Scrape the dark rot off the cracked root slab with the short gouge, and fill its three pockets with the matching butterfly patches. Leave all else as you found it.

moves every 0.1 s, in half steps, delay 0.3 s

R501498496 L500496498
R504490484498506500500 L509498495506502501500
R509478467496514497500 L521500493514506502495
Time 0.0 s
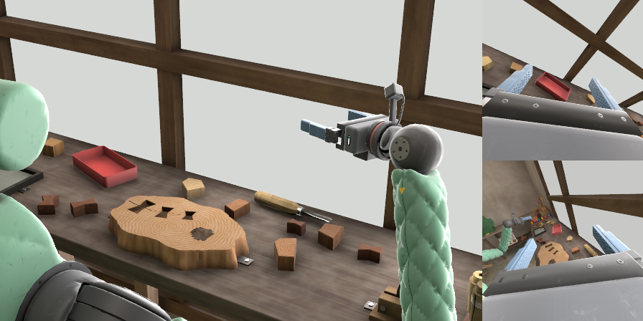C525 R545633571442507581581508558110e574732455 L377659656556515582582473449110e260729563

R515466444497524495500 L534500491522510503500
R519456424495532493500 L544502490526514504496
R523450412491536495500e536440410 L554504490530518504500e512516502
R523448412491538495500e533434414 L558506489532520503496
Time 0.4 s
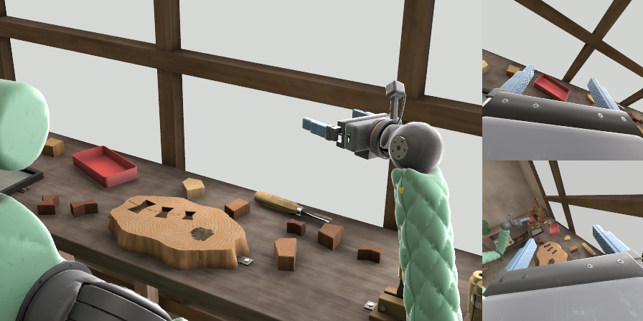C525 R546630567447509584585508552110e576730451 L380660655558510581580477445105e260730563

R523448412491538495500e529430413 L562508489532522501500
R523448412490538497500e525424415 L563508487530524501496
R520454422490532497500 L563508487529526498500e489466521
R513466441492524497500 L565508485529526498496e481448532
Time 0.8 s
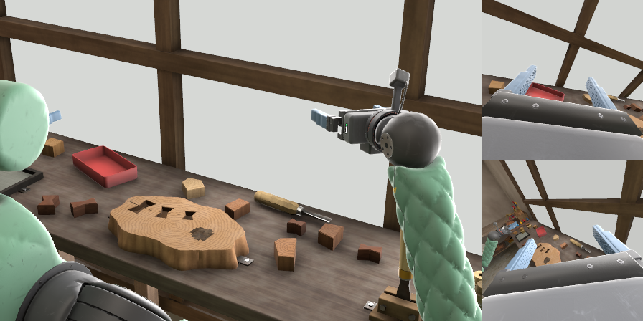C525 R551621550472516595596506527110e583718433 L392661654568495573573492432097e262733562

R509478465496516499500 L569510486527528498500e490446543
L573512487525530498495
R501498496 L575514487522530499500
R498498498 L577514485520530499500
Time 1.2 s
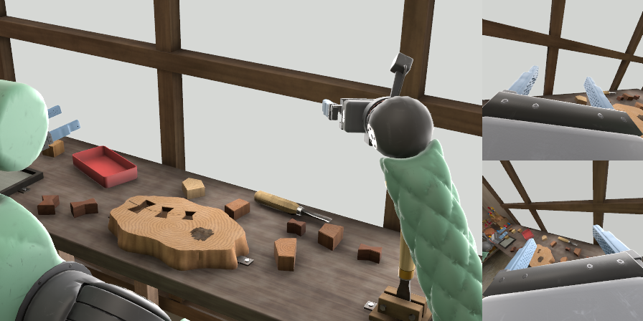C525 R555612535493523597600505506110e587703417 L406663651580480557559508420089e260727566

L575514483518530499494
L571514484514528500500e530456567
L569512486512526502494
L569514486510524501500
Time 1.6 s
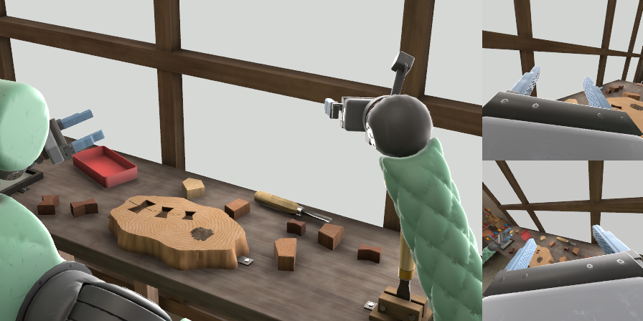C525 R556612534495523597600506504110e588702415 L421667649589472537543520412084e262717578

L571514486508524503500e553484563
L573516487507524505494e560492562
L579518486507526507500e567492563
L587520487505526509494e579492566
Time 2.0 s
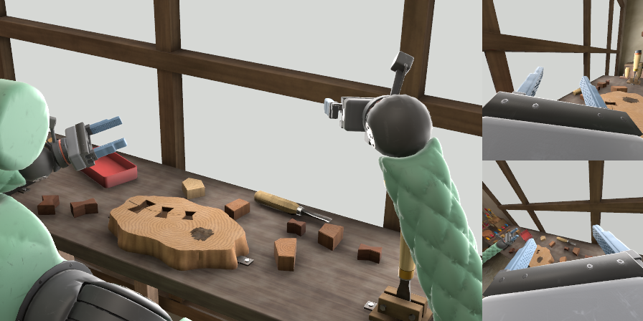C525 R555612534495523597600506504110e588702415 L436670646594470516525528407072e269710591

L593522486502524512500e583492565
L601526485502524516496e593494567
L605526485499524522500e599488565
L603526487498522526500e602484562
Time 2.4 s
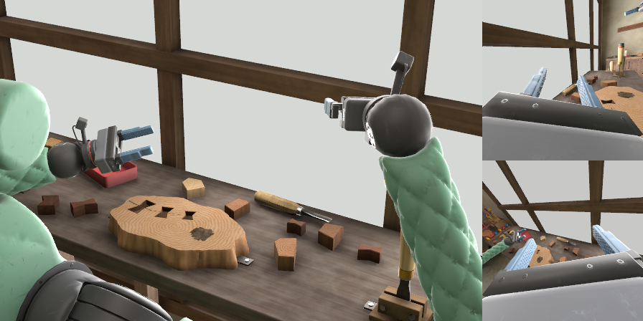C525 R555612534495523597600506504110e588702415 L456675643597475495504533406060e283709603

L599526487498520528500e601480558
L595528488499518532500e601464558
L591526489499516534500e593442556
L584524490499514534500e591428554
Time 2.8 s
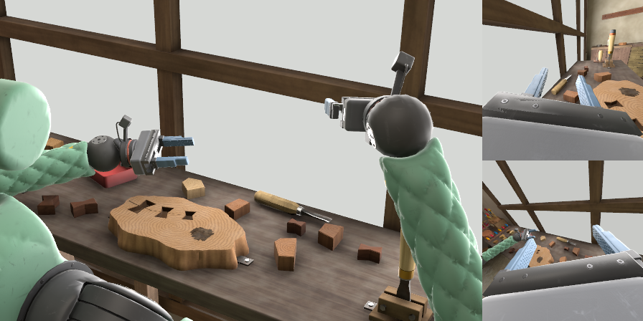C525 R556612534495523597600506504110e588702415 L475681641597488480485532407056e302707616

L578524492501512535500
L572522493501512535500
L570522492503512537500
L566522494503510537500
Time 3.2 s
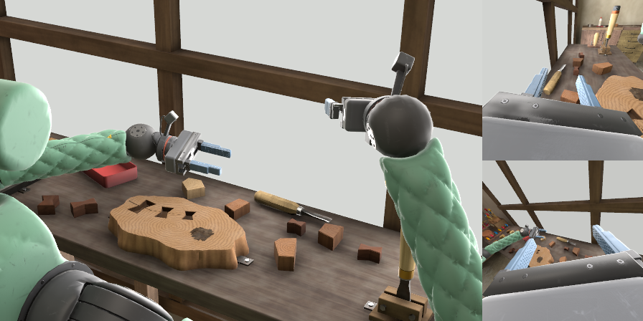C525 R556612534495523597600506504110e588702415 L498688638593513467464524410056e322696628

L561520495505510537500
L557518494505510537500
L555516494505510535500
L547516495505510533500e600448505
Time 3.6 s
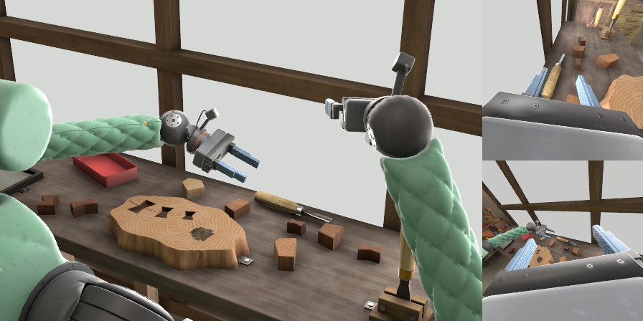C525 R556612534495523597600506504110e588702415 L512693637585534460453516413056e341681635

L539514496506510529500e593450502
L533508497507508523500e581464498
L520508499506506517500
hold
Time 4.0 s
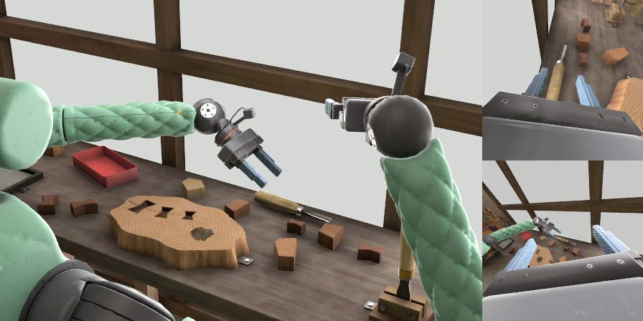C525 R556612534495523597600506504110e588701415 L525698636568558455443504418056e360668638

hold
hold
hold
hold
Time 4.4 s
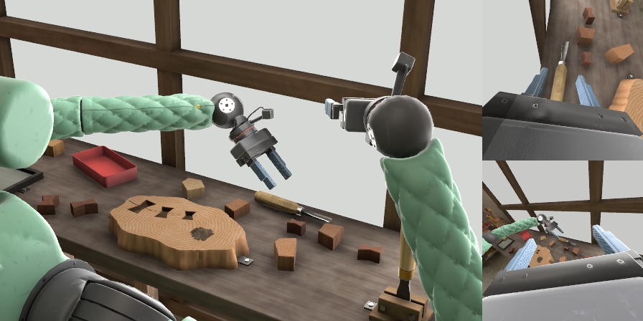C525 R556612534494523597600506504110e588701415 L529700636560566454440500420056e371662638

hold
R496494497 L498494498
L496494497
hold
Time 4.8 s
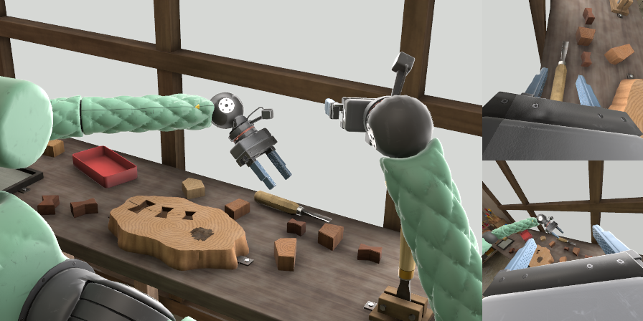C525 R556612534495523597600506504110e587701415 L529700636560566455440500420056e371662638

R496496499
hold
L501500496
L514512488
L528528478500498500500
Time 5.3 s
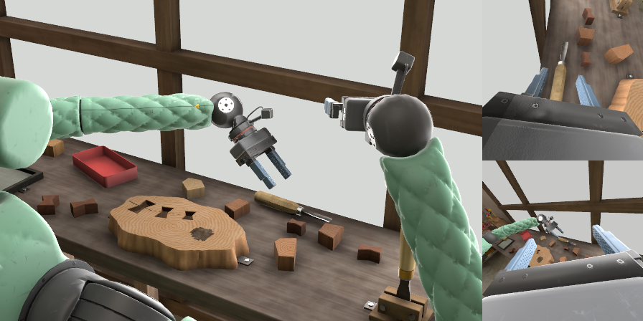C525 R555612534494523597600506504110e588701415 L529699636560566455440500420056e370662638

L528546478
L521556483
L510552489
L500538498500500500500
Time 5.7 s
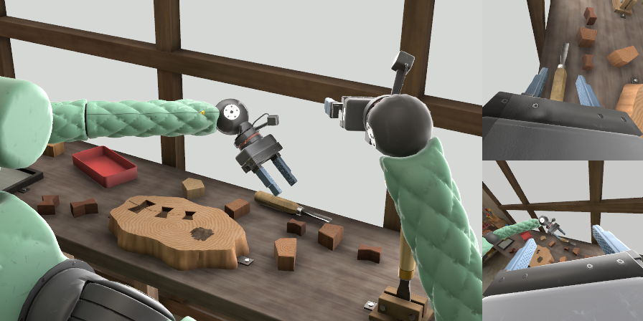C525 R556612534495523597600506504110e588701415 L533704633561566455440500420056e373663637

L496520501
L498506500500500500460
L498498500500500500460
L498498498500500500460
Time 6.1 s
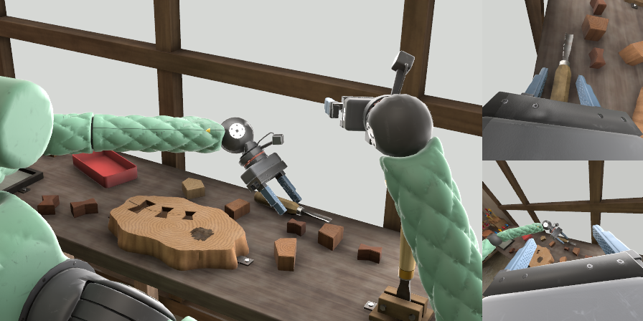C525 R555612534494523597600506504110e588701415 L535715631560566455440500420056e376669637

L498498500500500500460
L498496500500500500471
hold
hold
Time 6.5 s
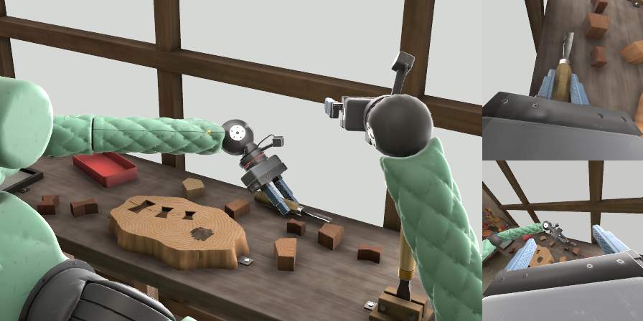C525 R555612534494523597600506504110e588701415 L535715631560566455440500420029e377670636

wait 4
L496496499
hold
hold
hold
L498472500e510488500
L496446499502498502500
L486432496510496512500
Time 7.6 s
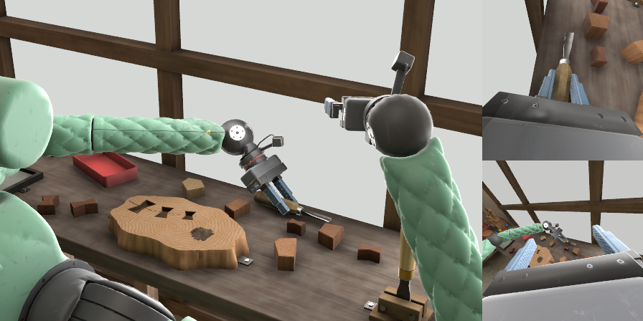C525 R555612534494523597600506504110e588701415 L535715631560566455440499420028e376670636

L475436490517496523500
L458442482522496530500
L445454476522494532500
L436460470521494534500
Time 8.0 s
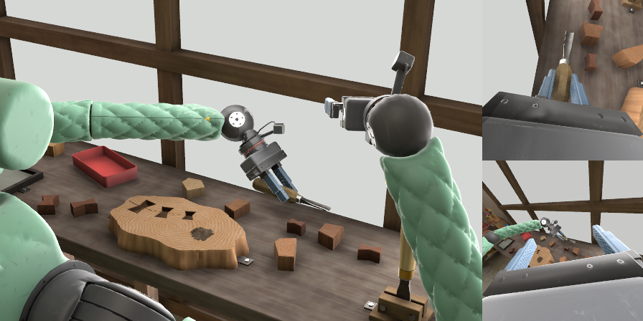C525 R555612534494523597600506504110e588701415 L533705631557571459442500419028e376662637

L434466468521494534500e502406486
L434466466521494534500
L432466466521494534500
L432464466519494535500
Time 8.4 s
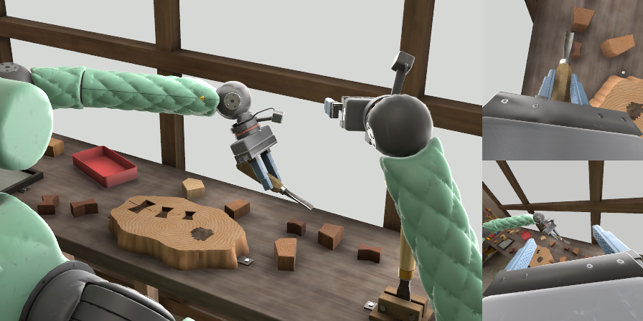C525 R555612534494523597600506504110e588701415 L522696625540588474445500416028e374640636

L432464466519494535500
L432464466519494535500
L430462465519494535500e520430473
L430462465517494535500e523432471
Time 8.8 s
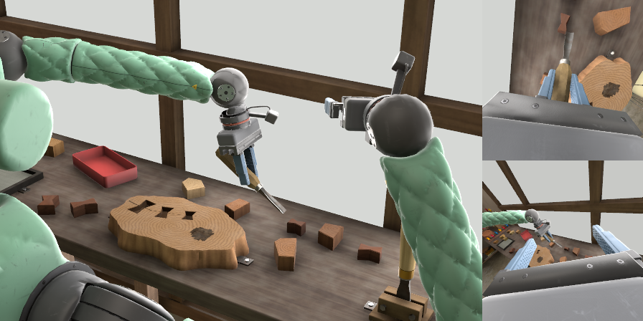C525 R555612534494523597600506504110e588701415 L508689618518598489450500413028e372621632

L431462463517496535500e525438469
L432462466517496535500e527444470
L436462466515494533500e527450472
L446466470514494528500
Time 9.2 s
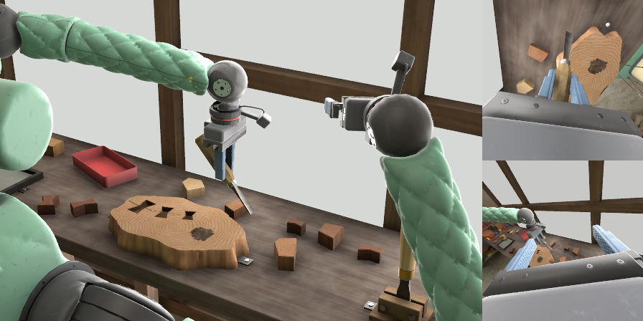C525 R555612534494523597600506504110e588701415 L494682611494600503454500411028e373605626

L459476478509496522500
L477486489504498513500
hold
hold
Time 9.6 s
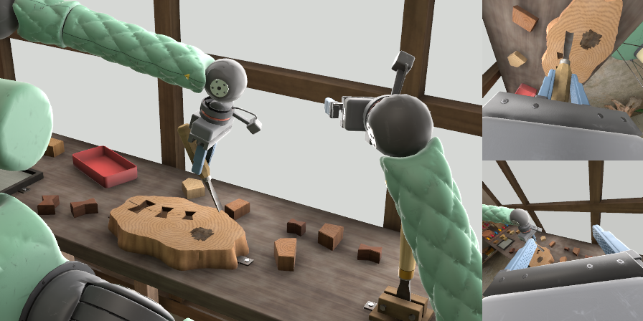C525 R555612534494523597600506504110e588701415 L482675605473595514457501410028e375592620

hold
L483502491
L466508487
L452514483498500498500
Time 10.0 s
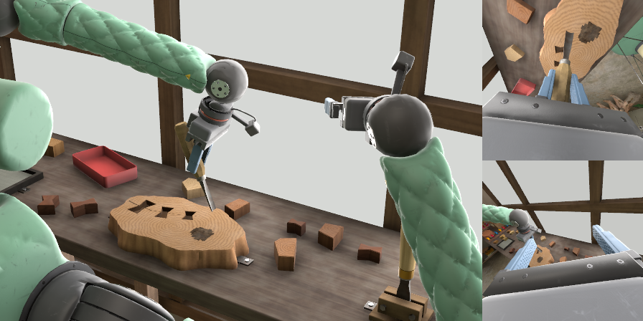C525 R555612534494523597600506504110e588701415 L480674604469594515458500409028e376590619

L448518482
L462522486498500498500e483512508
L483522493
L497516495
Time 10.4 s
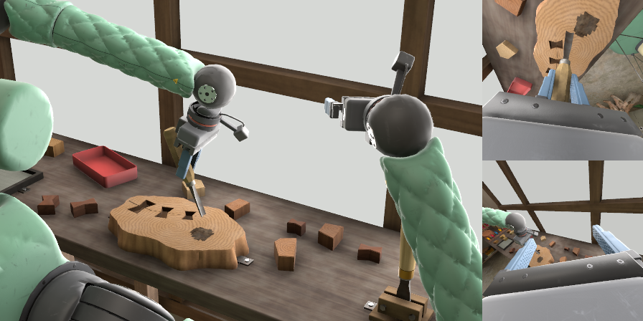C525 R555612534494523597600506504110e588701415 L473677602470594514458500409028e371591620

L498510498
L498504500
hold
hold
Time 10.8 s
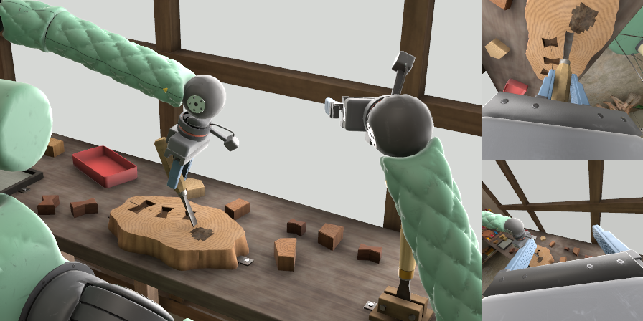C525 R556612534494523597600506504110e588701415 L470682600470594514458500409028e368593621

hold
L498500500
L496502499
hold
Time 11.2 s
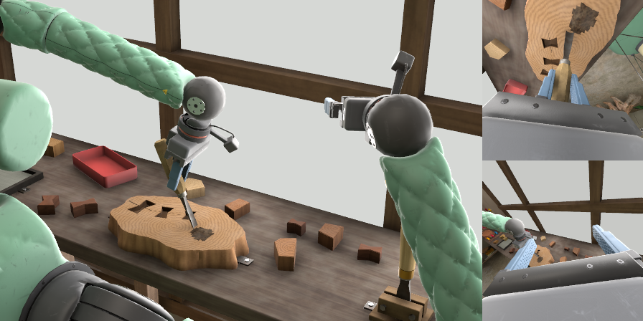C525 R555612534494523597600506504110e588701415 L470682600470595514458500409028e368593621

hold
hold
L498502500
L500502498
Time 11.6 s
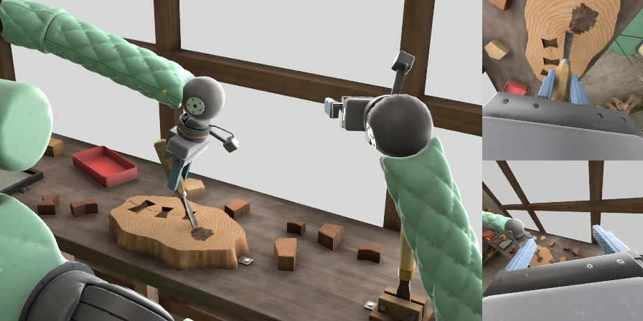C525 R555612534494523597600506504110e588701415 L470683600471595514458500409028e368593621

L513504492
L529504484
L539504480
L542504478
L539504480e554504494
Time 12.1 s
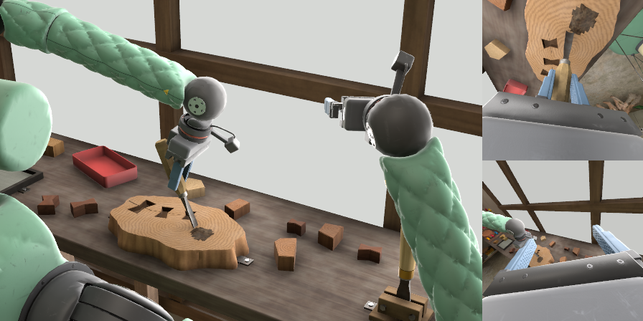C525 R555612534494523597600506504110e588701415 L471682600470594514458500409028e370593621

L535502481e550502491
L520494489
L499486496
L458484508
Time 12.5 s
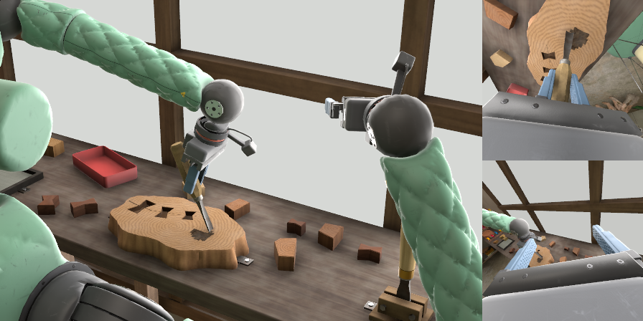C525 R556612534494523597600506504110e588701415 L480682596470594514458500409028e379593620

L423490517
L416500520e433508514
L435508515e454508509
L473510504
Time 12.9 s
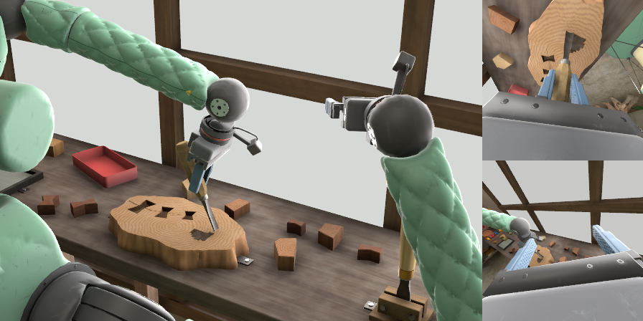C525 R556612534494523597600506504110e588701416 L480681595470594514458500409028e378592619

L505508495
L526504486
L535504481
L537504481
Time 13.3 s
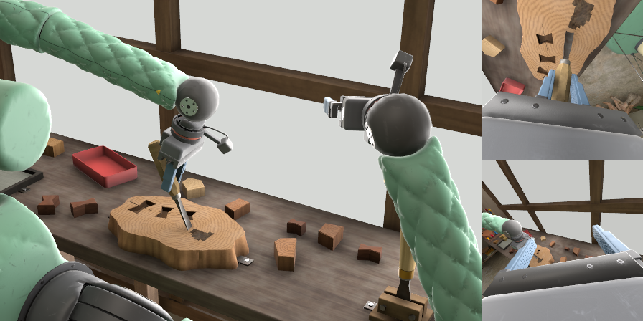C525 R555611534495523597600505504110e588701415 L467683598471595514458500409028e366593621

L539504482
L539504480e555504494
L536502479
L522494487
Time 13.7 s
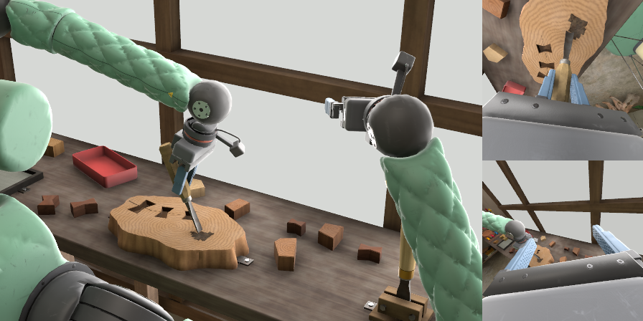C525 R555612534494523597600506504110e588701415 L474682595470594514458500409028e374593620

L501486496
L458484510
L423490517
L416500518e431506512
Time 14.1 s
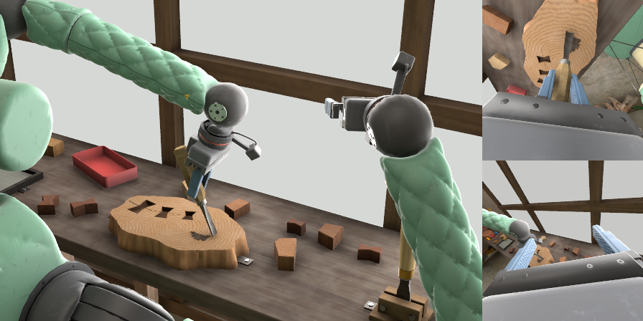C525 R556612534494523597600506504110e588701415 L481682592470594514458500409028e382592619

L437508513e456508508
L475510504
L505508495
L524504487
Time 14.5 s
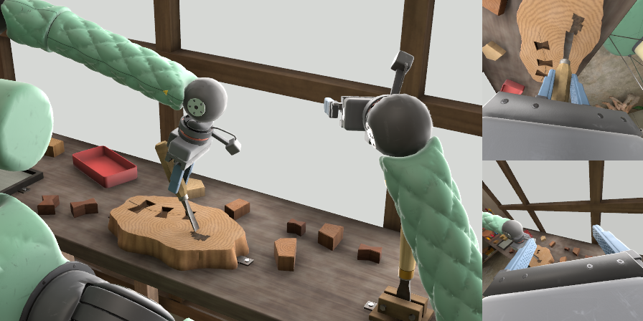C525 R555611534494523597600506504110e588700415 L471681594471595514458500409028e369592621

L533504483
L537504481
L539504482
L537504479e555504494
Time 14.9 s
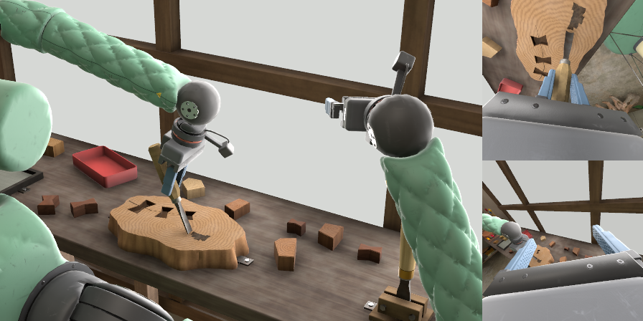C525 R556612534494523597600506504110e588701415 L468682594470594514458500409028e369592621

L535502481e552502494
L522494487e533502495
L501486496
L463484507
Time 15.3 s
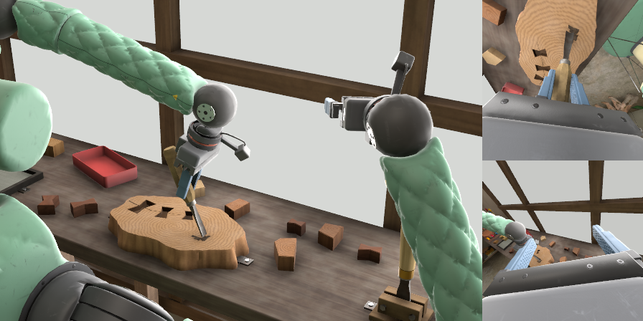C525 R555612534494523597600506504110e588701415 L476682590470594514458500409028e378592619

L431490514
L427500513
L446508510e464508509
L477510503
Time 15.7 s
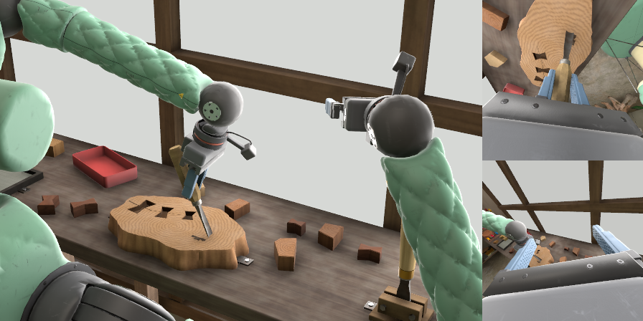C525 R556612534494523597600506504110e588701416 L477681589470594514458500409028e377591619

L507508493
L529504484
L542504478
L548504477
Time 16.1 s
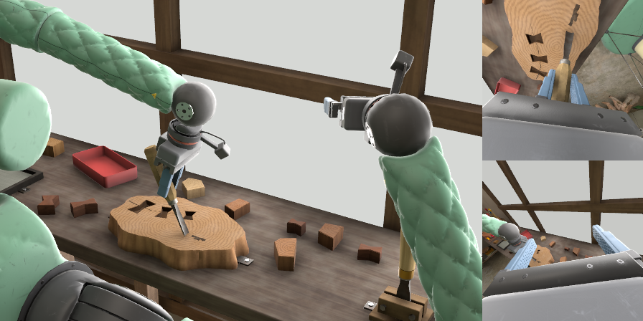C525 R555611534495523597600505504110e588701415 L466682592471595514458500409028e367592621

L546502479e562504491
L531486493
L518470513
L509462550
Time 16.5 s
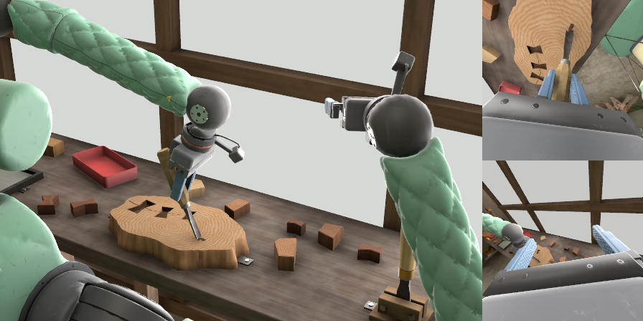C525 R556612534494523597600506504110e588701415 L474682588470594514458500409028e376591619

L505466578
L505474578e493510507
L504482557e502504502
L502488529
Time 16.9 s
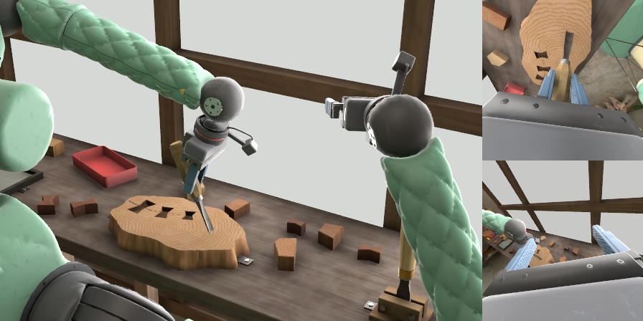C525 R556612534494523597600506504110e588701416 L479678591470595514458500409028e378590618

hold
hold
hold
L498498500
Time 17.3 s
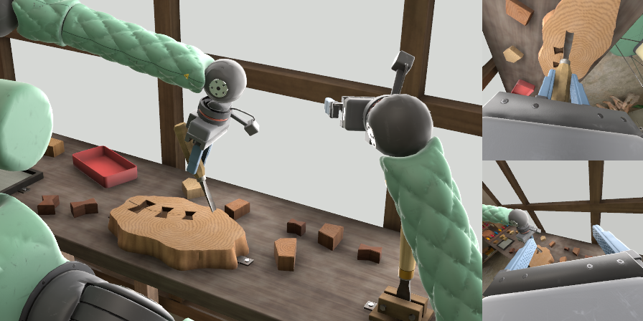C525 R555612534495523597600506504110e588701415 L480675604470595513458500409028e376591619

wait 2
L498498500
hold
L498498500
L498498498
hold
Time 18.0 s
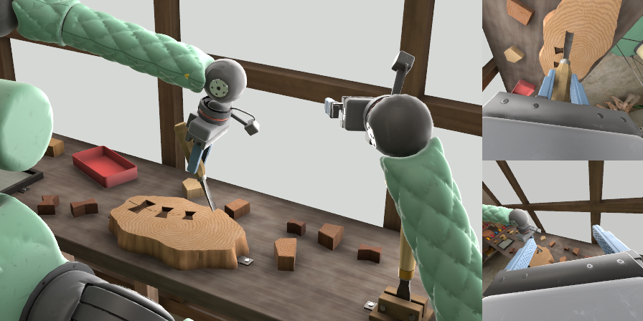C525 R555612534494523597600506504110e588701415 L480675604470595514458500409028e376591619

L506502503499502496500
L521510511494502487500
L537520522489504478500
L550530528486506472500
L558534531485506467500
L562534532483506465500
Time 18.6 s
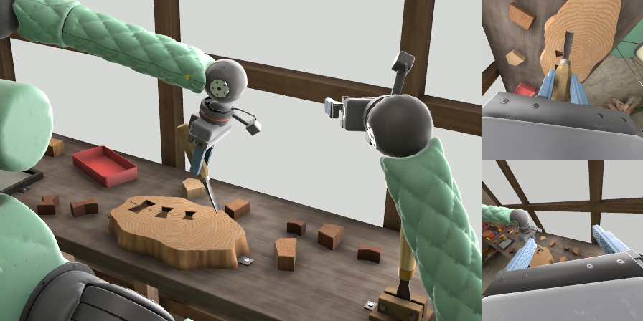C525 R555612534494523597600506504110e588701415 L483676605474596512457500410028e375593620

L562532532481506465500e498572530
L564532532481506463500e498574528
L562530532483506465500
L562530532481508465500
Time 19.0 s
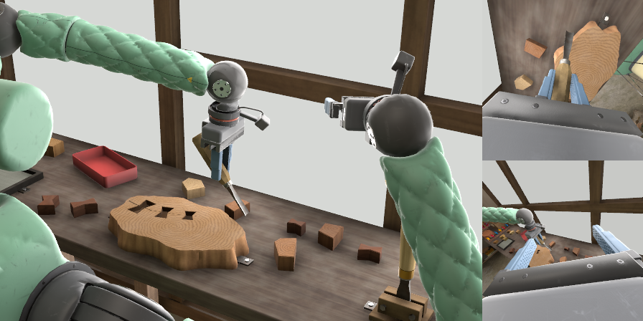C525 R555612534494523597600506504110e588701415 L495683612496600502453499412028e373606627

L562530534481508465500
L560530531481506465500
L562530532479506464500
L562528532479506466500
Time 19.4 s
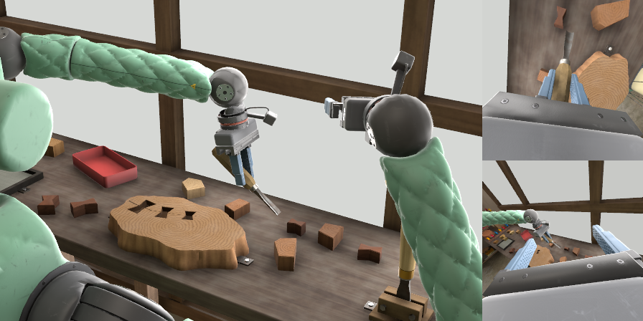C525 R555612534494523597600506504110e588701415 L509690618521597487449499414028e372621632

L562528532479506466500
L560528529479506466500e527606506
L553534524479506466500e528608502
L538542516478506468500e523612497
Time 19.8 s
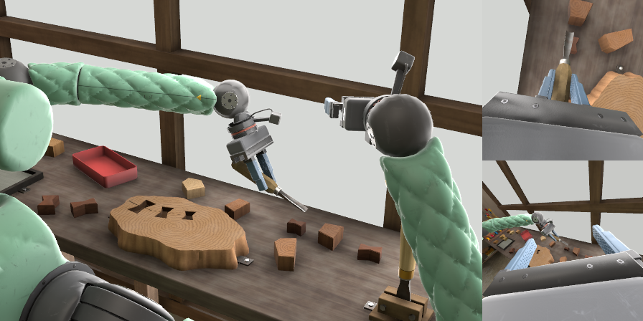C525 R555612534495523597600506504110e588701415 L522697625542586472445500417028e373640636

L521548509483504477500e515596496
L507544505e511562496
L500542498
L498524498500500498500
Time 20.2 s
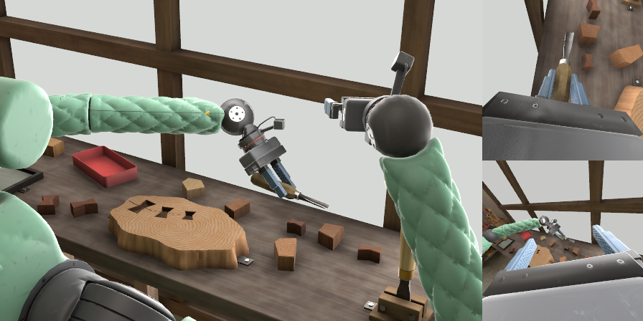C525 R555612534494523597600506504110e588701415 L533704630556572459441500419028e376661637

L496514499
hold
hold
hold
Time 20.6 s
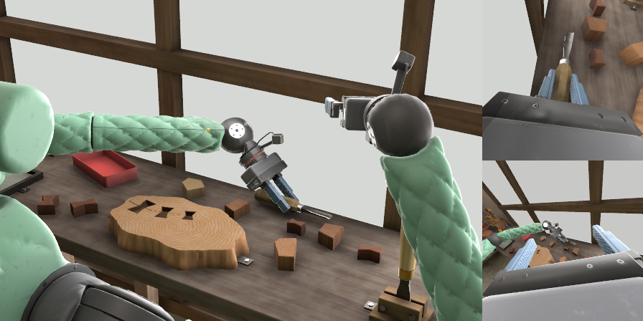C525 R556611534495523597600506504110e588701415 L535714631561565454440500420028e376670637

L498498500500500500521
hold
hold
hold
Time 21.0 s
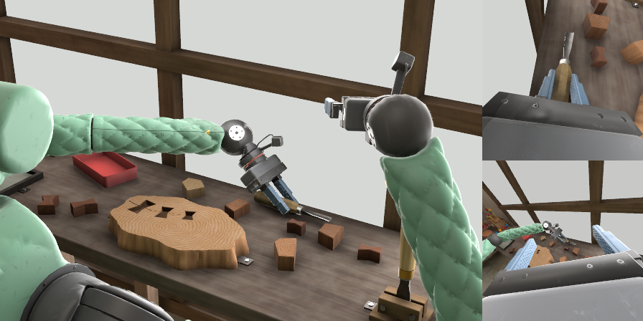C525 R555612534494523597600506504110e588701415 L535715631561565455440500420028e376670637

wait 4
L496496497
hold
hold
L498496500
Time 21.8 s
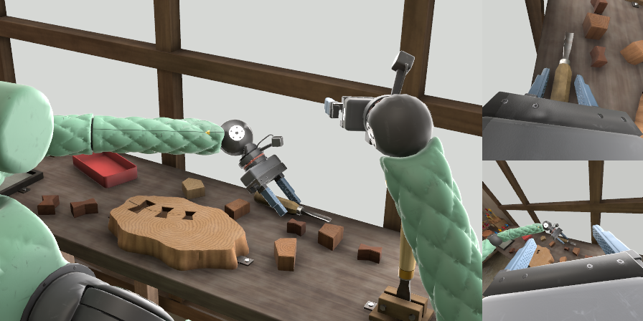C525 R555612534494523597600506504110e588701415 L535715631561565455440500420049e376670637

hold
L498492500
L498474500
L496450499
L486432500500494498500
L472430500500486498500
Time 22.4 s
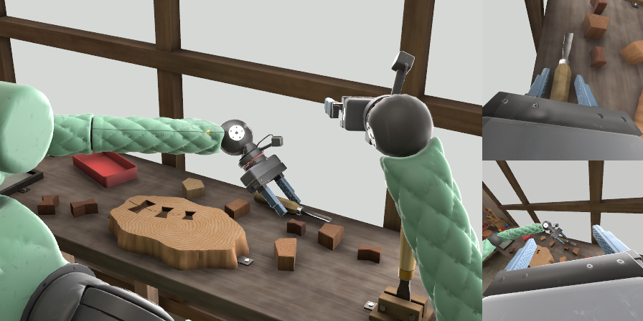C525 R555612534494523597600506504110e588701415 L535715631561565455440500420049e376670637

L442446497500482500500e436460507
L415466497500478500500e410462507
L399486499498476500500
L393494498498476500497
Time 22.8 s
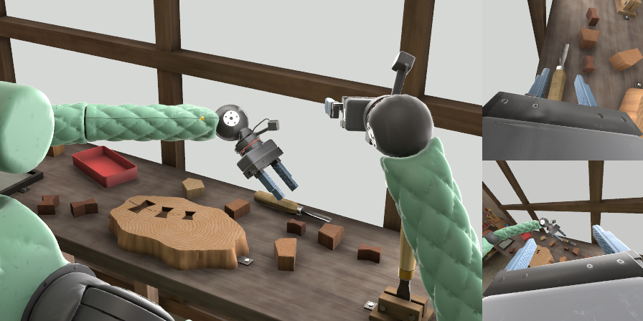C525 R555612534494523597600506504110e588701415 L532703631563565458444500417049e371663638

L393500496500478500500
L395498496500478500500
L393498496500476500500e396472480
L391496496500476500500
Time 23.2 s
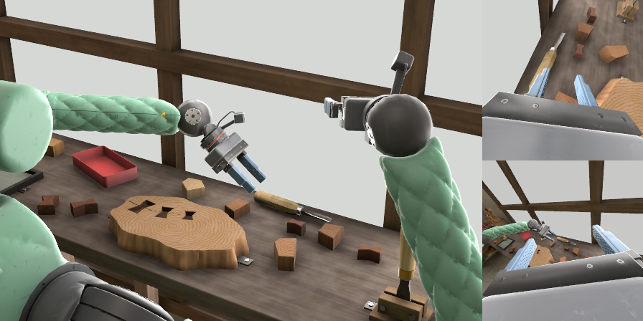C525 R555612534494523597600506504110e588701415 L512699631570564469459500409049e348655638

L391496496500478500500
L393496498500478500500
L393500500500476502500
L395498498500476502500e407490460
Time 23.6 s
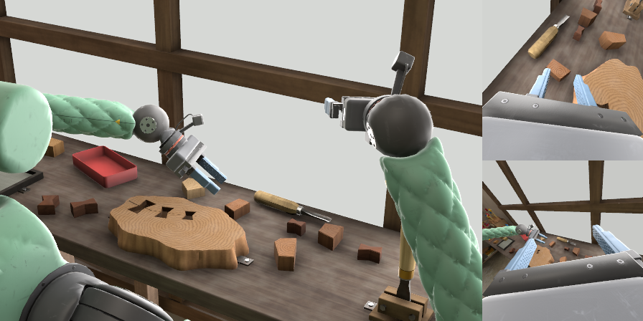C525 R555612534494523597600506504110e588701415 L490699630575564482476500403046e323649633

L393498496500476500500e406496454
L389496496500476500500
L389498498500478500500
L391498498500478500500
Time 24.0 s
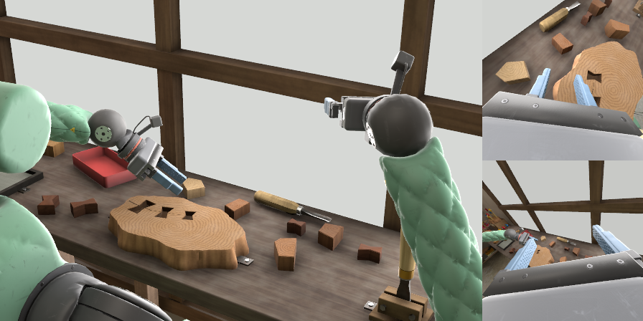C525 R555612534494523597600506504110e588701415 L468699630576564495493500400046e301647625

L393498498500476500500
L393498498500476500500
L393498496498476500500
L393498496500476500500
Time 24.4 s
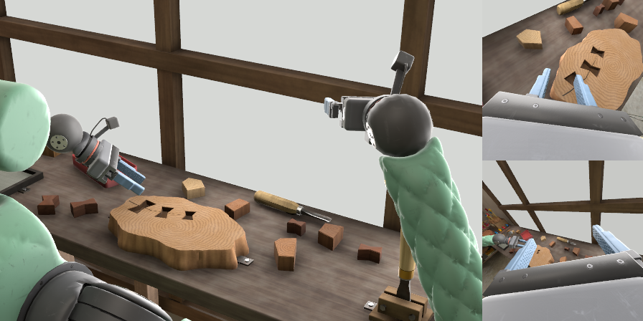C525 R555611534494523597600506504110e588701415 L444699630576564509511501401046e278650611

L397496497500478500500
L399498497500478500500
L419498498500482500500
L444498498500488502500
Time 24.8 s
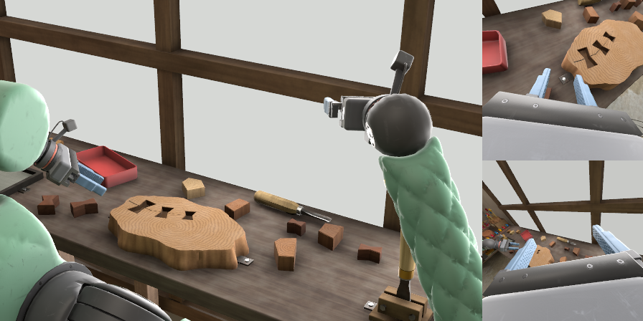C525 R555611534494523597600506504110e588701415 L424699629574564520526500404046e257656593

L472498498500494502500
L490498499
hold
hold
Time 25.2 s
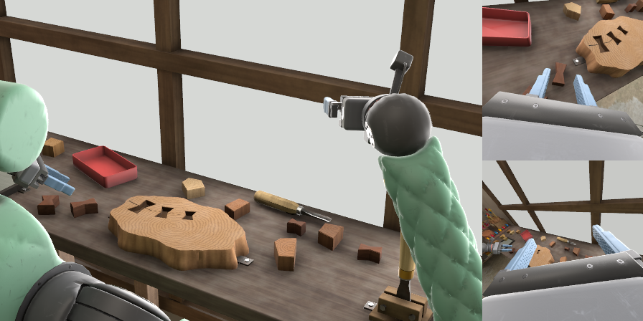C525 R555611534495523597600505504110e588701415 L404698629570564532541500409046e245660576

hold
hold
hold
L502498498
hold
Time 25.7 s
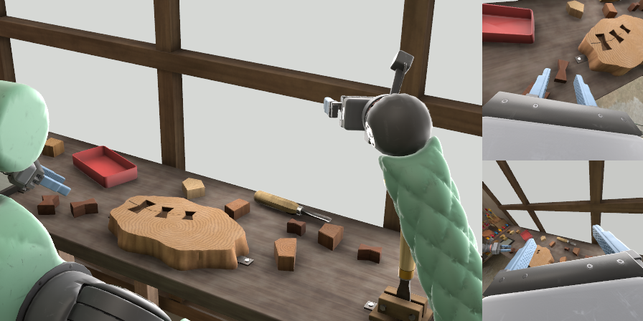C525 R555611534494523597600506504110e588701416 L403699629570564532542500409046e244660575

hold
hold
L510512501
L520530503
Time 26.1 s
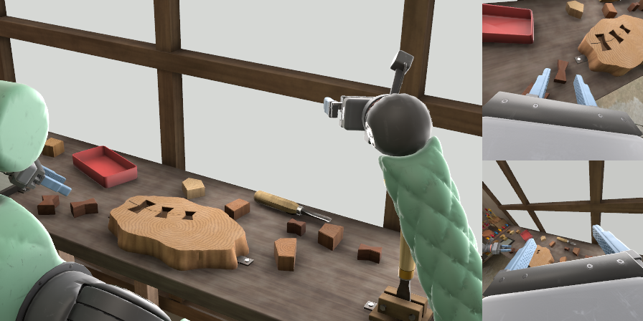C525 R555611534494523597600506504110e588701415 L403699629570564532542500409046e244660575

L518546503
L510550501
L504544499
L500532498
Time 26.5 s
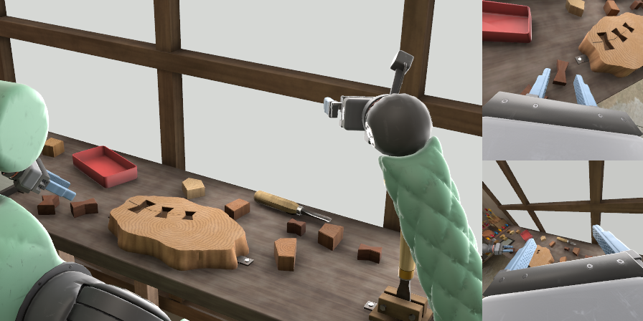C525 R555612534495523597600506504110e588701415 L406703630570564532542500409046e246660578

L500516500
L500506500500500500460
L500500498500500500460
L498500498500500500460
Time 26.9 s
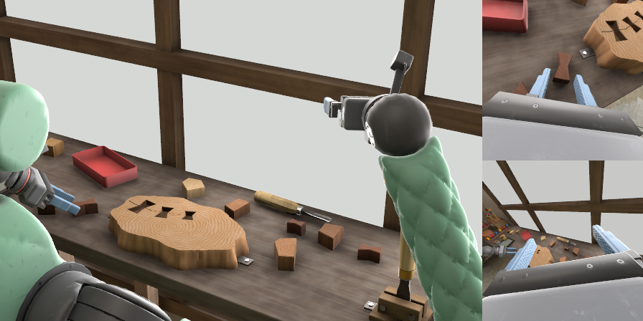C525 R555611534494523597600506504110e588701415 L407712630570564532542500409046e247660580

L498500498500500500490
L498500498500500500490
L498500498500500500490
hold
hold
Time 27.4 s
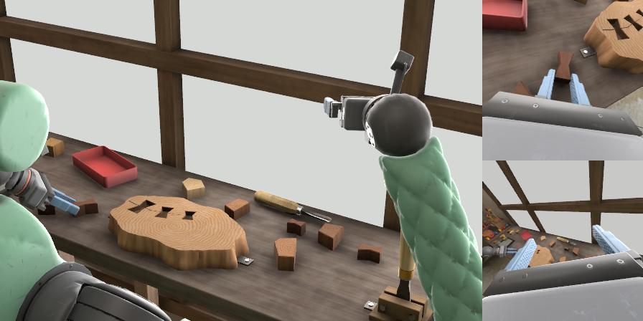C525 R555611534495523597600506504110e588701415 L407713630570564532542500409030e248660581

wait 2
L498476498
L500454500500498502500
L506434511500488500500
L515434520500476500500
L532438531500468500500e546476559
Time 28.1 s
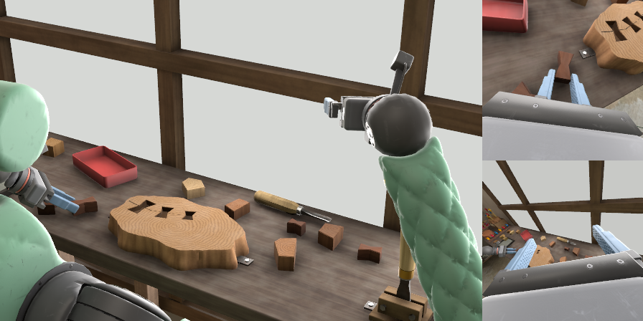C525 R555612534494523597600506504110e588701415 L407710630570564532542500409030e247660580

Re498502502 L549450536500464500500e565466581
L558466531502464498500e578464589
L555476522502466500500
L545480513500472500500
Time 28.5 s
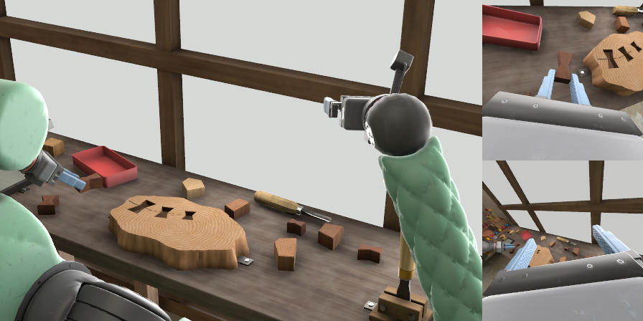C525 R555611534495523597600505504110e588701415 L412697635563564544558500418030e252658586

L531486507500480500500
L514492502
hold
hold
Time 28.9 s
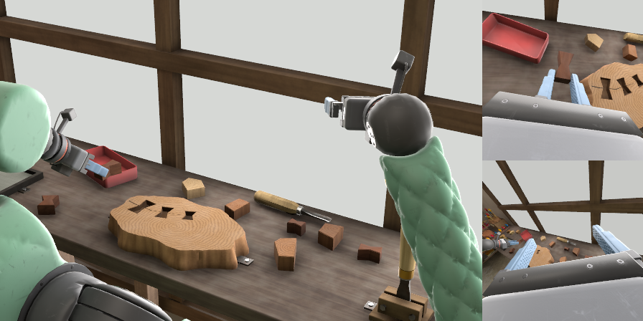C525 R555612534494523597600506504110e588701416 L422693640552564556573500432030e267651603

hold
hold
hold
L498500498
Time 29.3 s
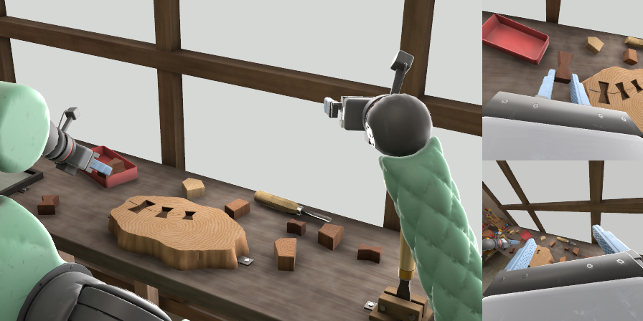C525 R555611534495523597600506504110e588701415 L424693640550564558576500435030e270649606

hold
L498498500
hold
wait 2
L513498480
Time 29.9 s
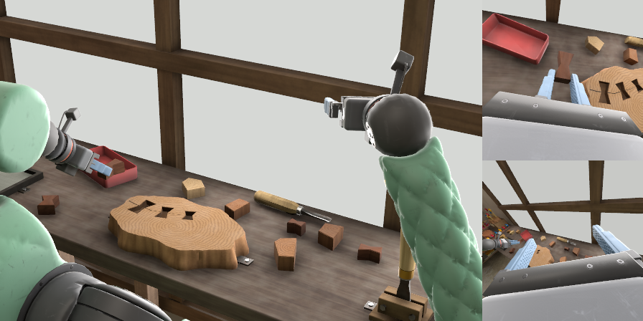C525 R555611534494523597600506504110e588701415 L424693640550564558576500435030e270650605

L530498460
L545498446
L552498437
R498498498 L555498431e581480553
L555500433e581480553
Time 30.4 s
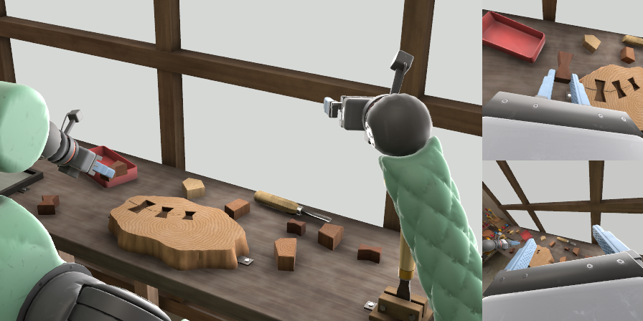C525 R555611534495523597600506504110e588701415 L427693636550564558576500435030e274649608

L550506439500502500500e582488547
L543514446e579496540
L523526467
L508532487
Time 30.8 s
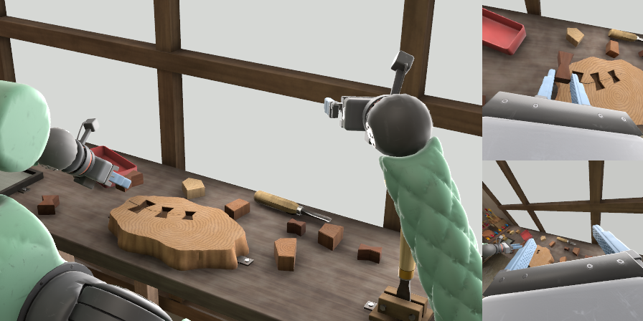C525 R555612534494523597600506504110e588701415 L438693623550564558576500435030e289645618

L498528498
L496518499
L498512500
L498510500
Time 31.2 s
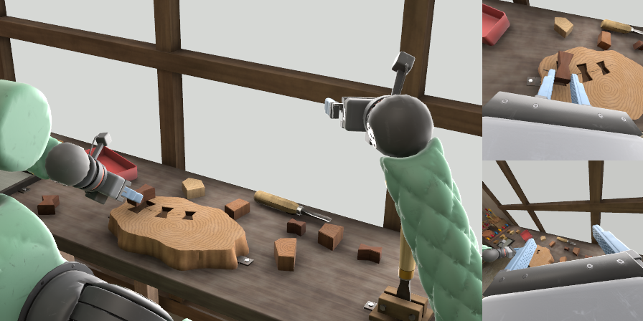C525 R555612534494523597600506504110e588701415 L445699615550564558576500434030e299646624

L498506500
hold
hold
L498500500500500500513
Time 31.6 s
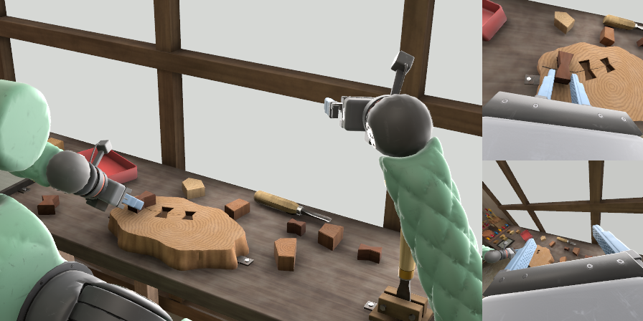C525 R555612534495523597600506504110e588701415 L445702616550564558575500434030e299649624

L498498500
hold
hold
hold
hold
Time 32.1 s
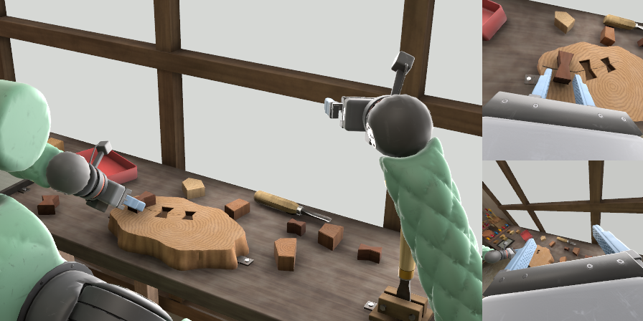C525 R555612534494523597600506504110e588701415 L445703616550564558575500434043e299649624

hold
L498474500e500482500
L502450498
L523438495500498500500
L548448493498496502503
L576472495498494502500e607466538
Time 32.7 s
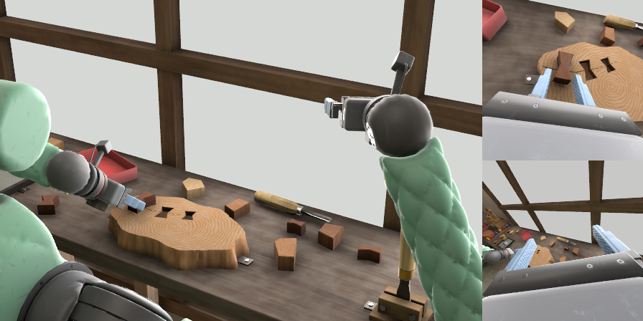C525 R555612534494523597600506504110e588701415 L445702616550564558575500434043e299648624

L596496492e631476542
L602506491500496502500e640490539
L605508489498494502500e641496533
L603508489498494500500e634498524
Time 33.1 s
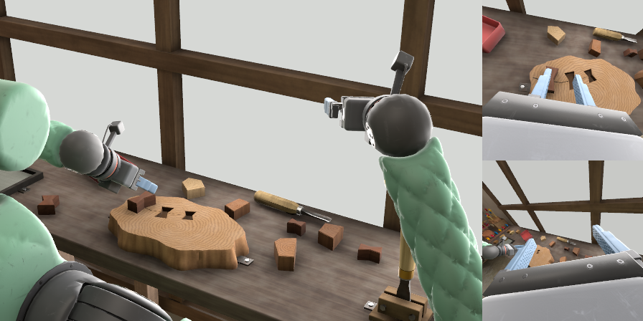C525 R555612534495523597600506504110e588701415 L454691615548565559577500436046e312640629

L603506489500494500500e631500518
L605506489500494500503e630502511
L603508489498494500500e620506506
L603508489498496500500e617510499
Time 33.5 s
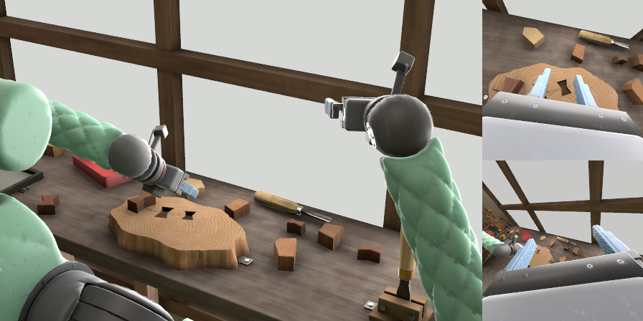C525 R555612534494523597600506504110e588701415 L477693613545566560580500439046e340638636

L602506491500496500500e621510492
L602506491500494500500e619512488
L605506489498494500500e616514483
L603506489498496500500e608516480
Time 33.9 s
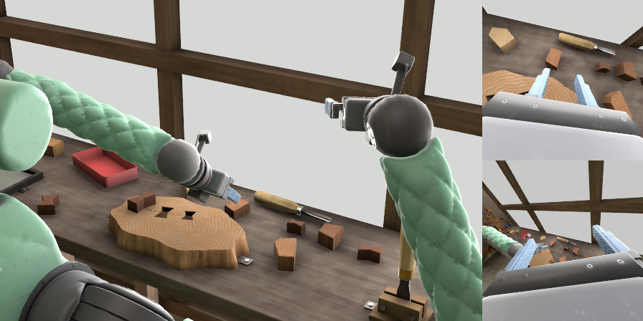C525 R556612534495523597600506504110e588701415 L500695611542567561582500443049e367638636

L595506490498496500500e601516477
L578504492500496500500e584514478
L555502494500498500500e563512481
L527498498
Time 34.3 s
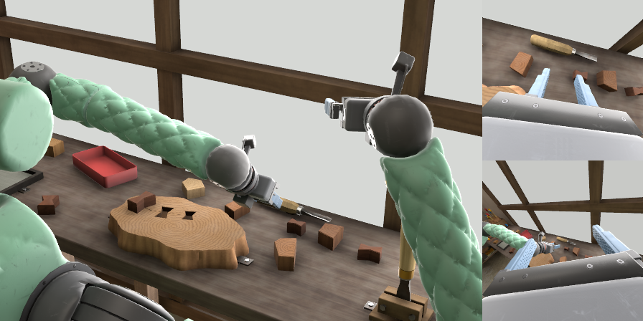C525 R556612534495523597600506504110e588701415 L522698609539568562584500446049e390639633

hold
hold
hold
hold
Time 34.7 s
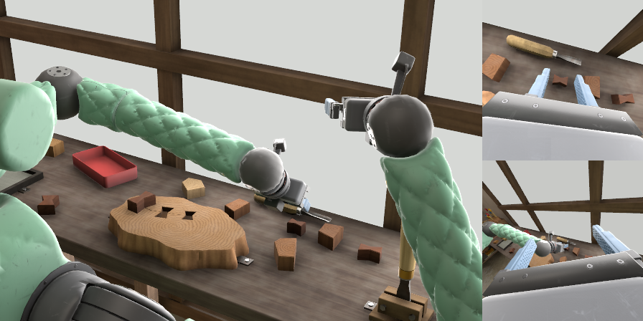C525 R556612534494523597600506504110e588700415 L536699608537569562585501448049e403640629

hold
L503514505
L506532511
L506546511
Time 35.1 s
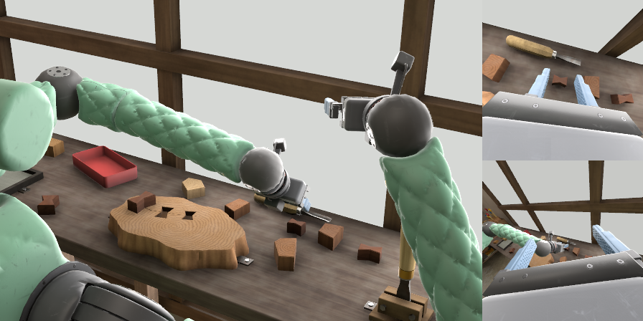C525 R555612534495523597600506504110e588700415 L535699608538569562585500448049e403640630

L503550507500498500500
L500542502
L498530500e508522499
L496516499e506512499
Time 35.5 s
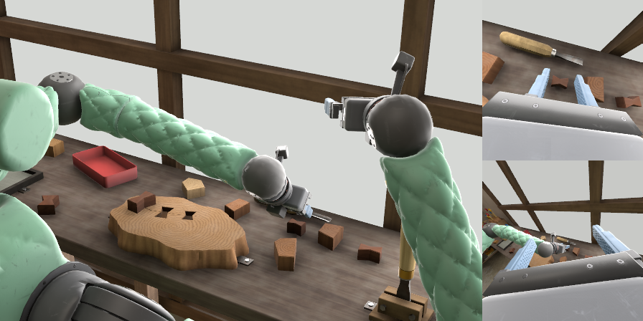C525 R555612534494523597600506504110e588700415 L537705609538569562585500448049e404644630

L498504500500500498460e509508497
L498500500500500498460
L498498500500500500460
L498498500
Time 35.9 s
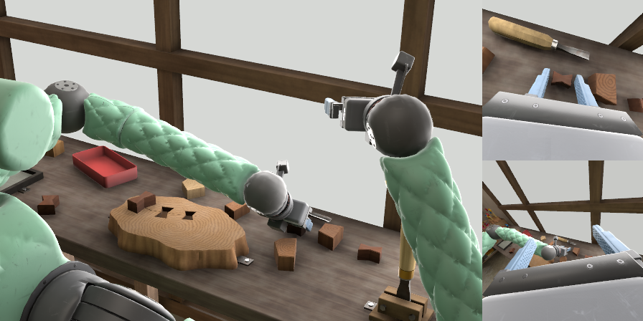C525 R555612534494523597600506504110e588700415 L537713610537569562586501448049e405648630

L498498500500500500490
L498498500500500500490
L498498500500500500490
hold
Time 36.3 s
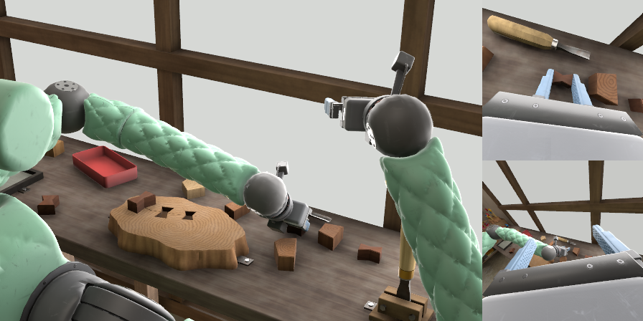C525 R555612534494523597600506504110e588700415 L537713610537569562586500448034e405649630

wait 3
L498474500
L496448499500502500500
L492432499500514500500
L484434498500526500500e456468512
L470442499500534498500e435472517
L453450501498536500500
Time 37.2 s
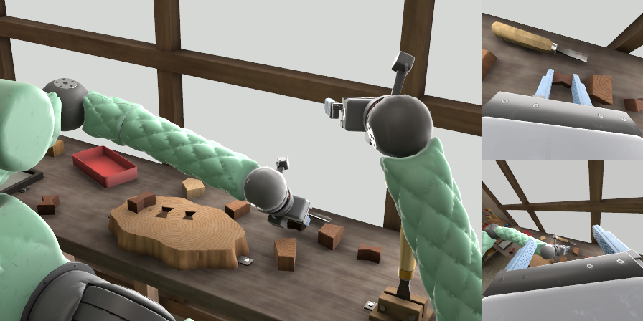C525 R556612534494523597600506504110e588700415 L537708610538569562585500448034e404646630

L441464501498538500500
L435474502500538500500
L433482500500538500500e397496515
L433480500500540500500
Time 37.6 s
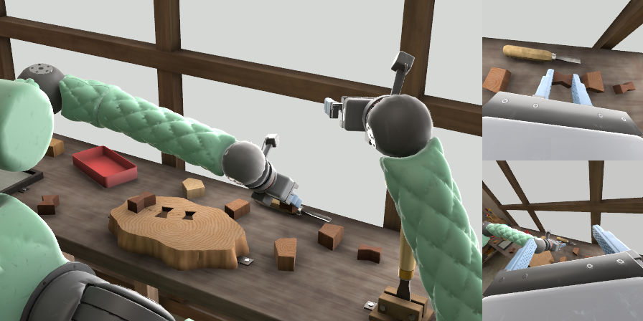C525 R555612534494523597600506504110e588700415 L531697610550569552572500430034e390639633

L433478500500538500500
L431478502500538500500
L431480502498538500500e404494496
L431480502498538500500e404490492
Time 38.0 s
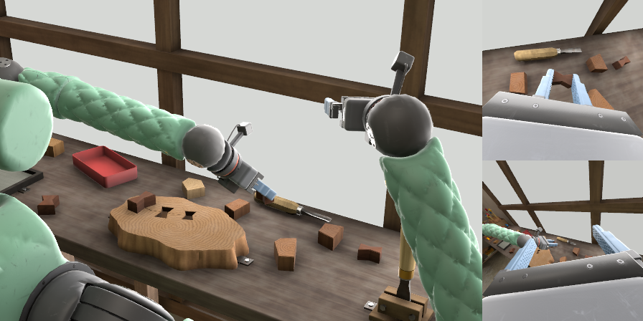C525 R555612534494523597600506504110e588701415 L518692610563569536549500413034e367637636

L431480500500538500500e409488488
L431480500500538500500
L431480500500538500500
L433480500500536500500
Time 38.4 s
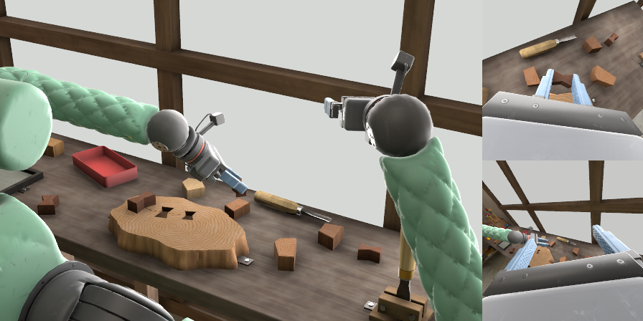C525 R555612534494523597600506504110e588701415 L504688611571569517523500403034e344636636

L443484500500530500500
L460488498500522500500
L480494499500512502500
L492496499
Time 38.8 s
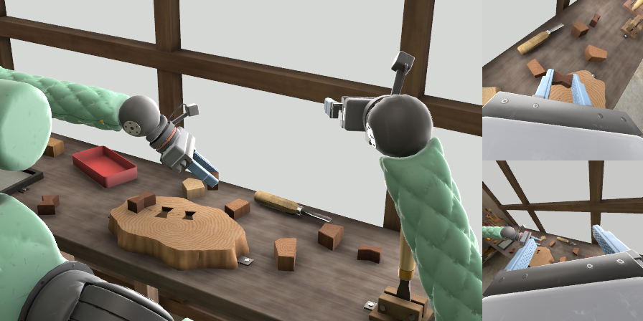C525 R555612534494523597600506504110e588701415 L491685611573568500499500400034e325635632

hold
hold
L496498499
hold
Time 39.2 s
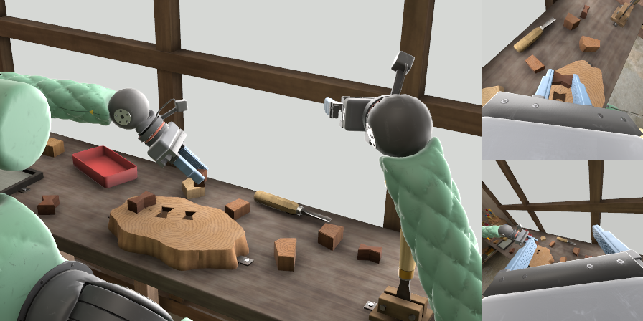C525 R555612534494523597600506504110e588701415 L484683611572569490486500401034e320637631

L496498499
L496498501
hold
hold
hold
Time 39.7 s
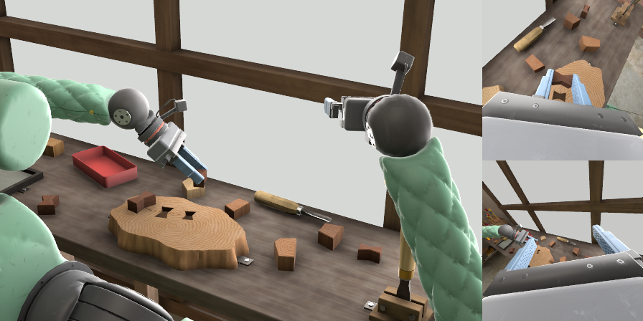C525 R555612534494523597600506504110e588701415 L484683611572569490486500401034e319637631

L485516494
L471538492e482520497
L465554491498500498500e474528496
L469558491e482528497
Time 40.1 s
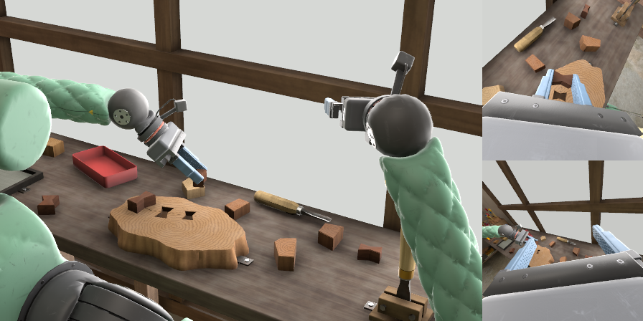C525 R555612534494523597600506504110e588701415 L484683611572569490486500401034e319637631

L479554493
L490544497
L498530500
L498518500
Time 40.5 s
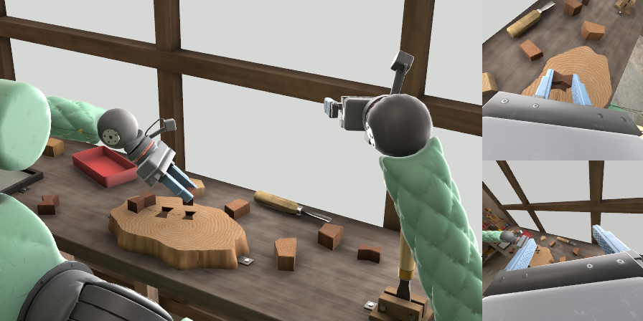C525 R555612534494523597600506504110e588701415 L477695609572568489486499401034e313642630

L498512500
L496510499
L498506500
hold
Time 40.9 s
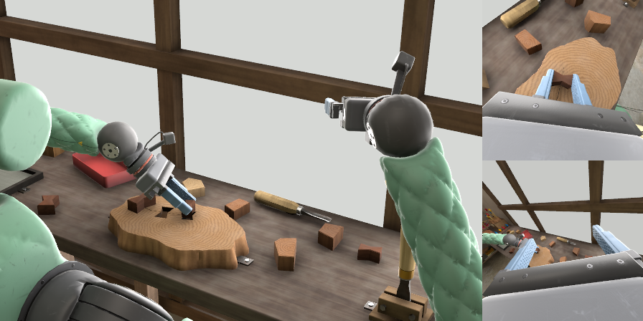C525 R555612534494523597600506504110e588701415 L477702609572569489486500401034e313645630

hold
L496500499500500502513
L496498499
hold
hold
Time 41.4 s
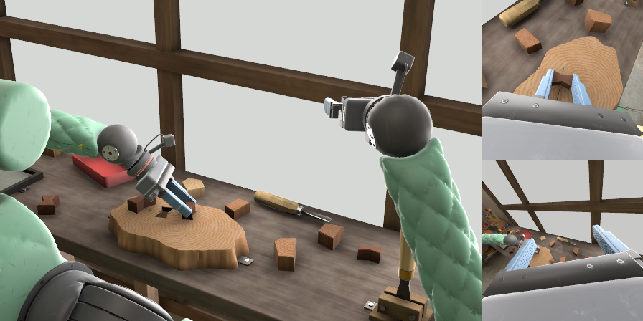C525 R555612534494523597600506504110e588701415 L477703609573568489486500401034e313646630

hold
hold
hold
hold
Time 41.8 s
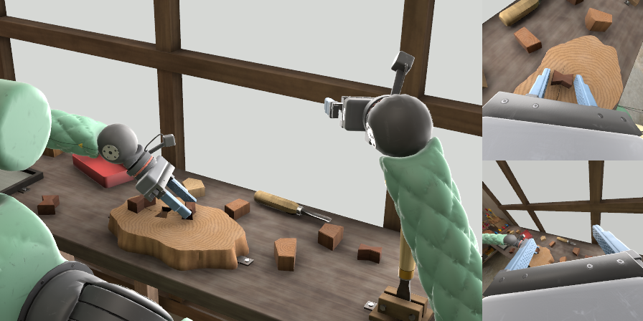C525 R555612534494523597600506504110e588701415 L477703609572569489486499401047e313646630

hold
L500496498
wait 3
L498474500
L502450498500502498500e504482501
L522440491e525470506
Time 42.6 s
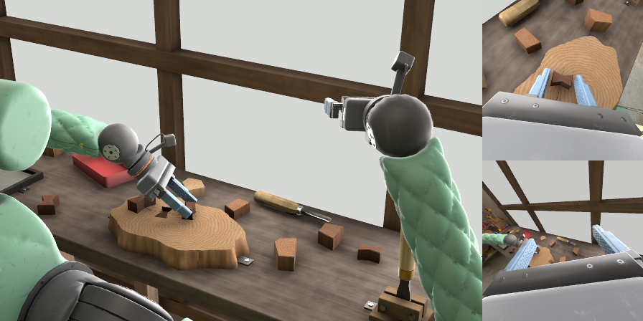C525 R555612534494523597600506504110e588701415 L477703609572569489486499401047e314646630

L547446485500504500497
L576470477500506500500
L593492472500506500500
L601508471500506498500e620496524
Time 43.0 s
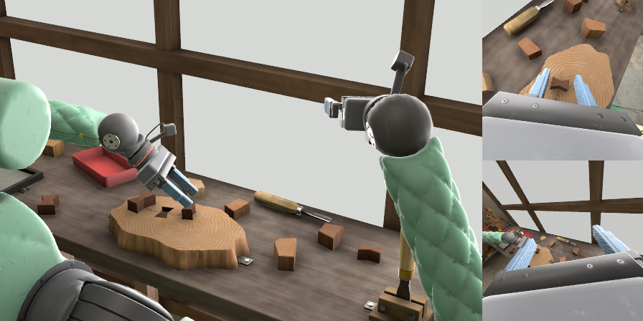C525 R555611534495523597600506504110e588701415 L479695608572568489485499401047e315642630

L602506469500506498500
L600506468
L602506467500504498496e620506510
L602508469500506498500e621506504
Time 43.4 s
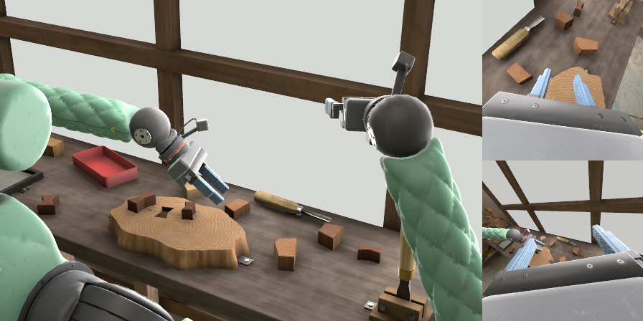C525 R556612534495523597600506504110e588701415 L498692603571569485481499402044e336639635

L599508470500506500500
L599506470500506500500
L602506469502506498500
L602506469e614514485
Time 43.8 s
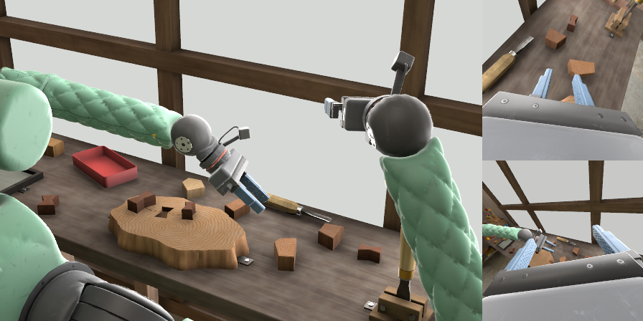C525 R555612534495523597600506504110e588701415 L517694597571568483477499403040e360638637

L602506469500504498500e616516479
L599504472500506498500e607524478
L595506472500506498500e607530474
L574504477e582524476
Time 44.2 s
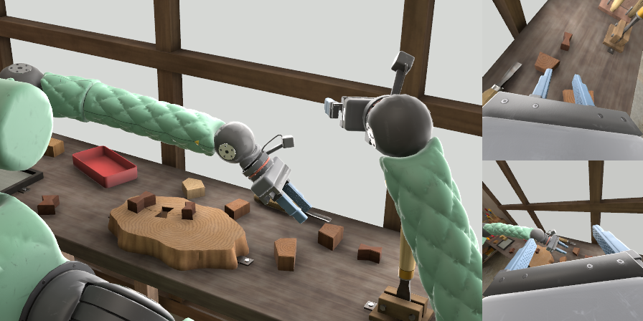C525 R555612534495523597600506504110e588701415 L543697590570569480473500404040e383640635

L553502482500502498500e566524480
L526498492e534516489
L506496499
hold
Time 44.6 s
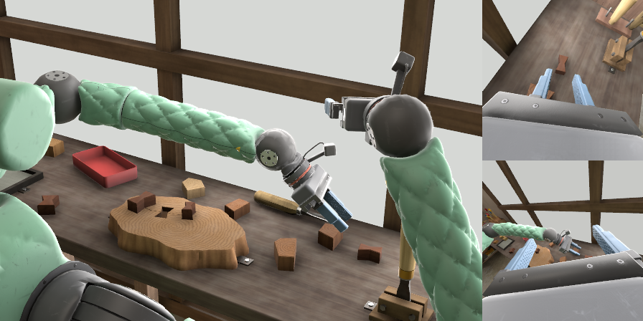C525 R555612534494523597600506504110e588700415 L561698585569568477469500405040e403643630

L498496500500500500500
hold
hold
L505514495500502500500
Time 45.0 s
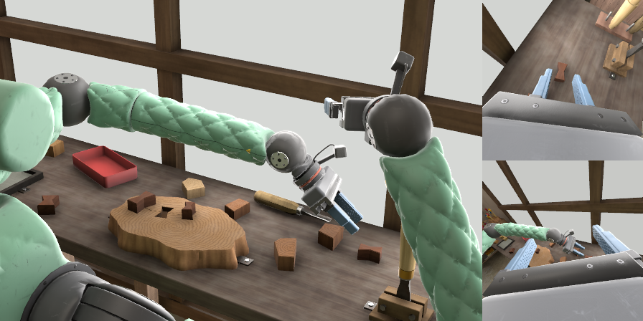C525 R555612534494523597600506504110e588700415 L566699583570568477469500405040e406644629

L513532494
L515548494500502500500
L509550497500502500500
L501544496
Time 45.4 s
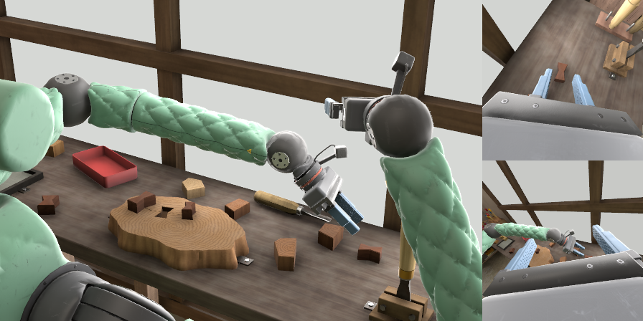C525 R555612534495523597600506504110e588700415 L567700583569568477468500405040e407645628

L498530498
L498514500
L498504500500500498460
hold
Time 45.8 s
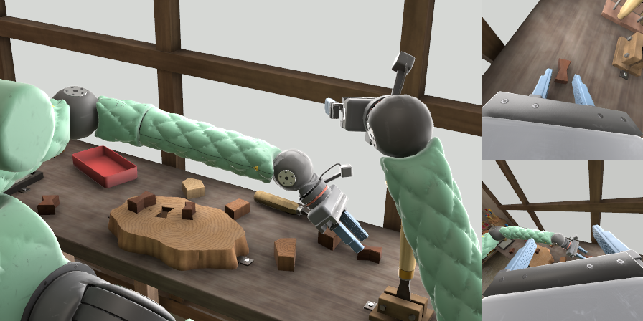C525 R556612534494523597600506504110e588700415 L570710582569568475467500406040e410652628

L496500499
hold
hold
hold
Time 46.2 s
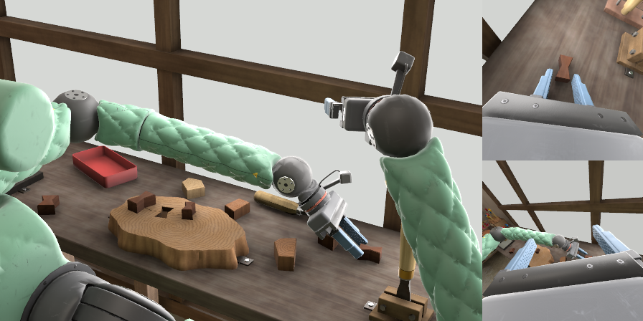C525 R555612534494523597600506504110e588700415 L570713582569568475467500406027e411653628

hold
L498472498
L496448499500498500500
L488428502500486500500e496442497
L475428506500474500500
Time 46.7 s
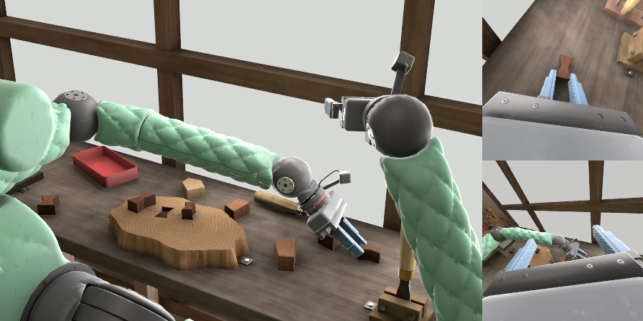C525 R555612534494523597600506504110e588700415 L569713582569568475467500406025e410654628

L454438509500466500500
L433456512500462500500
L421468514500460500500
L416478518500460502500
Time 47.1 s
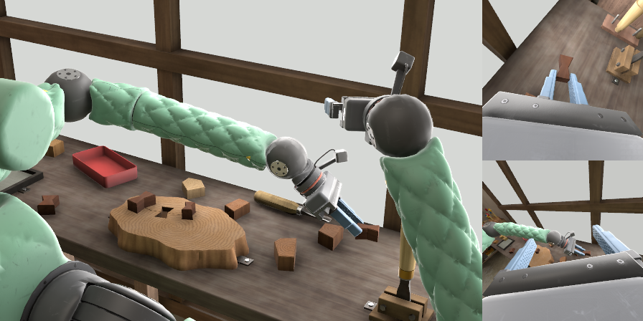C525 R555612534494523597600506504110e588700415 L566699583572568484479500402025e408641628

L415482516500460502500
L415482514500460500500e456498512
L415484514500462500500e460494508
L413484513500462500500e463494507
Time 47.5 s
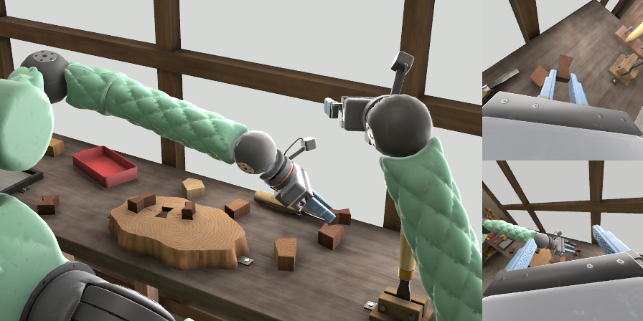C525 R555612534494523597600506504110e588700415 L550693587573568506508500400025e396631630

L413488513500462502500e467496505
L411490515500460502500e467496505
L413494515500460502500e473496504
L411496513500460500500e473496504
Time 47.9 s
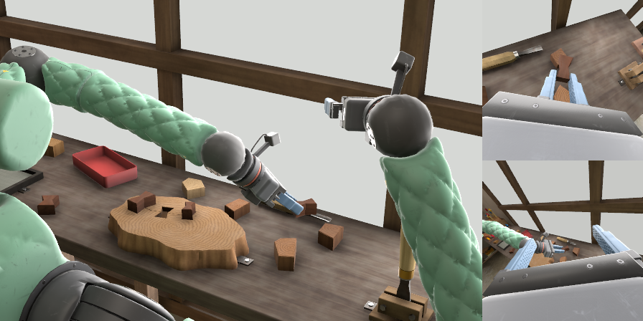C525 R555612534494523597600506504110e588701415 L532690590569567526535500406025e385630633

L409498513500460500500e475496502
L407500514500460502500e478498501
L409504513500460502500e482500501
L407506512500460502500e482502501
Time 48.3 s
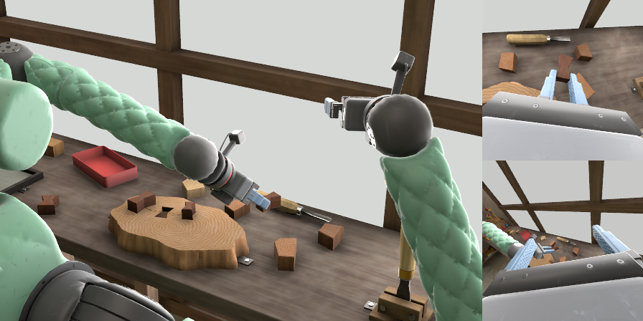C525 R555612534494523597600506504110e588701415 L516689593561567542557500418025e377628634

L409508511500460502500e481502503
L407508512500460502500e479502503
L407510512500460502500e481508503
L412508509500462502500e483510504
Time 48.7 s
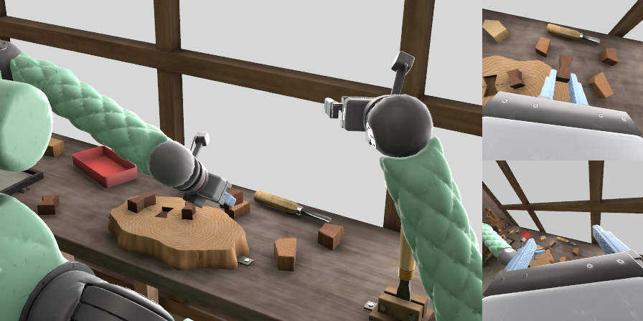C525 R555612534494523597600506504110e588701415 L497690596546567558578499438025e370627634

L426508507499468504500e490512502
L446506506500476502500e491508503
L471504502
hold
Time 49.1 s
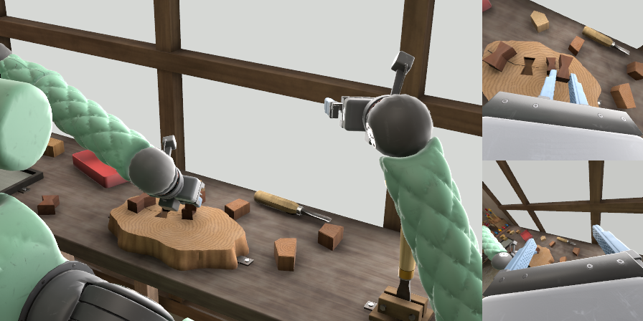C525 R555612534494523597600506504110e588701415 L476692598526567569594499465025e365627635

hold
hold
L480498515500498500500
L459500532
L445506544500498500500
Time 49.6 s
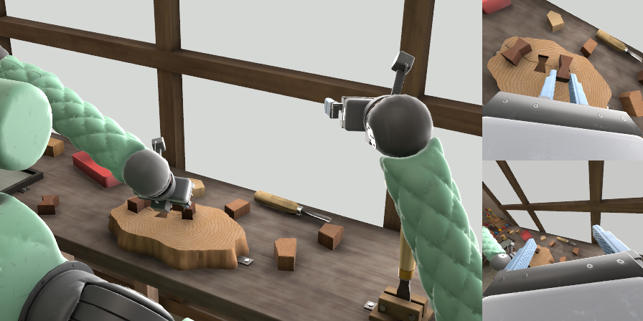C525 R555612534494523597600506504110e588701415 L471693599520568571596500472025e363628635

L445514544500496500500e429516499
L461528529e460516500
L487534508
L498530500
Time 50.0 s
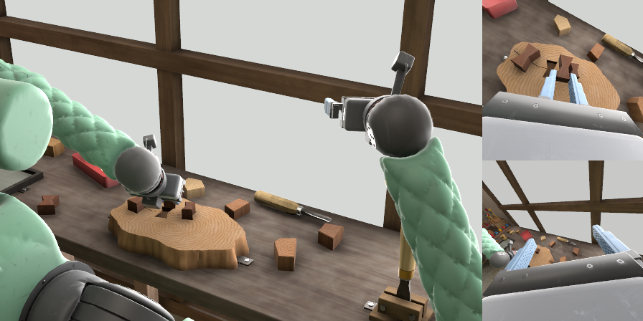C525 R555612534494523597600506504110e588701415 L465694605520568571596500474025e352630635

L498518500
L496514499
L496512499
L498506498
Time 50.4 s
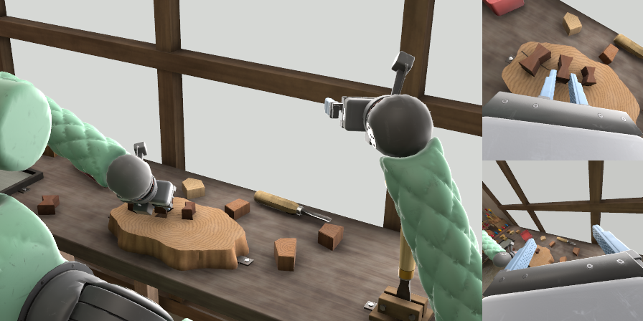C525 R556612534495523597600506504110e588701415 L460700609518568571597500475025e347633635

hold
hold
L496500499498500500513
L496498499
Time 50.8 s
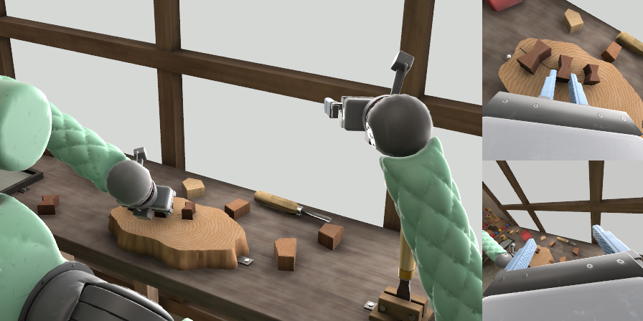C525 R555612534494523597600506504110e588701415 L460703609519567572597500475025e348635636

L496496499
hold
hold
hold
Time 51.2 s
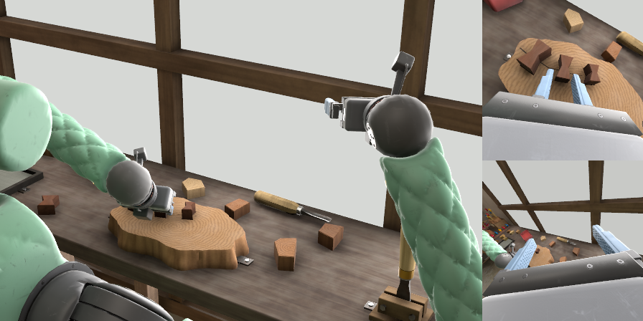C525 R555612534494523597600506504110e588701415 L460703609519567571597500475038e347635636

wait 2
L498476500
L498456500498500502491e495474495
L496454499485500504500
L492464501473500508482
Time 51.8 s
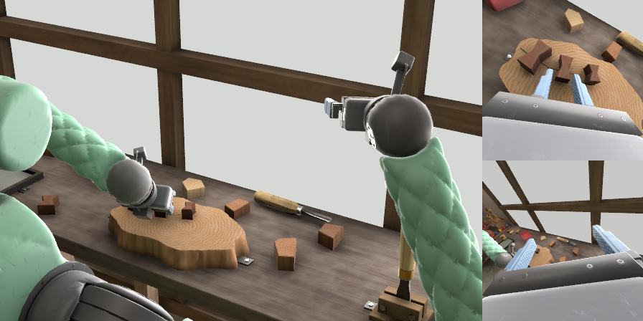C525 R555612534494523597600506504110e588701415 L460702609519568571597500475038e347635636

L485474508466500509500
L482482513464500509490
L479490517464502509500
L477496521464502509490e458512494
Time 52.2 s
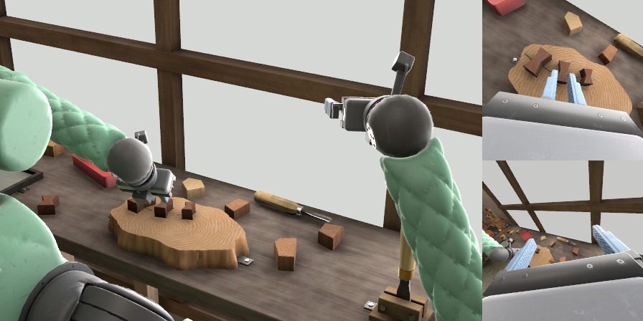C525 R555612534494523597600506504110e588701415 L460695609517573566597500475020e342630634

L475500520464500509500e462512494
L475502520464500509500
L477506521464502509500
L477506521466502509500
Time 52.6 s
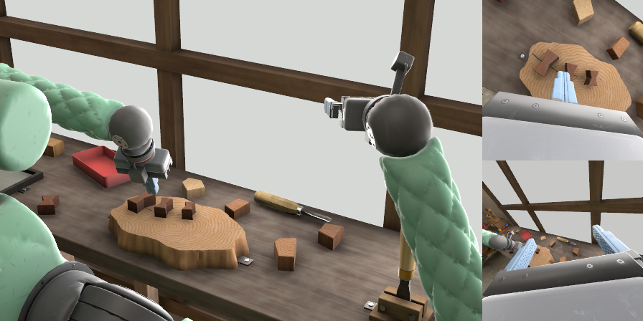C525 R555612534494523597600506504110e588701415 L456692613511590542597501474000e332631633

L477508517466502509500
L480514515468500509500
L484524510477500507500
L491530505
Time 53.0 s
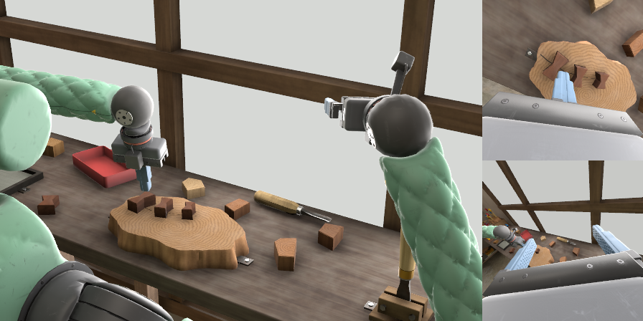C525 R555612534494523597600506504110e588701415 L451694617505598517596500473000e325635632

L494526501496500501500
L496518499e508506503
L498514498
L498520498
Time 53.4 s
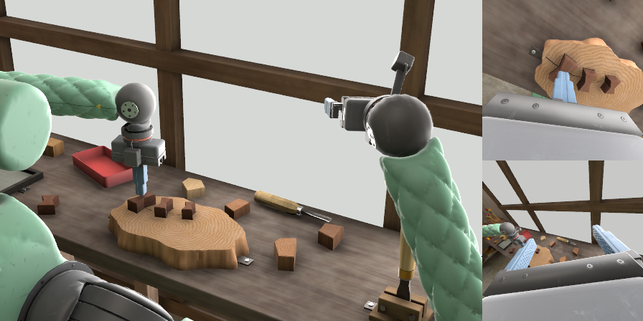C525 R555612534494523597600506504110e588701415 L448699619500600500596500473000e322640632

L496526497500500500500
L496530497
L496532497
L496536497
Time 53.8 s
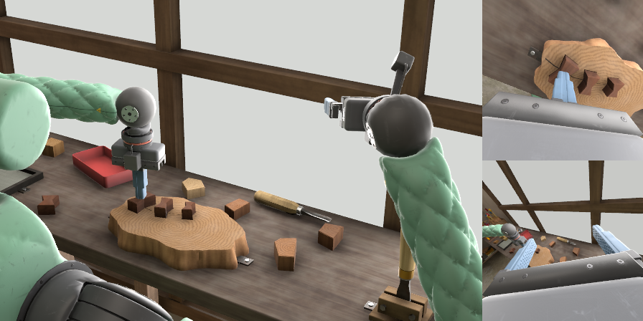C525 R555612534494523597600506504110e588701415 L448701620500600500596500473000e322640632

L496540497
L496540497
L496538497
hold
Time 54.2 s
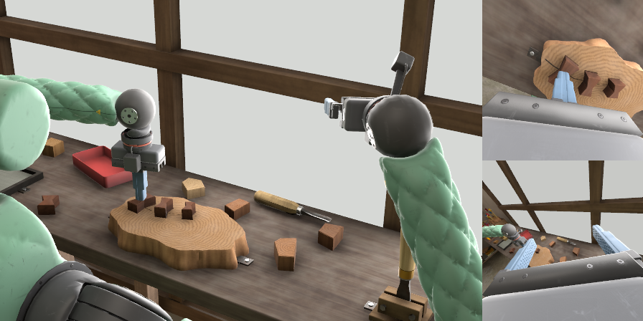C525 R555612534494523597600506504110e588701415 L448701619500600500596500473000e322641632

hold
L496512497
L499488496
L510462489
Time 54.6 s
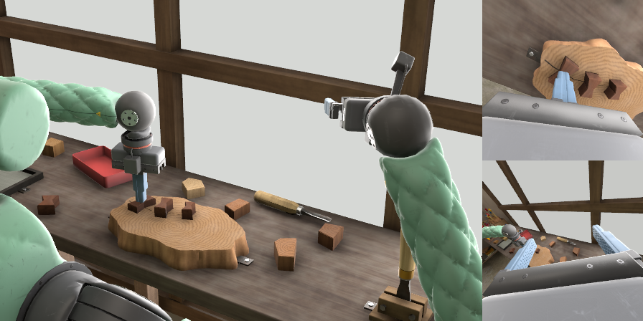C525 R555612534494523597600506504110e588701415 L448703619500600500596500473000e322641632

L527440482e536468505
L551456469e565472512
L566490465e580490516
L551522473e565508514
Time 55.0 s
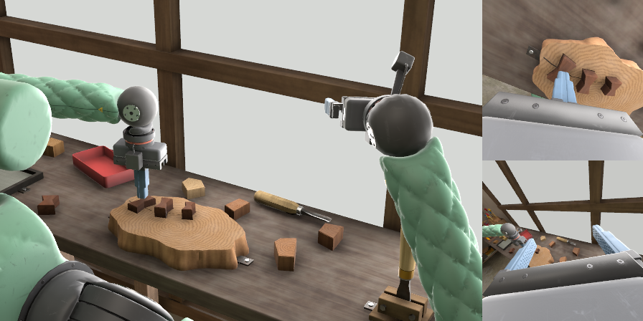C525 R555612535495523597600506504110e588701415 L450698619500600499596500473000e323640632

L522534489
L502528498
L496520497
L496514497
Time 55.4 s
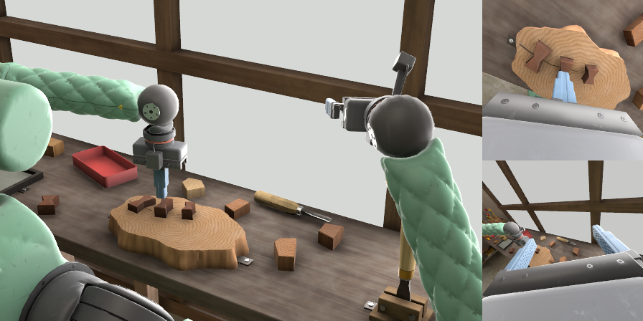C525 R556612534494523597600506504110e588701415 L461698613499600500596501473000e336636635

L497522495
L497528495
L497530495
L495534495
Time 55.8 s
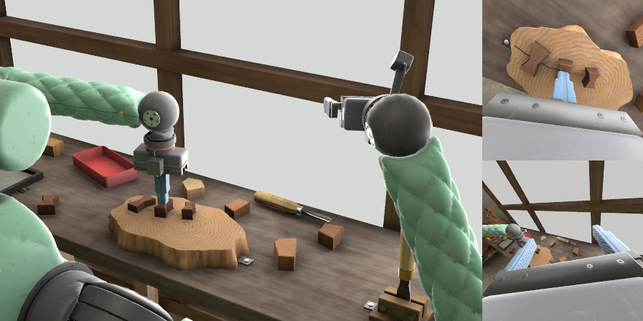C525 R555611534494523597600506504110e588701415 L461700613500600501596500473000e337638635

L495538495
L495540495
L495542495
L495540495
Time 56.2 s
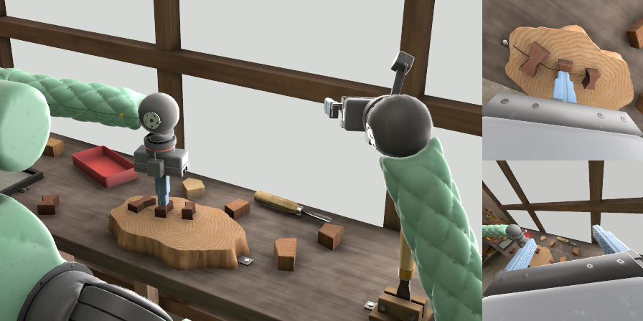C525 R555612534494523597600506504110e588701415 L461701613500600501596500473000e337639635

hold
hold
L495512495
L497488493
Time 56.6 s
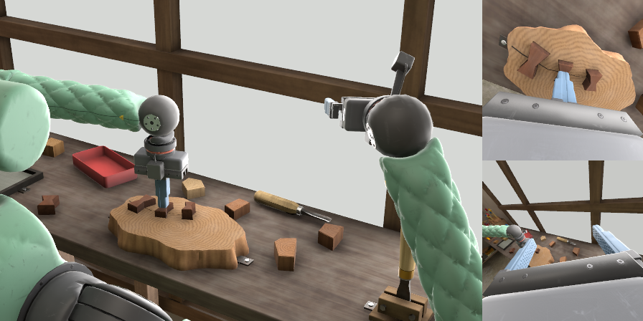C525 R555612534494523597600506504110e588701415 L461703613500600500596500473000e337640635

L509460491e518482501
L526438490e538466500
L555456486
L573490483
L556520488
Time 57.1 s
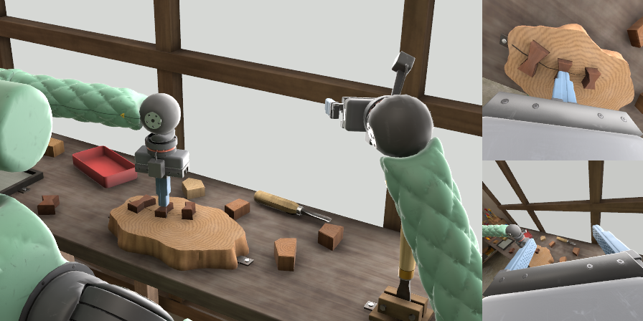C525 R556612535494523597600506504110e588701415 L462700612499600500596500473000e338638635

L525534494
L502530498
L496520497
L496516497
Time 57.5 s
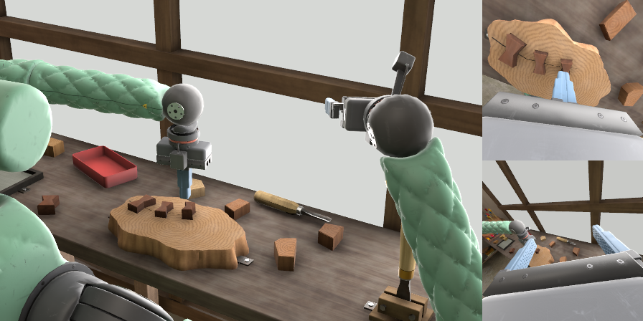C525 R556612534495523597600506504110e588701415 L474695609499600500596501473000e351635636

L496520497
L496524499
L498530500
L496536499
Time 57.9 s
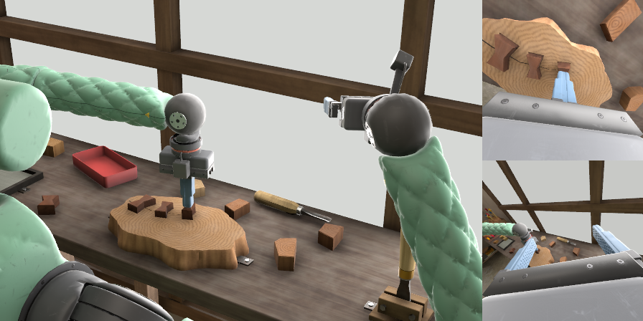C525 R555611534494523597600505504110e588701415 L475700609500600500596500473000e352638637

L496536497
L494538497
L494542497
hold
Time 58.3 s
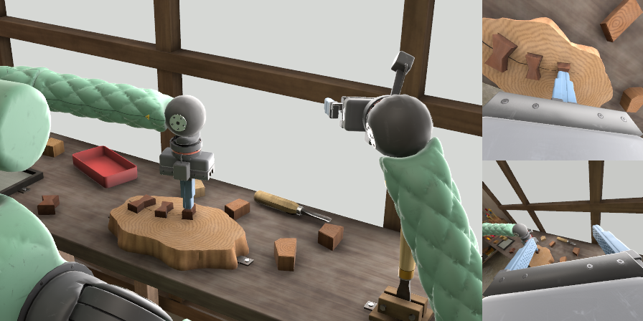C525 R555612534494523597600506504110e588701415 L475701609500600501596500473000e352638637

hold
hold
L496510497e508504501
L496488499500500502523e508492499
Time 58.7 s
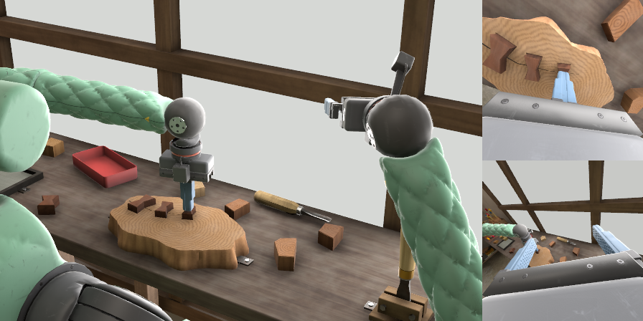C525 R555612534494523597600506504110e588701415 L475702609500600501596500473000e352639637

L496466499509500497500e503476496
L494448499519500495540
L490444499527500492533
L490450497534500491540
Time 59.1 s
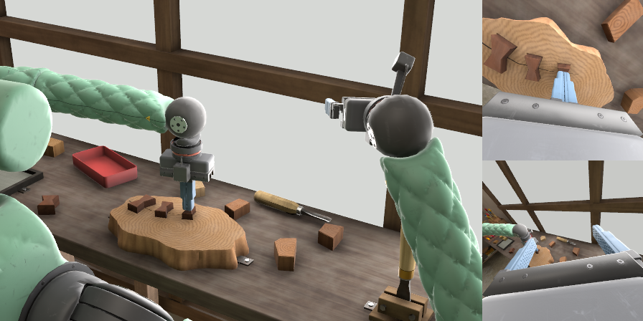C525 R556612534494523597600506504110e588701415 L475702609500600501596500473000e353638637

L488456496536500489532
L485460494534500489534
L479462491534500489500
L475462488536500491500
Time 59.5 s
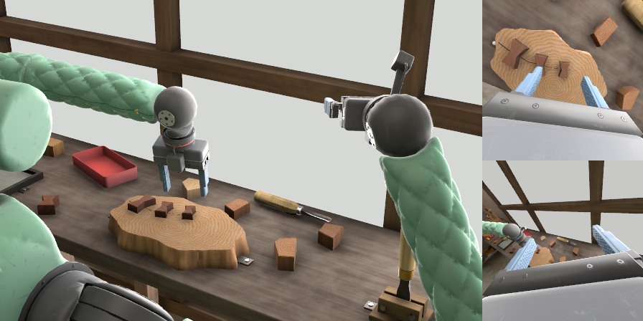C525 R555611534495523597600506504110e588701415 L474691609506597523596500473085e351629635

L474466484536500491500e503466490
L474468484534500491500e503468490
L480476487526500492500e501478494
L483482489519500495500
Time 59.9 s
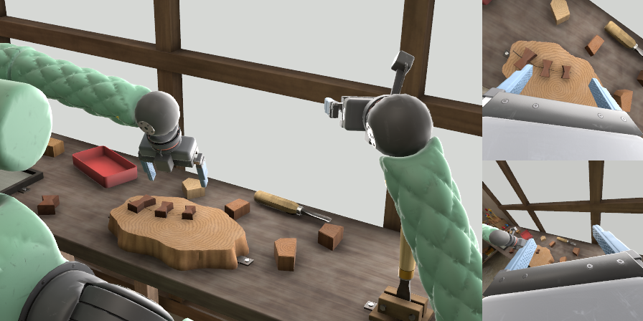C525 R555612534494523597600506504110e588701415 L471684607512589544596500473110e349622633

L491490495510500498500
hold
hold
hold
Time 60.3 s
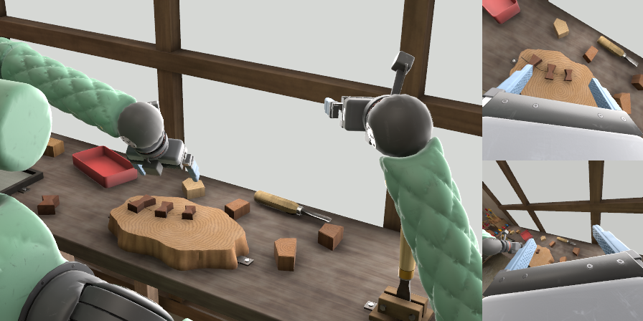C525 R555612534494523597600506504110e588701415 L466678604517577561596500473110e348616631

hold
hold
hold
hold
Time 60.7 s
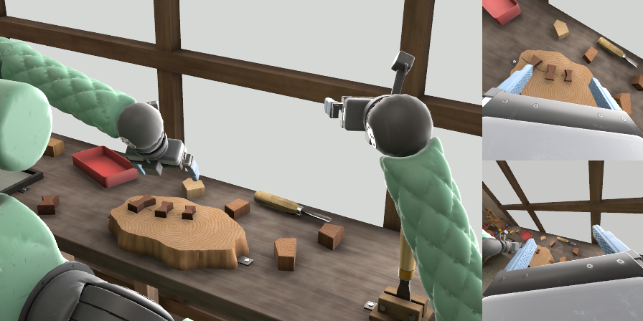C525 R555612534494523597600506504110e588701415 L466678605517577562596500473110e348615631

hold
hold
hold
hold
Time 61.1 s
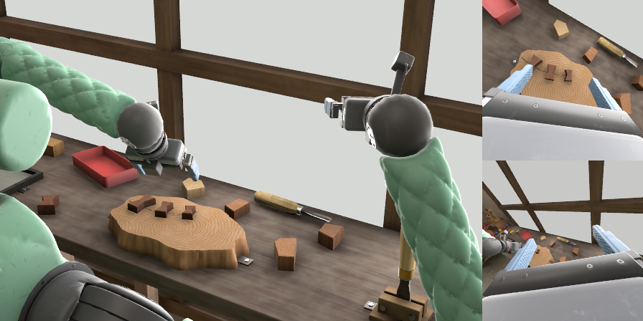C525 R555612534494523597600506504110e588701415 L466678604517577562596500473110e348615631

done
